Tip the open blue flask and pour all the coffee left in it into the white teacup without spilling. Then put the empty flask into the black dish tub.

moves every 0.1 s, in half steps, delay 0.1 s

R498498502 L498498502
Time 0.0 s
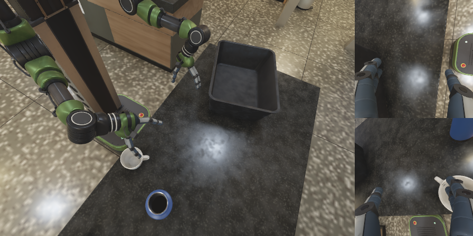C560 R478648311557582492444533424126t500425646i512574647m488574647e380599368 L517660393509591459417530547126t500575645i512426647m488426647e454595455

R497492497498500500500
R496480489494502499500 L498494502498500498500
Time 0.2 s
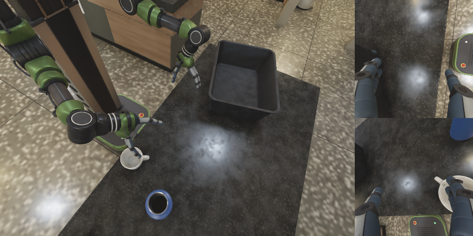C560 R478648311557582492444533424126t500425646i512574647m488574647e380599367 L517659393509591459417530547126t500575645i512426647m488426647e454595455

R493462476491504496500 L500488502497500495500
R489442465487506495500 L498482502494500491500
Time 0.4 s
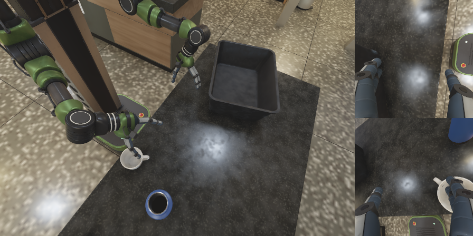C560 R478646310558581491443532424126t500425646i512574647m488574647e380599368 L517659393509590458417530547126t500575645i512426647m488426647e454595455

R483422453481508494500 L498474502492500488500
R479406444477508493500 L495470503493500486500
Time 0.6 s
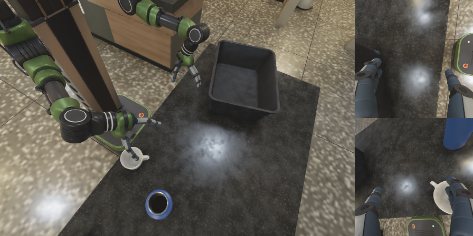C560 R477641307559580487442530424126t500425646i512574647m488574647e379599368 L517658393512589457418533546126t500575645i512426647m488426647e453595456

R476396440475510493500 L495462505491500484500
R475392437473512492500 L493460505489500483500
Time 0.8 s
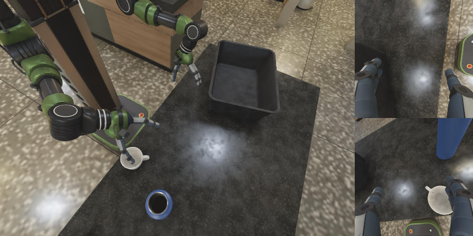C560 R475633302560577480441525423126t500425646i512574647m488574647e379600368 L517655393515588455419538546126t500575645i512426647m488426647e451596457

R474390439473512492500 L491454506488500481500
R474390439471512494500 L491452506488500481500
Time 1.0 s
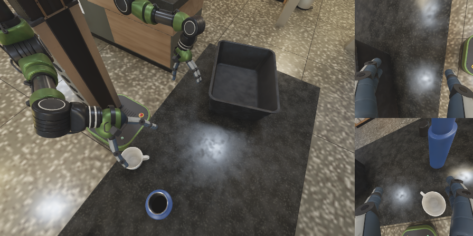C560 R473624296561574472439521424126t500425646i512574647m488574647e379600368 L517651394520586452421543544126t500575645i512426647m488426647e448597459

R476388440471514494500 L490450508490500481500
R478390440469516493500 L488450508489500483500
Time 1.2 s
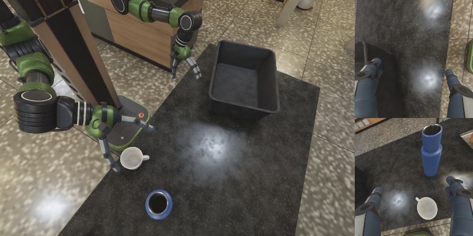C560 R471614290561570463437516424126t500425646i512574647m488574647e379599367 L516647394525582449424549543126t500575645i512426647m488426647e444598462

R486398440469516493500 L488454508491500484500
R496412442469514493500 L488458508491500486500
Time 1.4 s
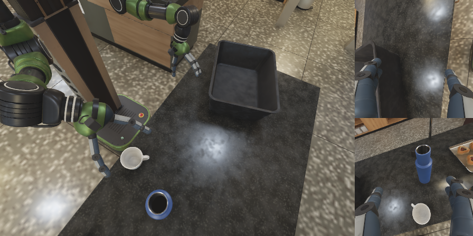C560 R470605285561565454433510426126t500425646i512574647m488574647e379599366 L515643395529580447427554541126t500575645i512426647m488426647e441599463

R507434448473512494500 L491466506494500489500
R513456460478508497500 L492476507495500493500
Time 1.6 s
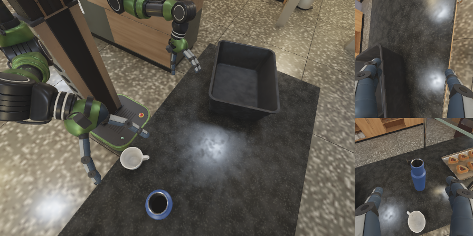C560 R469598280560560446431505428126t500425646i512574647m488574647e380599364 L514639395532577445429558540126t500575645i512426647m488426647e438599465

R514474472486506499500 L495484503497500495500
hold
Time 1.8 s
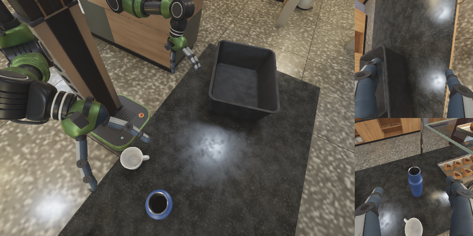C560 R471594276559556441429501430126t500425646i512574647m488574647e382599362 L514637395534576444430560539126t500575645i512426647m488426647e437600466

hold
hold
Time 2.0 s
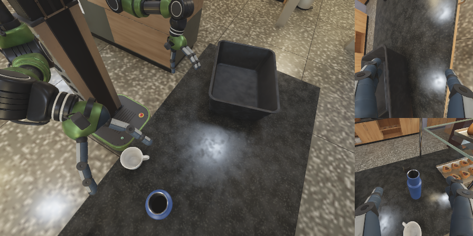C560 R472593274558555440428500430126t500425646i512574647m488574647e382598361 L514637395534575444431561539126t500575645i512426647m488426647e436600467

hold
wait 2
R497498503 L499498504
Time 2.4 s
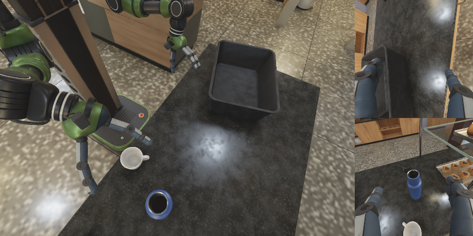C560 R472593275558555440428500430126t500425646i512574647m488574647e382598361 L514637395534575444431561539126t500575645i512426647m488426647e436600467

hold
hold
hold
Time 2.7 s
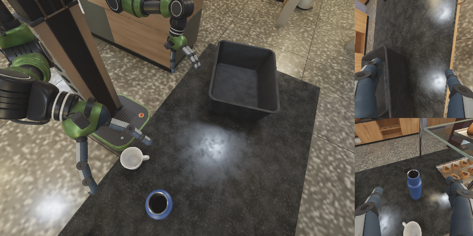C560 R471593275558555440428500430126t500425646i512574647m488574647e382598361 L514637396534575444431561539126t500575645i512426647m488426647e436600467

L498500502
R499508504e500510500 L498508502e500510500
R499522504e500524500 L498524502e500524500
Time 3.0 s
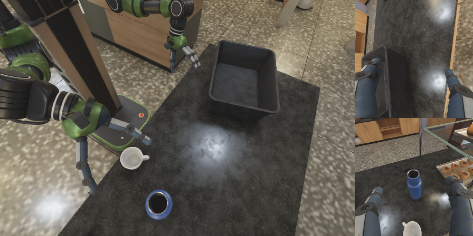C560 R471593275558555440428500430126t500425646i512574647m488574647e382598361 L514637396534575444431561539126t500575645i512426647m488426647e436600467

R500542502e500540500 L498542502e500540500
R498556502e498550502 L500558502e500548500
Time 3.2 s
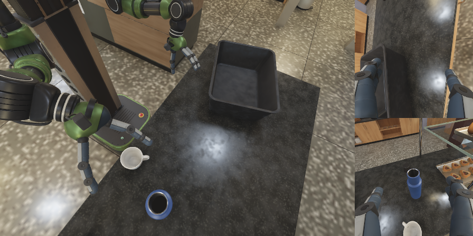C560 R471596275558555440428500430126t500425646i512574647m488574647e382600361 L514639396534575444431561539126t500575645i512426647m488426647e436601467

R498560502e498552502 L500560502e500552500
R498558502e498552502 L500558502e500552500
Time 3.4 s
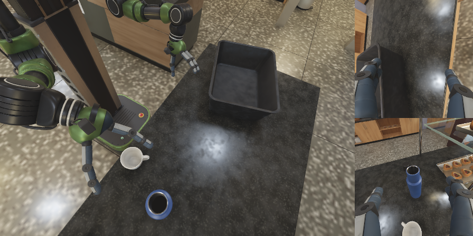C560 R471601275558555440428500430126t500425646i512574647m488574647e382604361 L514644396534575444431561539126t500575645i512426647m488426647e436605467

R500552502e500552500 L498552502e500552500
R500550502e500552500 L498552502e500552500
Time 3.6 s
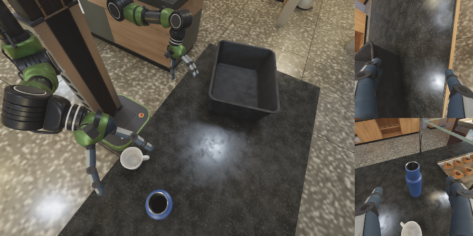C560 R471606275558555440428500430126t500425646i512574647m488574647e382608362 L514649396534575444431561539126t500575645i512426647m488426647e436610467

R500548502e500552498 L498550502e502552498
R498548502e500552498 L500550502e502552498
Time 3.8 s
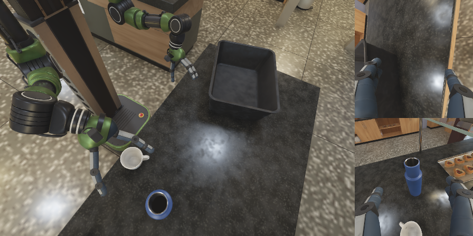C560 R471610275558555440428500430126t500425646i512574647m488574647e382613362 L514654396534575444431561539126t500575645i512426647m488426647e436614467

R498546502e500552498 L500546502e502552498
R498536502e503550495 L500536502e505552497
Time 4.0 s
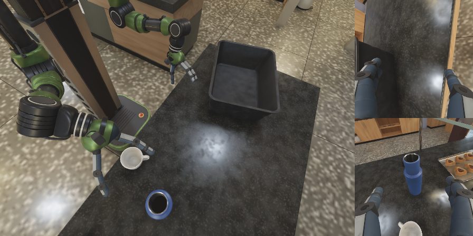C560 R471614275558555440428500430126t500425646i512574647m488574647e382617362 L514658396534575444431561539126t500575645i512426647m488426647e436618467

R500520502
hold
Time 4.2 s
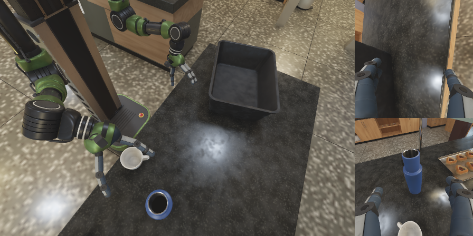C560 R471618275558555440428500430126t500425646i512574647m488574647e382621362 L514662396534575444431561539126t500575645i512426647m488426647e436623467

hold
hold
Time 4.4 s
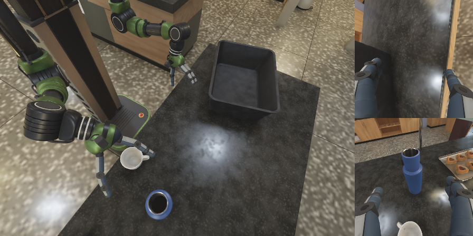C560 R472618275558555440428500430126t500425646i512574647m488574647e382624361 L514662396534575444431561539126t500575645i512426647m488426647e436625467

R497500503
hold
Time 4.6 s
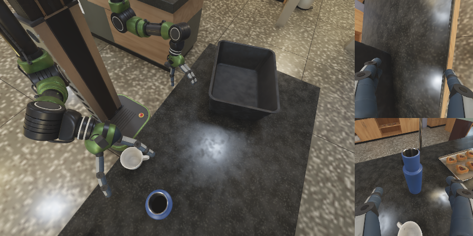C560 R472618275558555440428500430126t500425646i512574647m488574647e382623361 L514662396534575444431561539126t500575645i512426647m488426647e436625467

R500500502
R503504497
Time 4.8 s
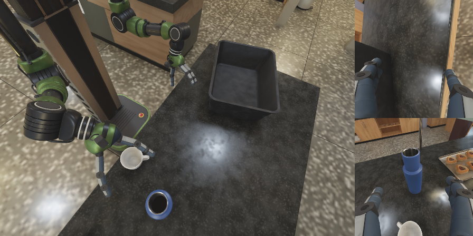C560 R471618275558555440428500430126t500425646i512574647m488574647e382623361 L514662396534575444431561539126t500575645i512426647m488426647e436625467

R508510491t500503500i500498500m500498500
R515518485t500505502i500496501m500496501
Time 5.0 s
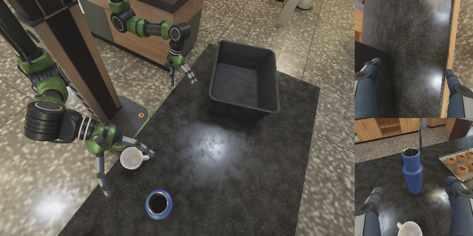C560 R472619275558555440428500430126t500425646i512574647m488574647e382623361 L514662396534575444431561539126t500575645i512426647m488426647e436625467

R525526479t500503500i500497500m500497500
R533532470498500498500t500505501i500497501m500497501
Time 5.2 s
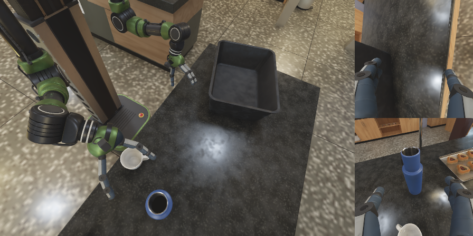C560 R473620273558555440428500430126t500428646i512571647m488571647e383623360 L514662396534575444431561539126t500575645i512426647m488426647e436625467

R540540464t500514503i500490503m500490503
R544544458t500503499i500497499m500497499
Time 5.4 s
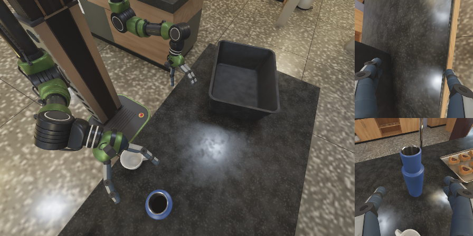C560 R476624270558554440428500430121t500431647i512569648m488569648e384623359 L514662396534575444431561539126t500575645i512426647m488426647e436625467

R546546455t500500498
R544542456498500500500t500497498i500501498m500501498
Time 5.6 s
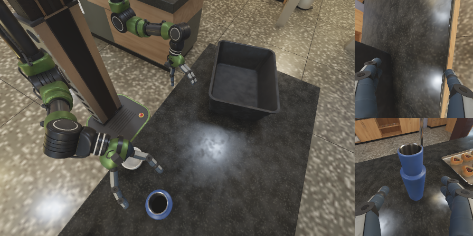C560 R480628267559554440428500430111t500437647i512564648m488564648e386622356 L514662396534575444431561539126t500575645i512426647m488426647e436625467

R541538460t500502499i500498499m500498499
R536532467t500504500i500496500m500496500
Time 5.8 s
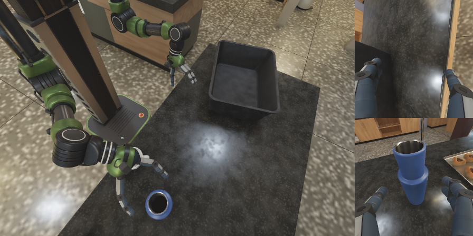C560 R485631262559554439428500430114t500434646i512565647m488565647e389621353 L514662396534575444431561539126t500575645i512426647m488426647e436625467

R531528470i500496500m500496500
R523522476t500504500i500496500m500496500
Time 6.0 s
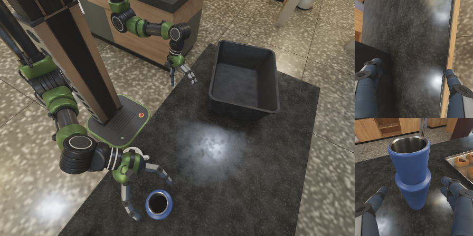C560 R488634259559554439428500430108t500437646i512563647m488563647e391619350 L514662396534575444431561539126t500575645i512426647m488426647e436625467

R516514483498500498500i500496500m500496500
R508508491i500498500m500498500
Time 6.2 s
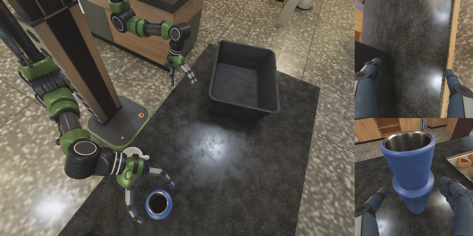C560 R490636257559553439428500430104t500439646i512560647m488560647e393618348 L514662396534575444431561539126t500575645i512426647m488426647e436625467

Rt500510501i500492501m500492501
R500498500500500500500t500501500i500498500m500498500
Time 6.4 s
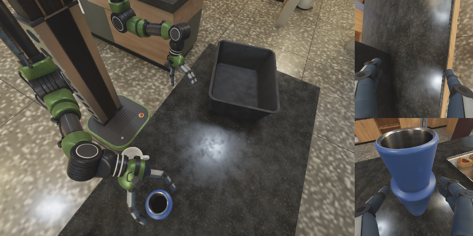C560 R491637256559553439428500430101t500441646i512559647m488559647e394618347 L514662396534575444431561539126t500575645i512426647m488426647e436625467

Rt500505500i500495500m500495500
Rt500496499i500502499m500502499
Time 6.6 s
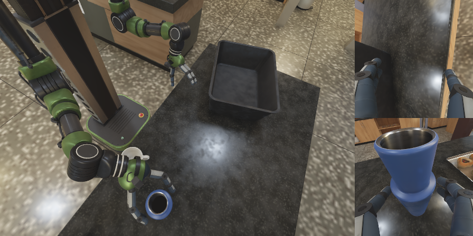C560 R491637256559553439428500430094t500445646i512556647m488556647e394618347 L514662396534575444431561539126t500575645i512426647m488426647e436625467

Rt500501499i500498499m500498499
Rt500509500i500490500m500490500
Rt500511500i500488500m500488500
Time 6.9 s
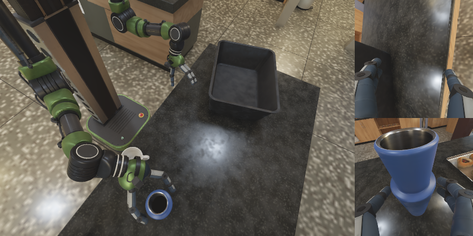C560 R491637256559553439428500430094t500444646i512555647m488555647e394618347 L514662396534575444431561539126t500575645i512426647m488426647e436625467

Rt500511500i500488500m500488500
Rt500511500i500488500m500488500
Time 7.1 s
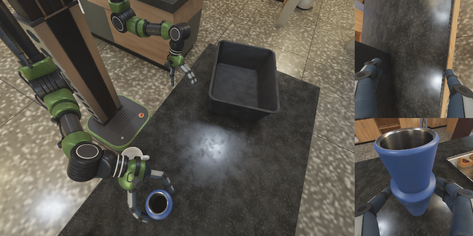C560 R491637256559553439428500430079t500451646i512548647m488548647e394618347 L514662396534575444431561539126t500575645i512426647m488426647e436625467

Rt500511500i500489500m500489500
Rt500505499i500496500m500496500
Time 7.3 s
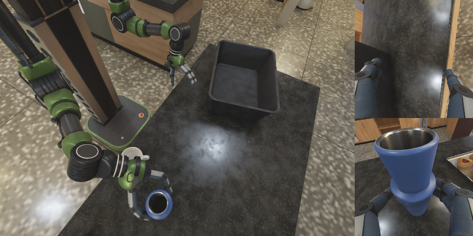C560 R491637256559553439428500430069t500456646i512543647m488542647e394618347 L514662396534575444431561539126t500575645i512426647m488426647e436625467

Rt500519496i500486498m500487498
Rt500532492i500476496m500477496
Rt500534491i500473495m500474495
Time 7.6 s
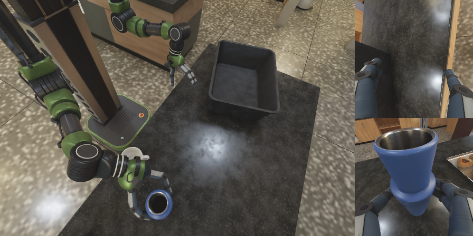C560 R491637256559553439428500430067t500457645i512542647m488541647e394618347 L514662396534575444431561539126t500575645i512426647m488426647e436625467

Rt500535490i500470494m500471494
hold
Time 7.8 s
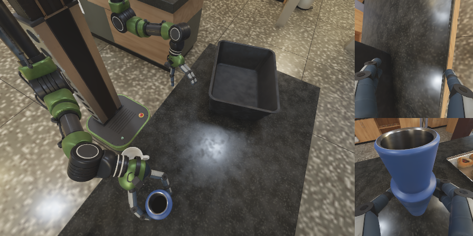C560 R491637256559553439428500430066t500459645i512542647m488541647e394618347 L514662396534575444431561539126t500575645i512426647m488426647e436625467

hold
R497488503
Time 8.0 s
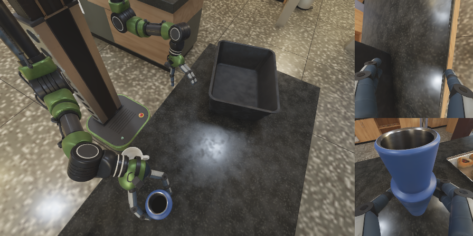C560 R491637256559553439428500430065t500459645i512541647m488541646e394618347 L514662396534575444431561539126t500575645i512426647m488426647e436625467

R493478505498500502500
R486464509495500505500
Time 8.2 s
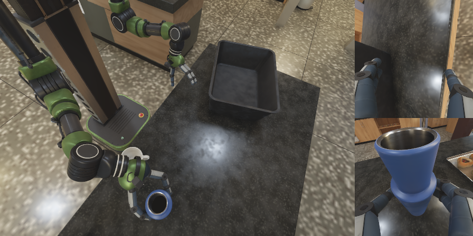C560 R491637256559553439428500430065t500459645i512542647m488541646e394618347 L514662396534575444431561539126t500575645i512426647m488426647e436625467

R474454515492500510500
R460454524486502517500
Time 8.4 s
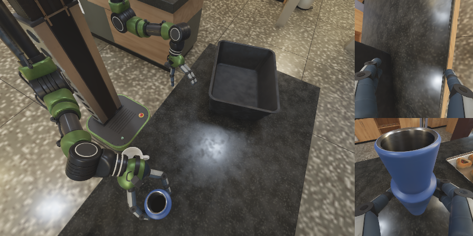C560 R490635256558553439428498430065t500459645i512542647m488541647e394618347 L514662395534575444431560539126t500575645i512426647m488426647e436625467

R447460530480502524500
R437470536477502530500
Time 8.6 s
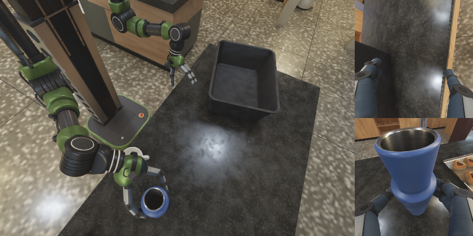C560 R487631258556554437428493430065t500459645i512541647m488541647e393619349 L514662395534575444431560539126t500575645i512426647m488426647e436625467

R432480539476502534500
R432492541474504535500
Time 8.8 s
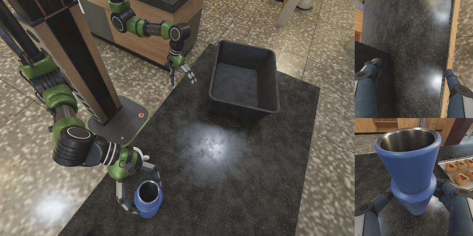C560 R482629260551554433429483432065t500459645i512541647m488541647e391620352 L514662396534575444431561539126t500575645i512426647m488426647e436625467

R432500539474504535500
R432508539474504537500
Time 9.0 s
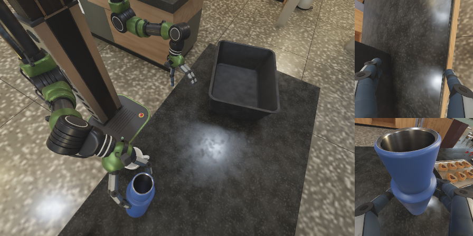C560 R476628264545554429431471434065t500459645i512541647m488541647e388621356 L514662396534575444431561539126t500575645i512426647m488426647e436625467

R432514539474502537500
R432520539474502537500
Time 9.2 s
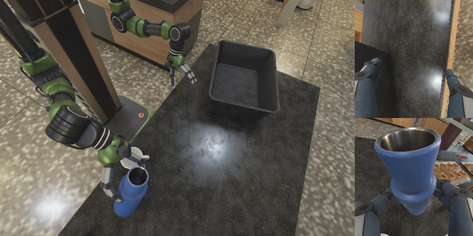C560 R470629266539553424434459437065t500459645i512541647m488541647e386623360 L514662396534575444431561539126t500575645i512426647m488426647e436625467

R432524539474502537500
R430528538474504537500
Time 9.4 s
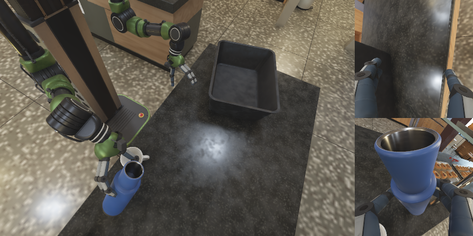C560 R465631269533551420439447441065t500459645i512541647m488541647e382624365 L514662396534575444431561539126t500575645i512426647m488426647e436625467

R430532538474504537500
R430534538474504537500
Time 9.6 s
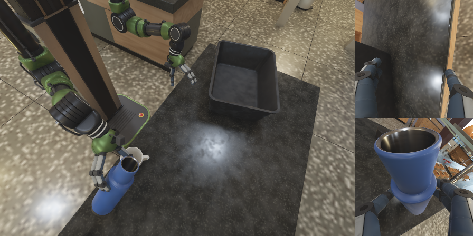C560 R459633272527548416445437446065t500459645i512541647m488541647e379625369 L514662396534575444431561539126t500575645i512426647m488426647e436625467

R432536539476502538500
R435538537476502538500
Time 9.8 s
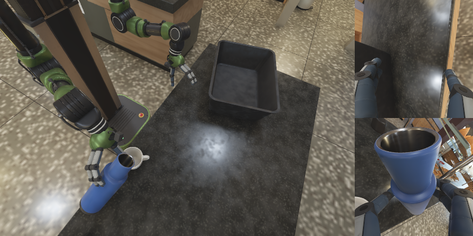C560 R453636275521544413451427452065t500459645i512541647m488541647e374625374 L514662396534575444431561539126t500575645i512426647m488426647e436625467

R440540534476502538500
R447540530476502536500
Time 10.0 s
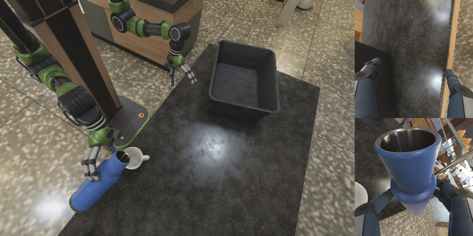C560 R447640278516540410460419457065t500459645i512541647m488540647e370625379 L514662396534575444431561539126t500575645i512426647m488426647e436625467

R456536525478502534500
R469532520481502531500
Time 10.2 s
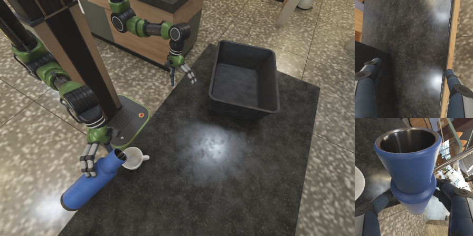C560 R442643281512535407468412463065t500459645i512541647m488540647e366625382 L514662396534575444431561539126t500575645i512426647m488426647e436625467

R479528514482502525500
R488522510486500517500
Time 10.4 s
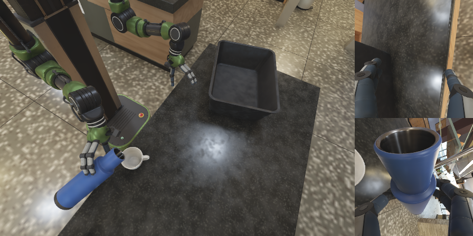C560 R439646282508530405477408469065t500458645i512541647m488540647e363625384 L514662396534575444431561539126t500575645i512426647m488426647e436625467

R492516507491500514500
R497506503494500509500
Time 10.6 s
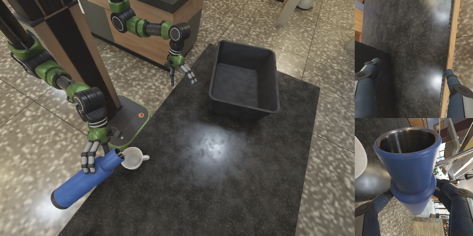C560 R437649283506526404482405473065t500458645i512541647m488540647e362625384 L514662396534575444431561539126t500575645i512426647m488426647e436625467

R498500502
hold
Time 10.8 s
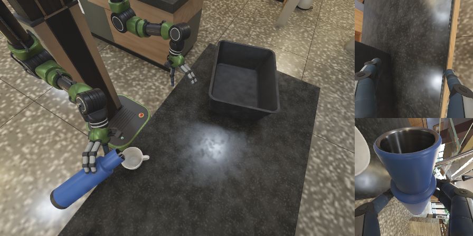C560 R437650283506525403485405474065t500458645i512541647m488540647e362625384 L514662396534575444431561539126t500575645i512426647m488426647e436625467

hold
R497502503496500507500
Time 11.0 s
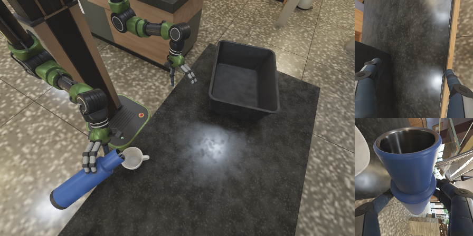C560 R437650283505525403485404475065t500458645i512541647m488540647e362625384 L514662396534575444431561539126t500575645i512426647m488426647e436625467

R499508504491502512500
R499514504488502518500
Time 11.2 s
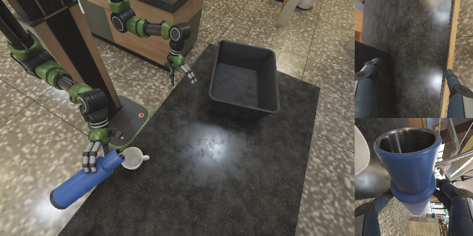C560 R437650283505525403486404475065t500458645i512541647m488540647e362625384 L514662396534575444431561539126t500575645i512426647m488426647e436625467

R501516504488502520500
R501512504487502522500
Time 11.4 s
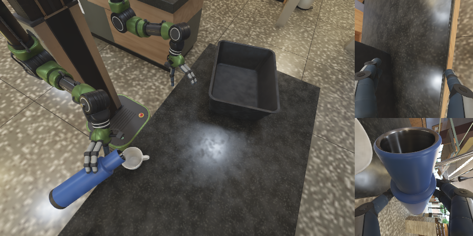C560 R437651283504522402490403478065t500458645i512541647m488540647e363625383 L514662396534575444431561539126t500575645i512426647m488426647e436625467

R501508504487502522500
R501500504488502518500
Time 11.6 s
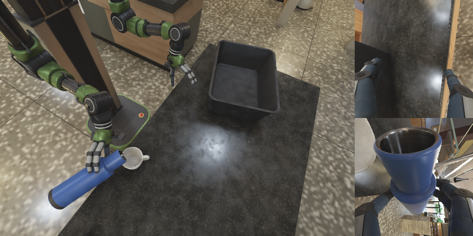C560 R437653283502519402496402481065t500458645i512541647m488540647e363625383 L514662396534575444431561539126t500575645i512426647m488426647e436625467

R501496504488502516500
R501490504491502512500
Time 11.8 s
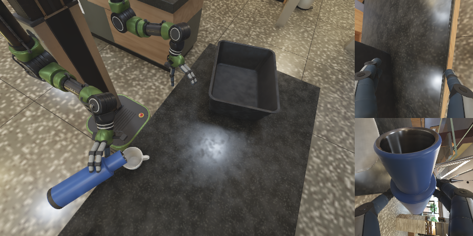C560 R437653284500515401501401485065t500458645i512541647m488540647e364625382 L514662396534575444431561539126t500575645i512426647m488426647e436625467

R499490504491500512500
R499490504494500511500
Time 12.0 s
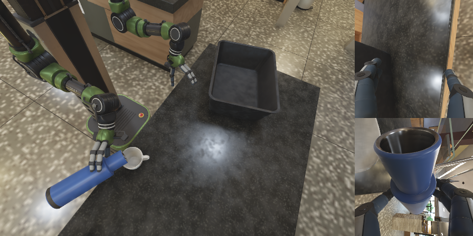C560 R438653284499513401505401487065t500458645i512541647m488540647e365625381 L514662396534575444431561539126t500575645i512426647m488426647e436625467

R499490504494500511500
R502490502494500509500
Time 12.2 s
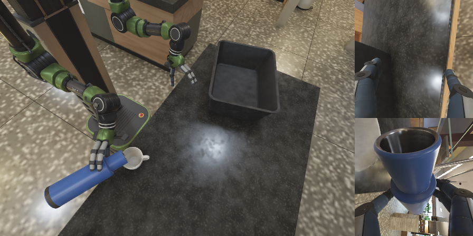C560 R438652284499511401508401489065t500458645i512541647m488540647e365625381 L514662396534575444431561539126t500575645i512426647m488426647e436625467

R502490502494500509500
R502490502494500507500
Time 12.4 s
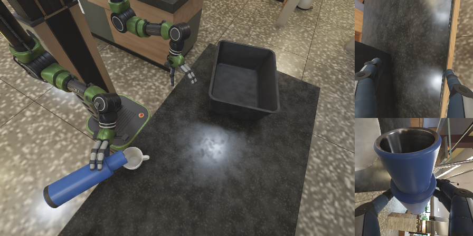C560 R438651284499509400510401490065t500458645i512541647m488540647e365625381 L514662396534575444431561539126t500575645i512426647m488426647e436625467

R499490504494500507500
R499492504494500507500
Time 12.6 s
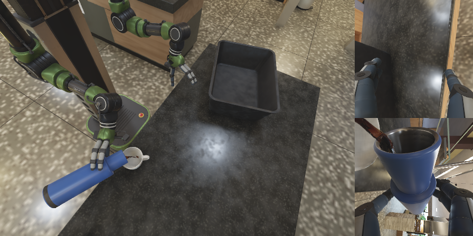C560 R438651284499508400512401492065t500458645i512541647m488540647e366625380 L514662396534575444431561539126t500575645i512426647m488426647e436625467

R499492504494500507500
R502492502494500507500
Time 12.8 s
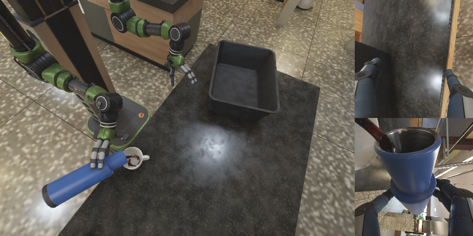C560 R438650284498507400514401493065t500458645i512541647m488540647e366625380 L514662396534575444431561539126t500575645i512426647m488426647e436625467

R502492502494500507500
R502492502494500507500
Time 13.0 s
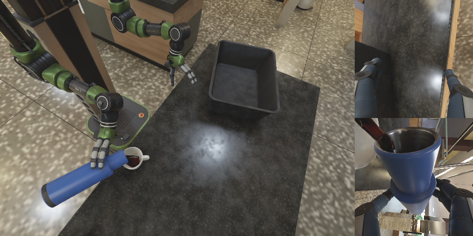C560 R438650284498505400516401494065t500458645i512541647m488540647e366625380 L514662396534575444431561539126t500575645i512426647m488426647e436625467

R499492504494500509500
R499490504494500509500
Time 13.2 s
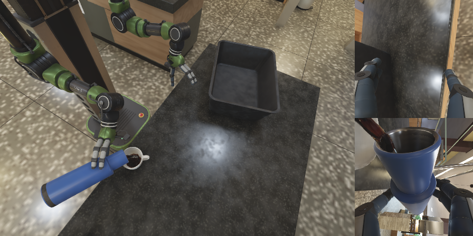C560 R439649284498504400518402496065t500458645i512541647m488540647e366625380 L514662396534575444431561539126t500575645i512426647m488426647e436625467

R501490504494500509500
R502490502494500509500
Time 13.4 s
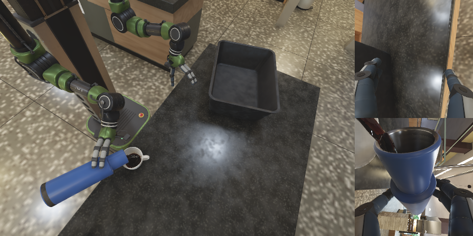C560 R439649285498503400520402497065t500458645i512541647m488540647e366625380 L514662396534575444431561539126t500575645i512426647m488426647e436625467

R501492504494500509500
R501490504494500509500
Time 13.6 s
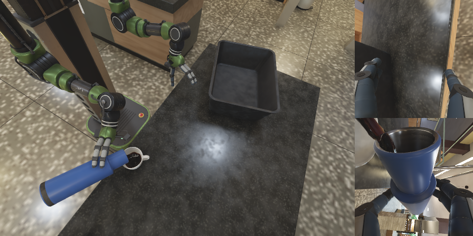C560 R439648285498501400522403499065t500458645i512541647m488540647e367625379 L514662396534575444431561539126t500575645i512426647m488426647e436625467

R503490505492500510500
R503488505491500512500
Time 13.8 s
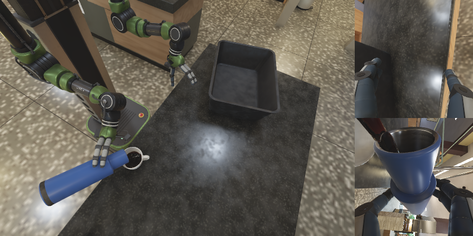C560 R439648285498499400525403500065t500458645i512541647m488540647e367625379 L514662396534575444431561539126t500575645i512426647m488426647e436625467

R503486505491500514500
R505484505491500514500
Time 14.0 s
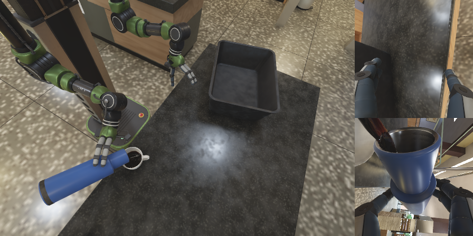C560 R440647285498497400528404502065t500458645i512541647m488540647e368625379 L514662396534575444431561539126t500575645i512426647m488426647e436625467

R507484506488502516500
R509482508486500519500
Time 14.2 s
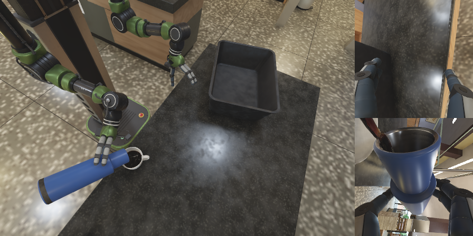C560 R440646286499495400532405505065t500458645i512541647m488540647e368625379 L514662396534575444431561539126t500575645i512426647m488426647e436625467

R509480508485500521500
R508478510485500523500
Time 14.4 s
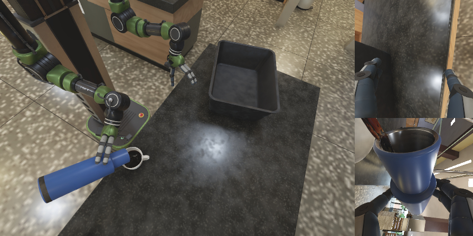C560 R441644286499491400537407508065t500458645i512541647m488540647e369625378 L514662396534575444431561539126t500575645i512426647m488426647e436625467

R510476510484500525500
R512476511482500527500
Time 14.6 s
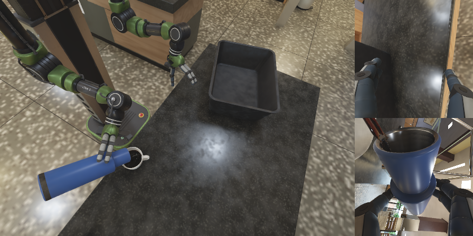C560 R442643287500487401543410512065t500458645i512541647m488540647e370625378 L514662396534575444431561539126t500575645i512426647m488426647e436625467

R516474512482500529500
R516474512480500528500
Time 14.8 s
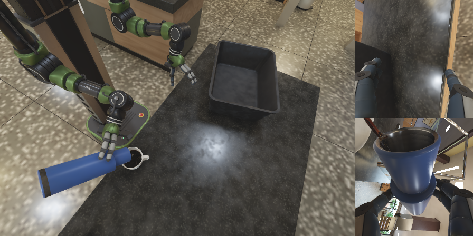C560 R443641287501482402549415516065t500458645i512541647m488540647e371625377 L514662396534575444431561539126t500575645i512426647m488426647e436625467

R516474512480502528500
R516476514480500528500
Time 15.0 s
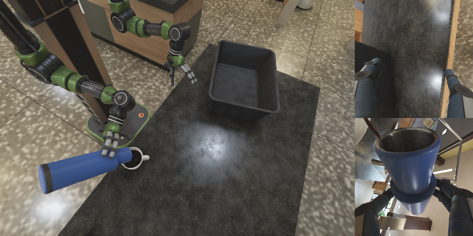C560 R444639288503477403556420521065t500458645i512541647m488540647e373625377 L514662396534575444431561539126t500575645i512426647m488426647e436625467

R517478514482500529500
R517482514482500527500
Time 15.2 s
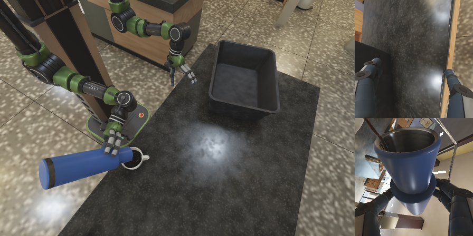C560 R446637289505471404563426525065t500458645i512541647m488540647e374625376 L514662396534575444431561539126t500575645i512426647m488426647e436625467

R514484511485500523500
R512488511488500520500
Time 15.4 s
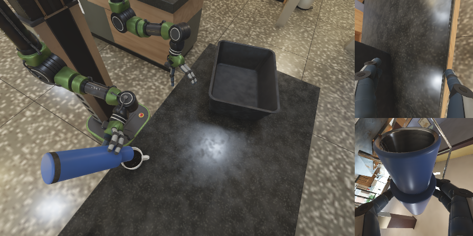C560 R448635290507467406569433529065t500458645i512541647m488540647e375625376 L514662396534575444431561539126t500575645i512426647m488426647e436625467

R510490508488500516500
R507492506492500510500
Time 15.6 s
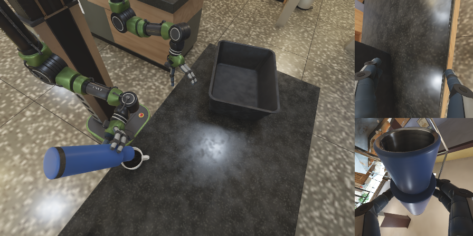C560 R449634291510464407573439531065t500458645i512541647m488540647e376625376 L514662396534575444431561539126t500575645i512426647m488426647e436625467

R503494505494500507500
hold
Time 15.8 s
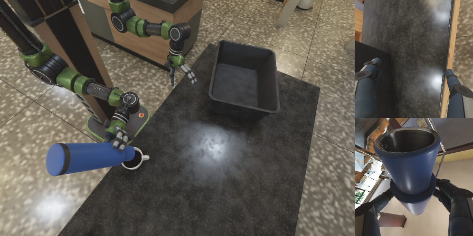C560 R450633292511462408575443533065t500458645i512541647m488540647e377625375 L514662396534575444431561539126t500575645i512426647m488426647e436625467

hold
hold
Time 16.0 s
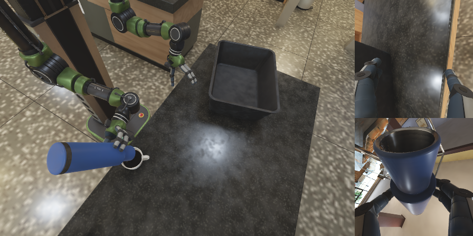C560 R450633292512461409576444533065t500458645i512541647m488540647e377625375 L514662396534575444431561539126t500575645i512426647m488426647e436625467

hold
Rt500535492i500471493m500472493
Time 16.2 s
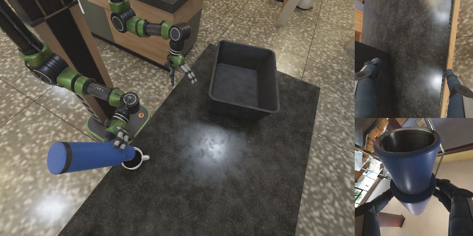C560 R450633292512461409576444533065t500458645i512541647m488540647e377625375 L514662396534575444431561539126t500575645i512426647m488426647e436625467

hold
hold
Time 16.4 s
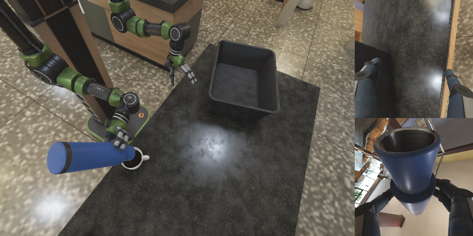C560 R450633292512461409576444533065t500458645i512541647m488540647e377625375 L514662396534575444431561539126t500575645i512426647m488426647e436625467

hold
hold
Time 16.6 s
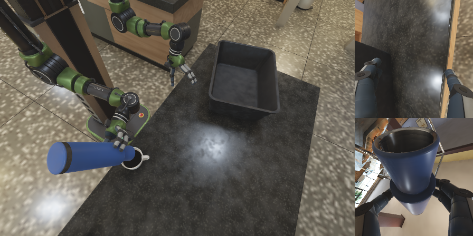C560 R450633292512461409576444533065t500458645i512540646m488540646e377625375 L514662396534575444431561539126t500575645i512426647m488426647e436625467

hold
hold
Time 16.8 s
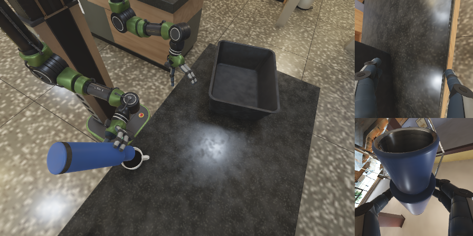C560 R450633292512461409576444533065t500458645i512540646m488540646e377625375 L514662396534575444431561539126t500575645i512426647m488426647e436625467

hold
hold
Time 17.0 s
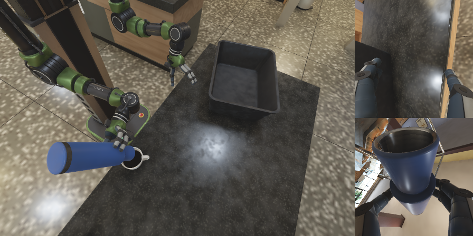C560 R450633292512461409576444533065t500458645i512540646m488540646e377625375 L514662396534575444431561539126t500575645i512426647m488426647e436625467

hold
hold
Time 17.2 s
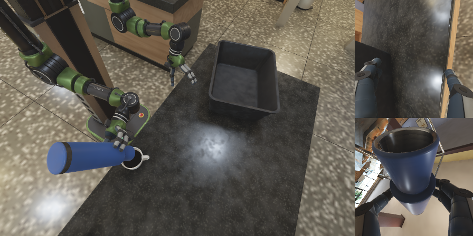C560 R450633292512461409576444533065t500458645i512540646m488540646e377625375 L514662396534575444431561539126t500575645i512426647m488426647e436625467

hold
hold
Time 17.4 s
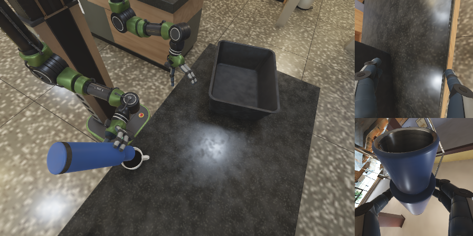C560 R450633292512461409576444533065t500458645i512540646m488540646e377625375 L514662396534575444431561539126t500575645i512426647m488426647e436625467

hold
hold
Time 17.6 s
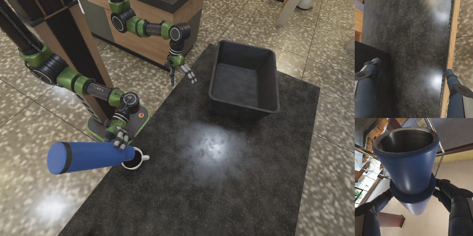C560 R450633292512461409576444533065t500458645i512540646m488540646e377625375 L514662396534575444431561539126t500575645i512426647m488426647e436625467

hold
hold
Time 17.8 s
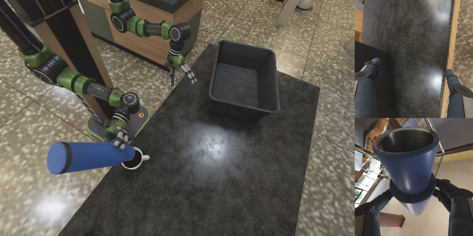C560 R450633292512461409576444533065t500458645i512540646m488540646e377625375 L514662396534575444431561539126t500575645i512426647m488426647e436625467

hold
hold
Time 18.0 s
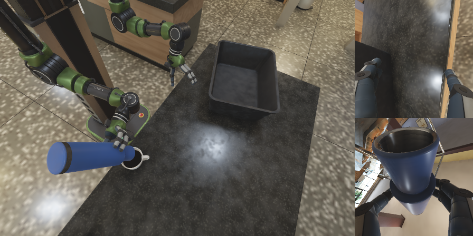C560 R450633292512461409576444533065t500458645i512540646m488540646e377625375 L514662396534575444431561539126t500575645i512426647m488426647e436625467

hold
hold
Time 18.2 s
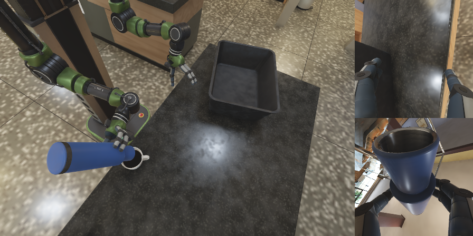C560 R450633292512461409576444533065t500458645i512540646m488540646e377625375 L514662396534575444431561539126t500575645i512426647m488426647e436625467

hold
hold
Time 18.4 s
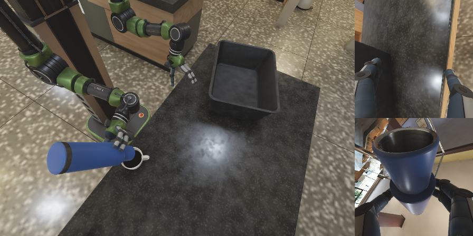C560 R450633292512461409576444533065t500458645i512540646m488540646e377625375 L514662396534575444431561539126t500575645i512426647m488426647e436625467

hold
hold
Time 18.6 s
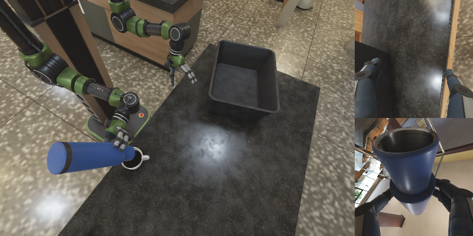C560 R450633292512461409576444533065t500458645i512540646m488540646e377625375 L514662396534575444431561539126t500575645i512426647m488426647e436625467

hold
hold
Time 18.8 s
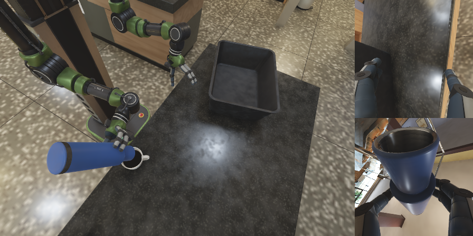C560 R450633292512461409576444533065t500458645i512540646m488540646e377625375 L514662396534575444431561539126t500575645i512426647m488426647e436625467

hold
hold
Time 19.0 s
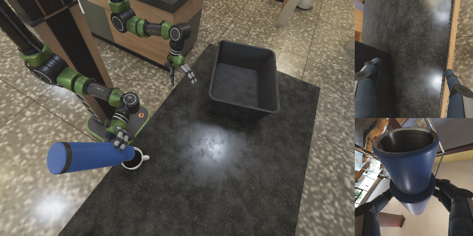C560 R450633292512461409576444533065t500458645i512540646m488540646e377625375 L514662396534575444431561539126t500575645i512426647m488426647e436625467

hold
hold
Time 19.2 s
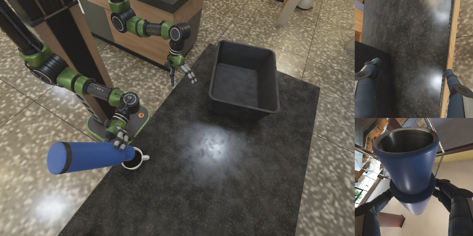C560 R450633292512461409576444533065t500458645i512540646m488540646e377625375 L514662396534575444431561539126t500575645i512426647m488426647e436625467

hold
hold
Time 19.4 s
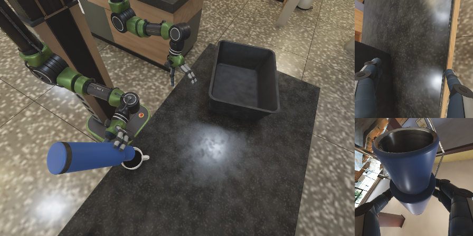C560 R450633292512461409576444533065t500458645i512540646m488540646e377625375 L514662396534575444431561539126t500575645i512426647m488426647e436625467

hold
hold
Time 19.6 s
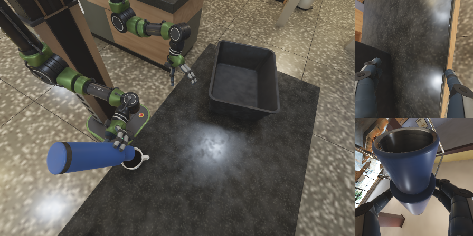C560 R450633292512461409576444533065t500458645i512540646m488540646e377625375 L514662396534575444431561539126t500575645i512426647m488426647e436625467

hold
hold
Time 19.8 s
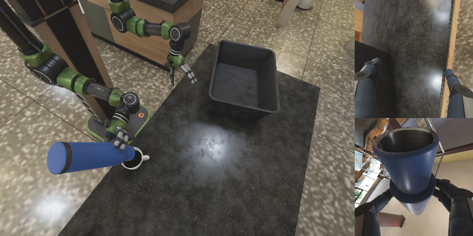C560 R450633292512461409576444533065t500458645i512540646m488540646e377625375 L514662396534575444431561539126t500575645i512426647m488426647e436625467

hold
hold
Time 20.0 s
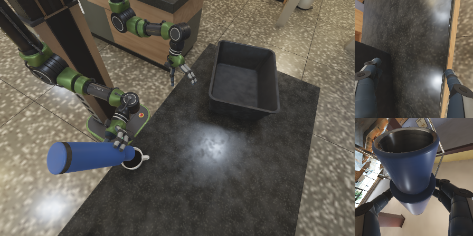C560 R450633292512461409576444533065t500458645i512540646m488540646e377625375 L514662396534575444431561539126t500575645i512426647m488426647e436625467

hold
hold
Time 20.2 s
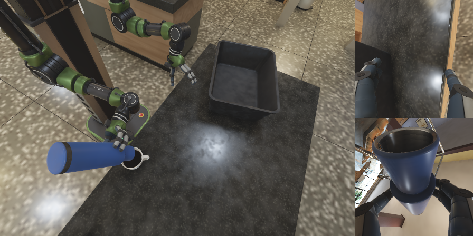C560 R450633292512461409576444533065t500458645i512540646m488540646e377625375 L514662396534575444431561539126t500575645i512426647m488426647e436625467

hold
hold
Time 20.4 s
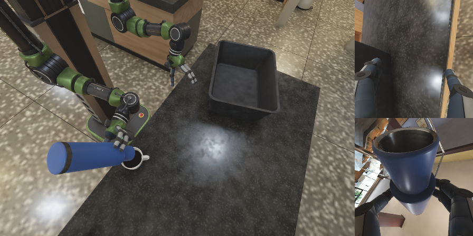C560 R450633292512461409576444533065t500458645i512540646m488540646e377625375 L514662396534575444431561539126t500575645i512426647m488426647e436625467

hold
hold
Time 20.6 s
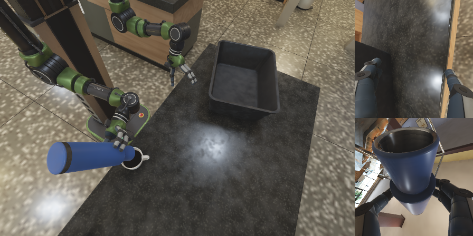C560 R450633292512461409576444533065t500458645i512540646m488540646e377625375 L514662396534575444431561539126t500575645i512426647m488426647e436625467

hold
hold
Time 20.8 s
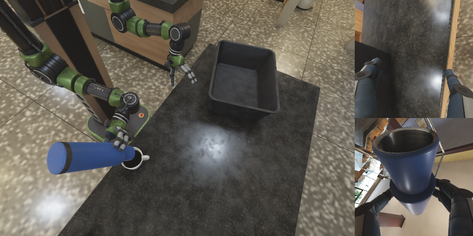C560 R450633292512461409576444533065t500458645i512540646m488540646e377625375 L514662396534575444431561539126t500575645i512426647m488426647e436625467

hold
hold
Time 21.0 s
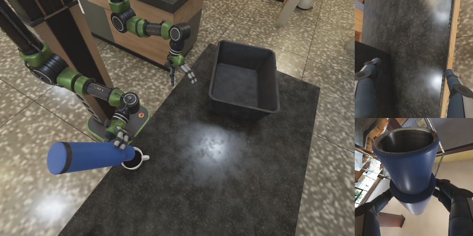C560 R450633292512461409576444533065t500458645i512540646m488540646e377625375 L514662396534575444431561539126t500575645i512426647m488426647e436625467

hold
hold
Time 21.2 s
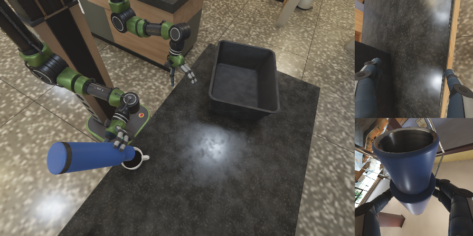C560 R450633292512461409576444533065t500458645i512540646m488540646e377625375 L514662396534575444431561539126t500575645i512426647m488426647e436625467

hold
hold
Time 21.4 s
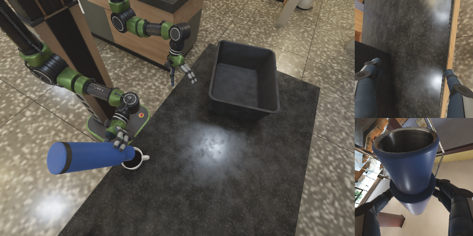C560 R450633292512461409576444533065t500458645i512540646m488540646e377625375 L514662396534575444431561539126t500575645i512426647m488426647e436625467

hold
hold
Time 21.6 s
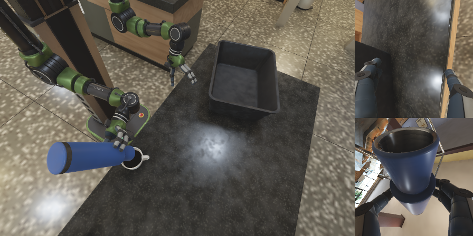C560 R450633292512461409576444533065t500458645i512540646m488540646e377625375 L514662396534575444431561539126t500575645i512426647m488426647e436625467

hold
hold
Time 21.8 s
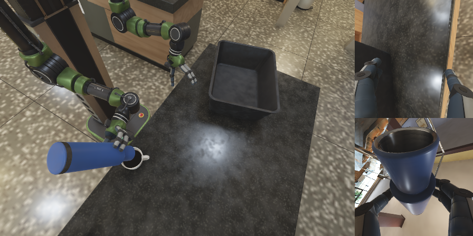C560 R450633292512461409576444533065t500458645i512540646m488540646e377625375 L514662396534575444431561539126t500575645i512426647m488426647e436625467

hold
hold
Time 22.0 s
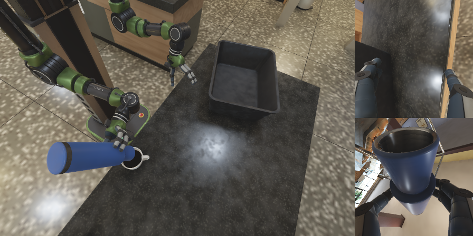C560 R450633292512461409576444533065t500458645i512540646m488540646e377625375 L514662396534575444431561539126t500575645i512426647m488426647e436625467

hold
hold
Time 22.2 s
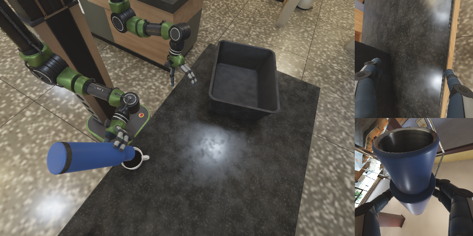C560 R450633292512461409576444533065t500458645i512540646m488540646e377625375 L514662396534575444431561539126t500575645i512426647m488426647e436625467

hold
hold
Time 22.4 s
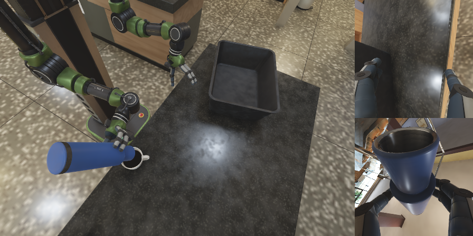C560 R450633292512461409576444533065t500458645i512540646m488540646e377625375 L514662396534575444431561539126t500575645i512426647m488426647e436625467

hold
hold
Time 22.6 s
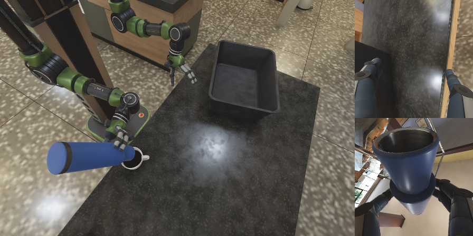C560 R450633292512461409576444533065t500458645i512540646m488540646e377625375 L514662396534575444431561539126t500575645i512426647m488426647e436625467

hold
hold
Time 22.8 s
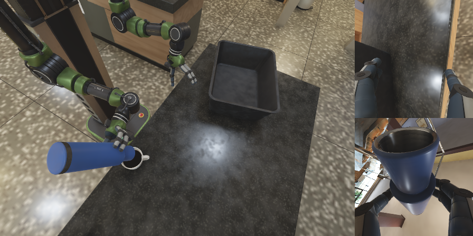C560 R450633292512461409576444533065t500458645i512540646m488540646e377625375 L514662396534575444431561539126t500575645i512426647m488426647e436625467

hold
hold
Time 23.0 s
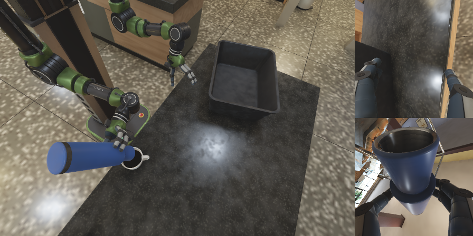C560 R450633292512461409576444533065t500458645i512540646m488540646e377625375 L514662396534575444431561539126t500575645i512426647m488426647e436625467

hold
R496498499501500496500
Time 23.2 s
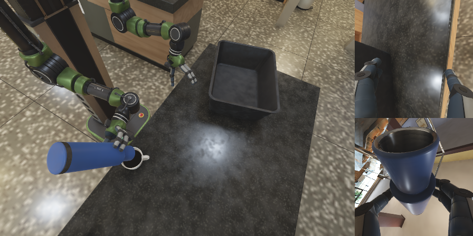C560 R450633292512461409576444533065t500458645i512540646m488540646e377625375 L514662396534575444431561539126t500575645i512426647m488426647e436625467

R491502496506500491500
R484506490512500480500
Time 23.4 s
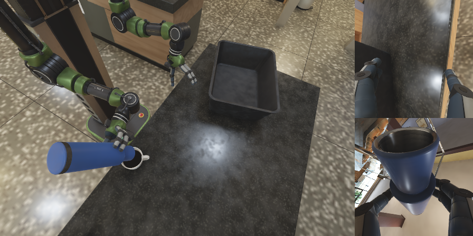C560 R450633292511461409575444533065t500458645i512540646m488540646e377625375 L514662396534575444431561539126t500575645i512426647m488426647e436625467

R478512489518500473500
R474516486522500466500
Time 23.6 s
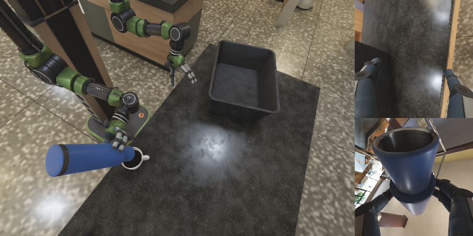C560 R449634291510464407573439532065t500458645i512540646m488540646e376625375 L514662396534575444431561539126t500575645i512426647m488426647e436625467

R472522486524500462500
R473526484525500460500
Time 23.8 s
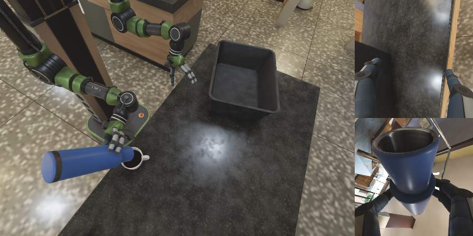C560 R447636290506469405567431528065t500458645i512540646m488540646e375625376 L514662396534575444431561539126t500575645i512426647m488426647e436625467

R476528487525500460500
R484522490525500460500
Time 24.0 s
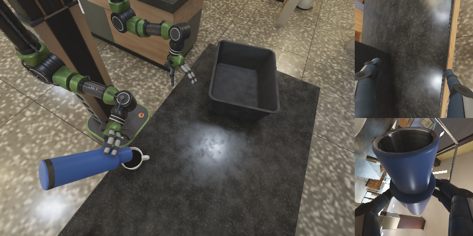C560 R445638289503475403558421522065t500458645i512540646m488539646e373625376 L514662396534575444431561539126t500575645i512426647m488426647e436625467

R494510499527498461500
R517490514527494461500
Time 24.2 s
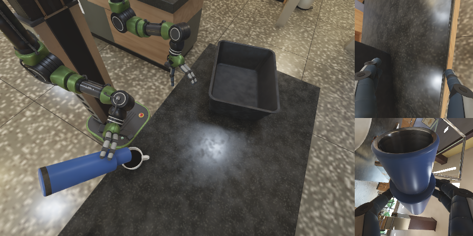C560 R443641287500483402548414515065t500458645i512540646m488539646e372625377 L514662396534575444431561539126t500575645i512426647m488426647e436625467

R541472529527492461500
R566456547527490461500
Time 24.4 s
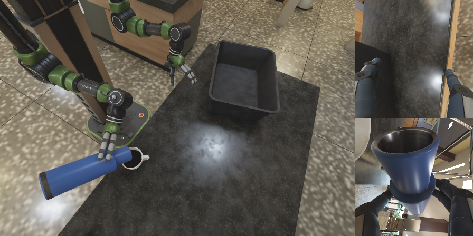C560 R443641288500491400537407508065t500457645i512540646m488539646e370625378 L514662396534575444431561539126t500575645i512426647m488426647e436625467

R580446558526488463500
R590438568526486465500
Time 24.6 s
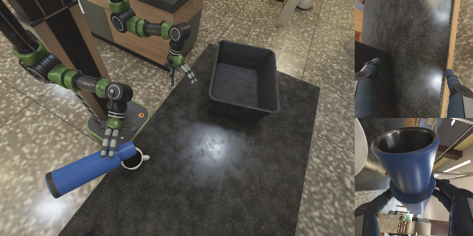C560 R448639291502499400526403501065t500457645i512540646m488539646e371625377 L514662396534575444431561539126t500575645i512426647m488426647e436625467

R593434573526486467500
R596432576523486468500
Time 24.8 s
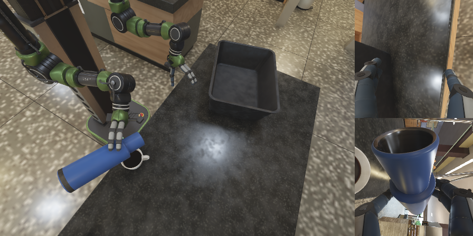C560 R456634297506507400515401494065t500457645i512540646m488539646e374625376 L514662396534575444431561539126t500575645i512426647m488426647e436625467

R596432578523486470500
R593432579522486472500
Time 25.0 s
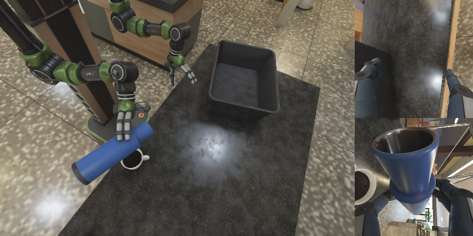C560 R464629303511514402505401487065t500457645i512540646m488539646e378625375 L514662396534575444431561539126t500575645i512426647m488426647e436625467

R593432581524486472500
R593434581524486474500
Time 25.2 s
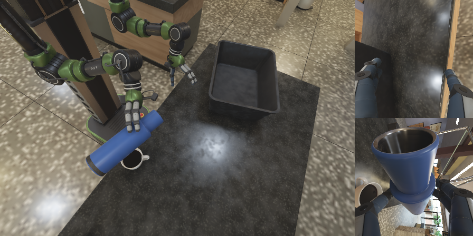C560 R473623310516519403497402480065t500457645i512540646m488539646e383625375 L514662396534575444431561539126t500575645i512426647m488426647e436625467

R593434581524486474500
R591436581524488474500
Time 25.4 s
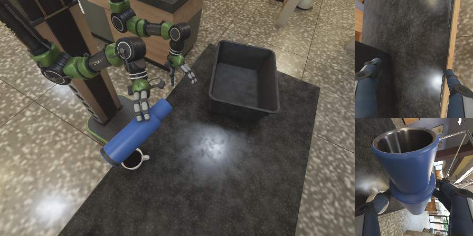C560 R481618317522525406490404472065t500457645i512540646m488539646e390624375 L514662396534575444431561539126t500575645i512426647m488426647e436625467

R591436583526488475500
R593438583525486477500
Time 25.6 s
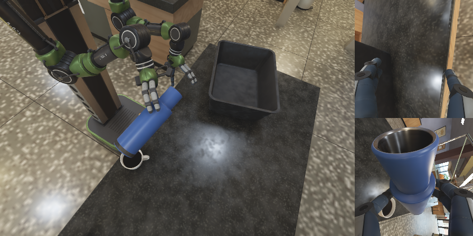C560 R489613324527530409484408465065t500457645i512540646m488539646e396622375 L514662396534575444431561539126t500575645i512426647m488426647e436625467

R593440583527486477500
R593442583527486477500
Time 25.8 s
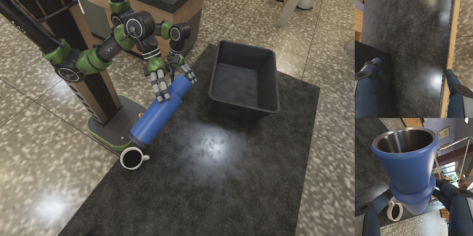C560 R497608331533535412479412457065t500457645i512540646m488539646e403620376 L514662396534575444431561539126t500575645i512426647m488426647e436625467

R595444584528486475500
R595448582528486475500
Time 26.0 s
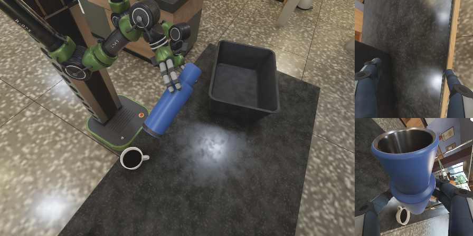C560 R506603338539540417475418449065t500457645i512540646m488539646e410617377 L514662396534575444431561539126t500575645i512426647m488426647e436625467

R597452580530484476500
R600458579532484476500
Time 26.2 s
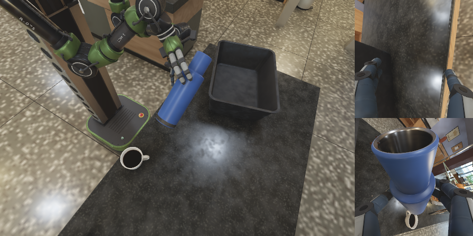C560 R514599345545544422472424441065t500457645i512540646m488539646e416614378 L514662396534575444431561539126t500575645i512426647m488426647e436625467

R604462577534484477500
R608470576536484477500
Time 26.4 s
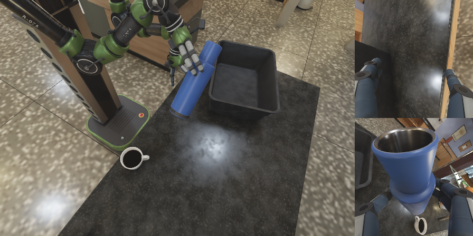C560 R523595352551547428469432433065t500457645i512540646m488539646e422611379 L514662396534575444431561539126t500575645i512426647m488426647e436625467

R612478571536482477500
R613492565538482475500
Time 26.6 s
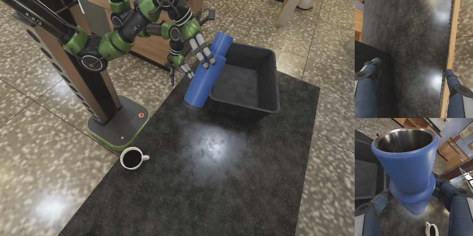C560 R533593359558551436468442425065t500457645i512540646m488539646e427607379 L514662396534575444431561539126t500575645i512426647m488426647e436625467

R614504559540480476500
R616522551540480478500
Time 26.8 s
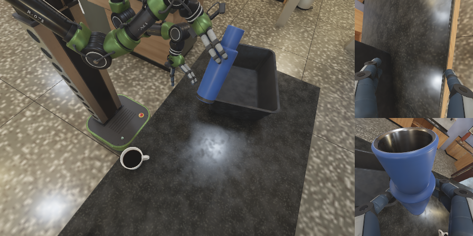C560 R543592365564553445469452418065t500457645i512540646m488539646e431604379 L514662396534575444431561539126t500575645i512426647m488426647e436625467

R615536545539480480500
R611556536539482482500
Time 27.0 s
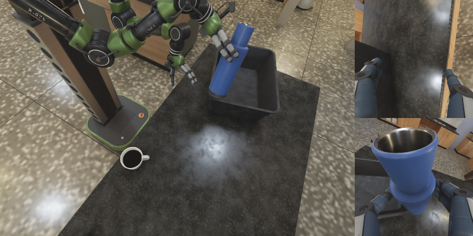C560 R553593371570555455471465411065t500457645i512540646m488539646e435601379 L514662396534575444431561539126t500575645i512426647m488426647e436625467

R601564526534484483500
R567552512525488487500
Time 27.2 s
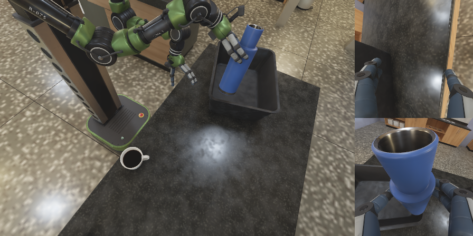C560 R564598375575556465474476406065t500457645i512540646m488539646e438598377 L514662396534575444431561539126t500575645i512426647m488426647e436625467

hold
R504506499
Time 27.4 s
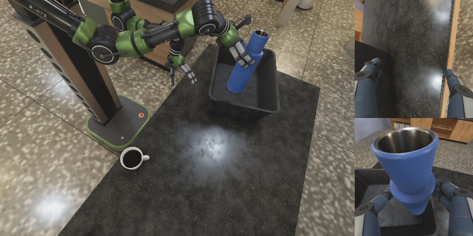C560 R572603377579556473477486404065t500458645i512540646m488539646e441595376 L514662396534575444431560539126t500575645i512426647m488426647e436625467

hold
R494498499
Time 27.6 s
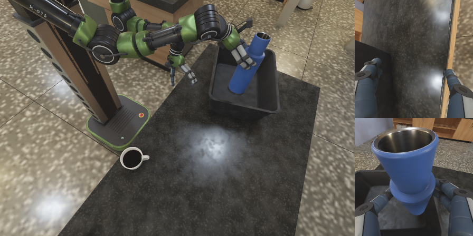C560 R573604377580555475478488403065t500458645i512540646m488539646e441595376 L514662396534575444431560539126t500575645i512426647m488426647e436625467

hold
hold
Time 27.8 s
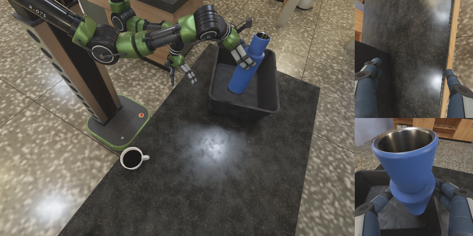C560 R573604377580555475478488403065t500458645i512540646m488539646e441595376 L514662396534575444431561539126t500575645i512426647m488426647e436625467

R497498497
R495498495
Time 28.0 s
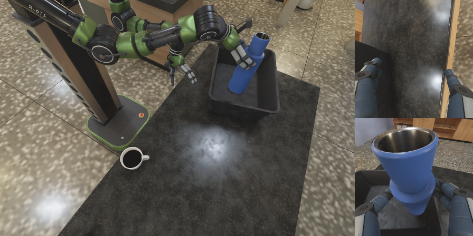C560 R573605377580555475478488403065t500458645i512540646m488539646e441595376 L514662396534575444431561539126t500575645i512426647m488426647e436625467

hold
hold
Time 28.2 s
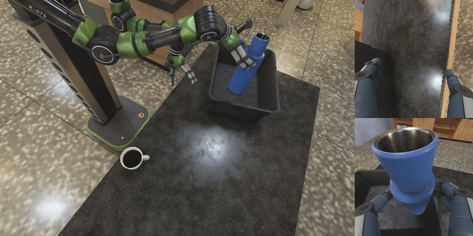C560 R573605377580555475478488403065t500458645i512540646m488539646e441595375 L514662396534575444431560539126t500575645i512426647m488426647e436625467

hold
hold
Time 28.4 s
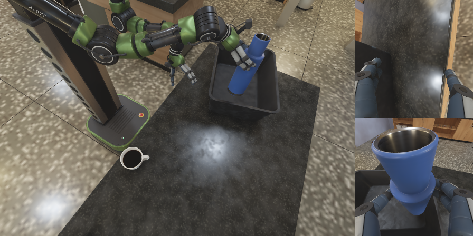C560 R572605376580555475478488403065t500458645i512540646m488539646e441595375 L514662396534575444431561539126t500575645i512426647m488426647e436625467

hold
R522534505507496495500
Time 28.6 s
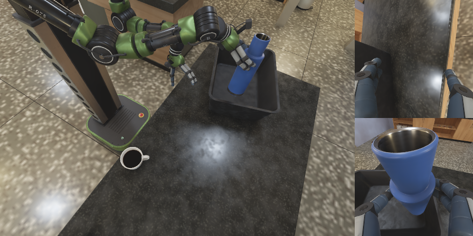C560 R572605376580555475478488403065t500458645i512540646m488539646e441595375 L514662396534575444431561539126t500575645i512426647m488426647e436625467

R543572507516492493500
R552608505518492494500
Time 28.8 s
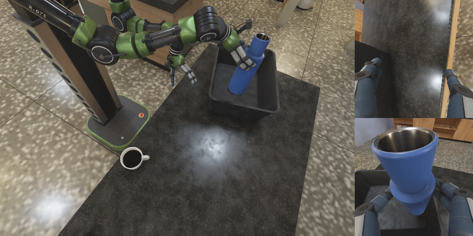C560 R573606376580555476479489403065t500458645i512540646m488539646e441595375 L514662396534575444431561539126t500575645i512426647m488426647e436625467

R543614501515494495500
R522602501509496496500
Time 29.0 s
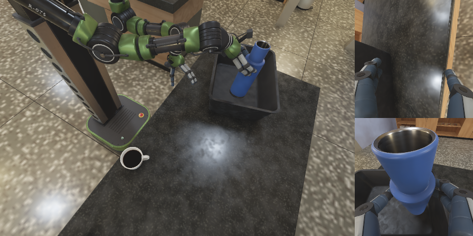C560 R579615377582554482481495402065t500458645i512540646m488539646e443592374 L514662396534575444431561539126t500575645i512426647m488426647e436625467

R508582500
R498558500
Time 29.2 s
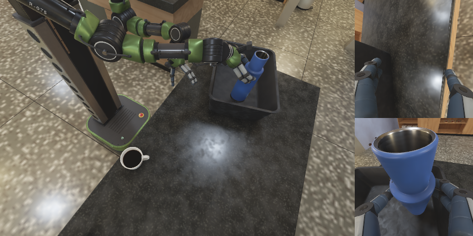C560 R582625377582554484482499402065t500458645i512540646m488539646e446589373 L514662396534575444431560539126t500575645i512426647m488426647e436625467

R494542499
R494532499
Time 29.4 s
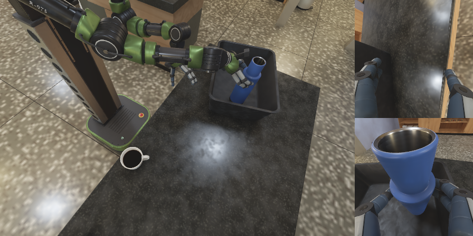C560 R582631377583554485483499402065t500458645i512540646m488539646e447588373 L514662396534575444431561539126t500575645i512426647m488426647e436625467

R496524499
R496514499
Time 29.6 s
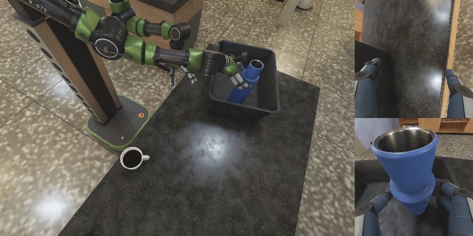C560 R582634377583554485483499402065t500458645i512540646m488539646e448587373 L514662396534575444431561539126t500575645i512426647m488426647e436625467

hold
hold
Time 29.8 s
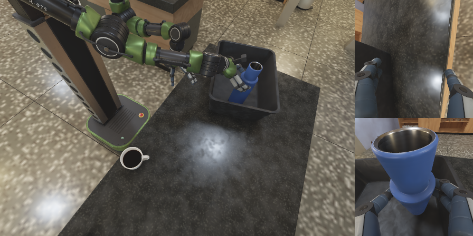C560 R582636377583554485483499402065t500458645i512540646m488539646e448586373 L514662396534575444431561539126t500575645i512426647m488426647e436625467

hold
Rt500519498i500485498m500486498
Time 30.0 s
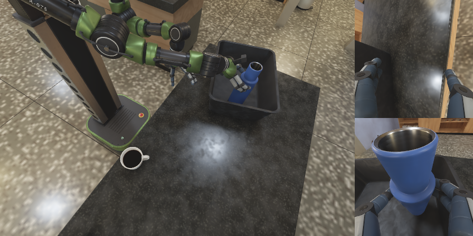C560 R582636377583554485483499402065t500458645i512540646m488539646e448586373 L514662396534575444431561539126t500575645i512426647m488426647e436625467

Rt500499500i500500501m500499500
Rt500499500i500501500m500501500
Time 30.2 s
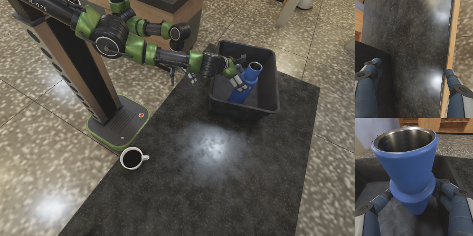C560 R582636377583554485483499402066t500457645i512540646m488540646e448586373 L514662396534575444431561539126t500575645i512426647m488426647e436625467

Rt500498500i500502500m500503500
Rt500497500i500503500m500503500
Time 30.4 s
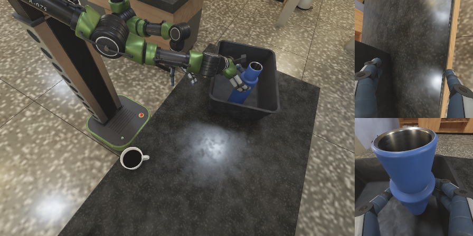C560 R582636377583554485483499402069t500455645i512542647m488541646e448586373 L514662396534575444431561539126t500575645i512426647m488426647e436625467

Rt500493500i500508500m500509500
Rt500491500i500511500m500511500
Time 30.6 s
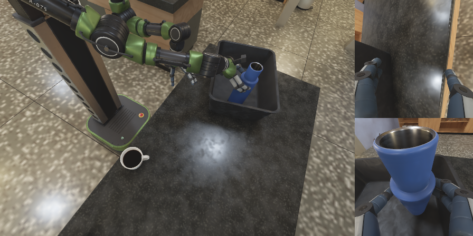C560 R582636377583554485483499402072t500454645i512543647m488543646e448586373 L514662396534575444431561539126t500575645i512426647m488426647e436625467

Ri500509500
Ri500504500m500504500
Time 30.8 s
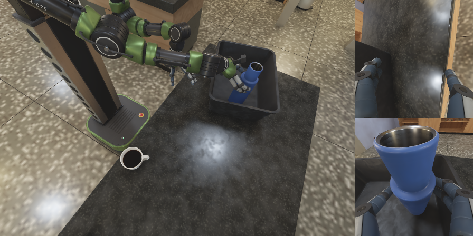C560 R582636377583554485483499402083t500449645i512549647m488549646e448586373 L514662396534575444431561539126t500575645i512426647m488426647e436625467

Rt500499500
R490494500t500496500i500504500m500504500
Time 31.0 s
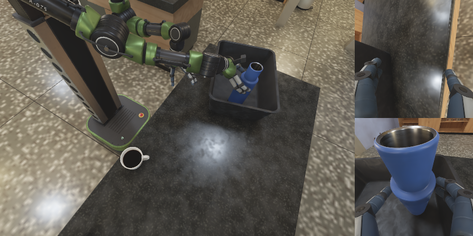C560 R582636377583554485483499402090t500446645i512553647m488553646e448586373 L514662396534575444431561539126t500575645i512426647m488426647e436625467

R479486504
R459474508502500502500t500493500i500507500m500508500
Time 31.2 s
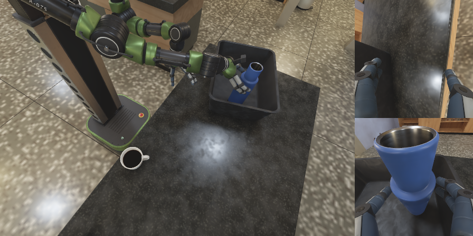C560 R582636377583554485483499402091t500445645i512554647m488553646e448586373 L514662396534575444431561539126t500575645i512426647m488426647e436625467

R440458512
R421442514503500507500t500493500i500507500m500507500
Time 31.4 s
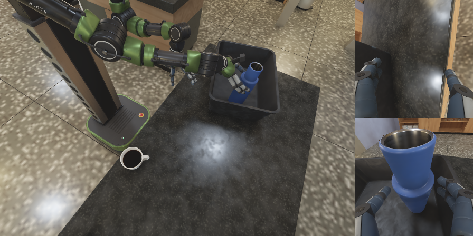C560 R580635378583554485483499401098t500442645i512557647m488557647e445591373 L514662396534575444431560539126t500575645i512426647m488426647e436625467

R405428514502500509500t500494500i500506500m500505500
R403422514502500511500t500493500i500507500m500507500
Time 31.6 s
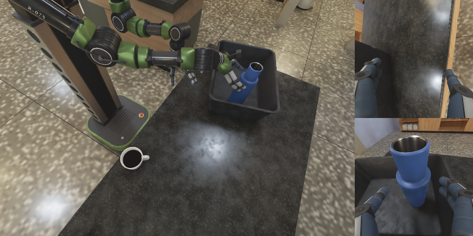C560 R574631379582555486483500401106t500438645i512561647m488561647e438598374 L514662396534575444431561539126t500575645i512426647m488426647e436625467

R407426515502500511500t500494500i500506499m500506500
R426436513502500509500t500493500i500507500m500507500
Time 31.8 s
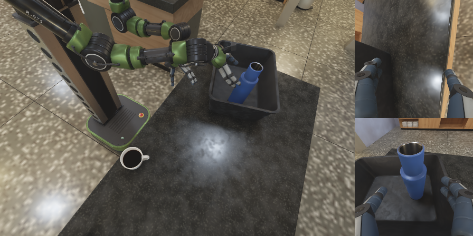C560 R565624380580558486483500401115t500433645i512565647m488565647e432604374 L514662396534575444431561539126t500575645i512426647m488426647e436625467

R445450511501502506500t500494500i500507500m500506500
R464466507
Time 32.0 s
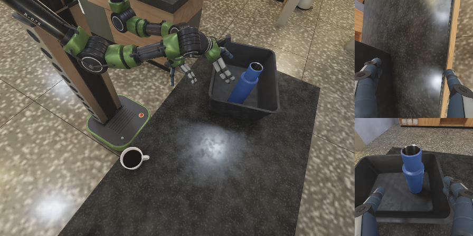C560 R558619382579560486483500401123t500429645i512569647m488570647e428607375 L514662396534575444431561539126t500575645i512426647m488426647e436625467

R481482504500500502500t500498500m500502500
hold
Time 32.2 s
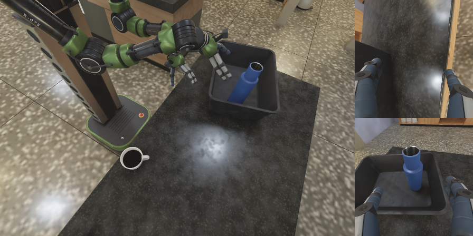C560 R555615382578561486482500402126t500426645i512574647m488573646e426608375 L514662396534575444431561539126t500575645i512426647m488426647e436625467

hold
hold
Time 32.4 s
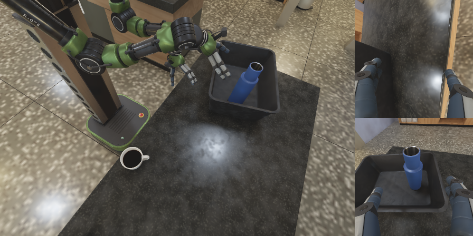C560 R554615382578562486483500402126t500425645i512574647m488574646e426608375 L514662396534575444431561539126t500575645i512426647m488426647e436625467

hold
hold
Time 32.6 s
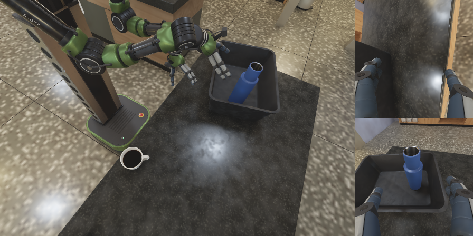C560 R554615382577562486483500402126t500425645i512574647m488574646e426608375 L514662396534575444431561539126t500575645i512426647m488426647e436625467

R498496502
hold
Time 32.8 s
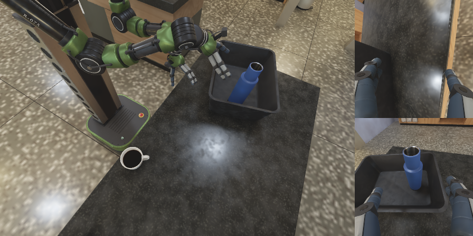C560 R554615382577562486483500402126t500425645i512574647m488574646e426608375 L514662396534575444431561539126t500575645i512426647m488426647e436625467

hold
hold
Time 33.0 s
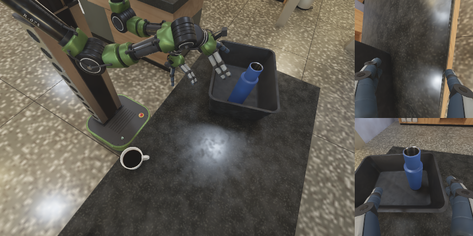C560 R554614382578562486483500401126t500425645i512574647m488574646e426608375 L514662396534575444431561539126t500575645i512426647m488426647e436625467

hold
hold
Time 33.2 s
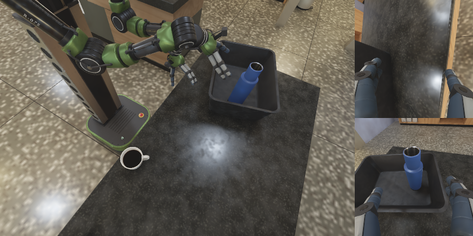C560 R554614383578562486483500401126t500425645i512574647m488574646e426608375 L514662396534575444431561539126t500575645i512426647m488426647e436625467

hold
hold
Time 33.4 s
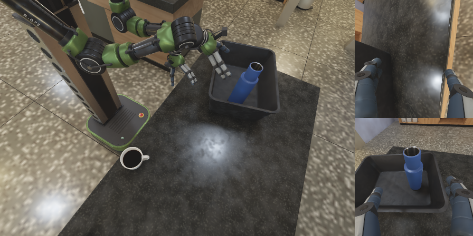C560 R554614383578562486483500401126t500425645i512574647m488574646e426608375 L514662396534575444431561539126t500575645i512426647m488426647e436625467

hold
hold
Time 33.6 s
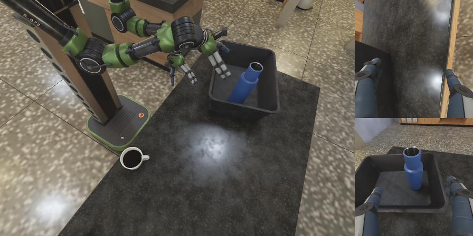C560 R554614383578562486483500401126t500425645i512574647m488574646e426608375 L514662396534575444431561539126t500575645i512426647m488426647e436625467

hold
hold
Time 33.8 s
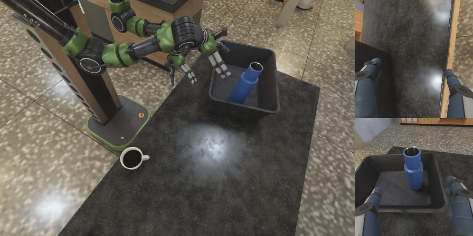C560 R554614383578562486483500401126t500425645i512574647m488574646e426608375 L514662396534575444431561539126t500575645i512426647m488426647e436625467

hold
hold
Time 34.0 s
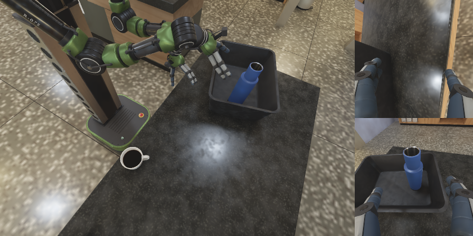C560 R554614383578562486483500401126t500425645i512574647m488574646e426608375 L514662396534575444431561539126t500575645i512426647m488426647e436625467

hold
hold
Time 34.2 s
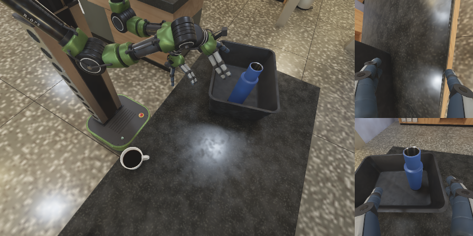C560 R554614383578562486483500401126t500425645i512574647m488574646e426608375 L514662396534575444431561539126t500575645i512426647m488426647e436625467

hold
hold
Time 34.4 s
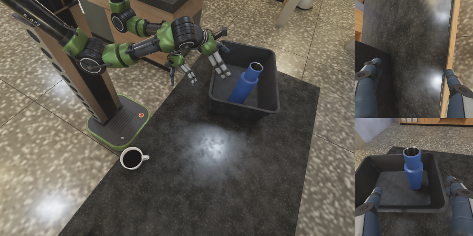C560 R554614383578562486483500401126t500425645i512574647m488574646e426608375 L514662396534575444431561539126t500575645i512426647m488426647e436625467

done
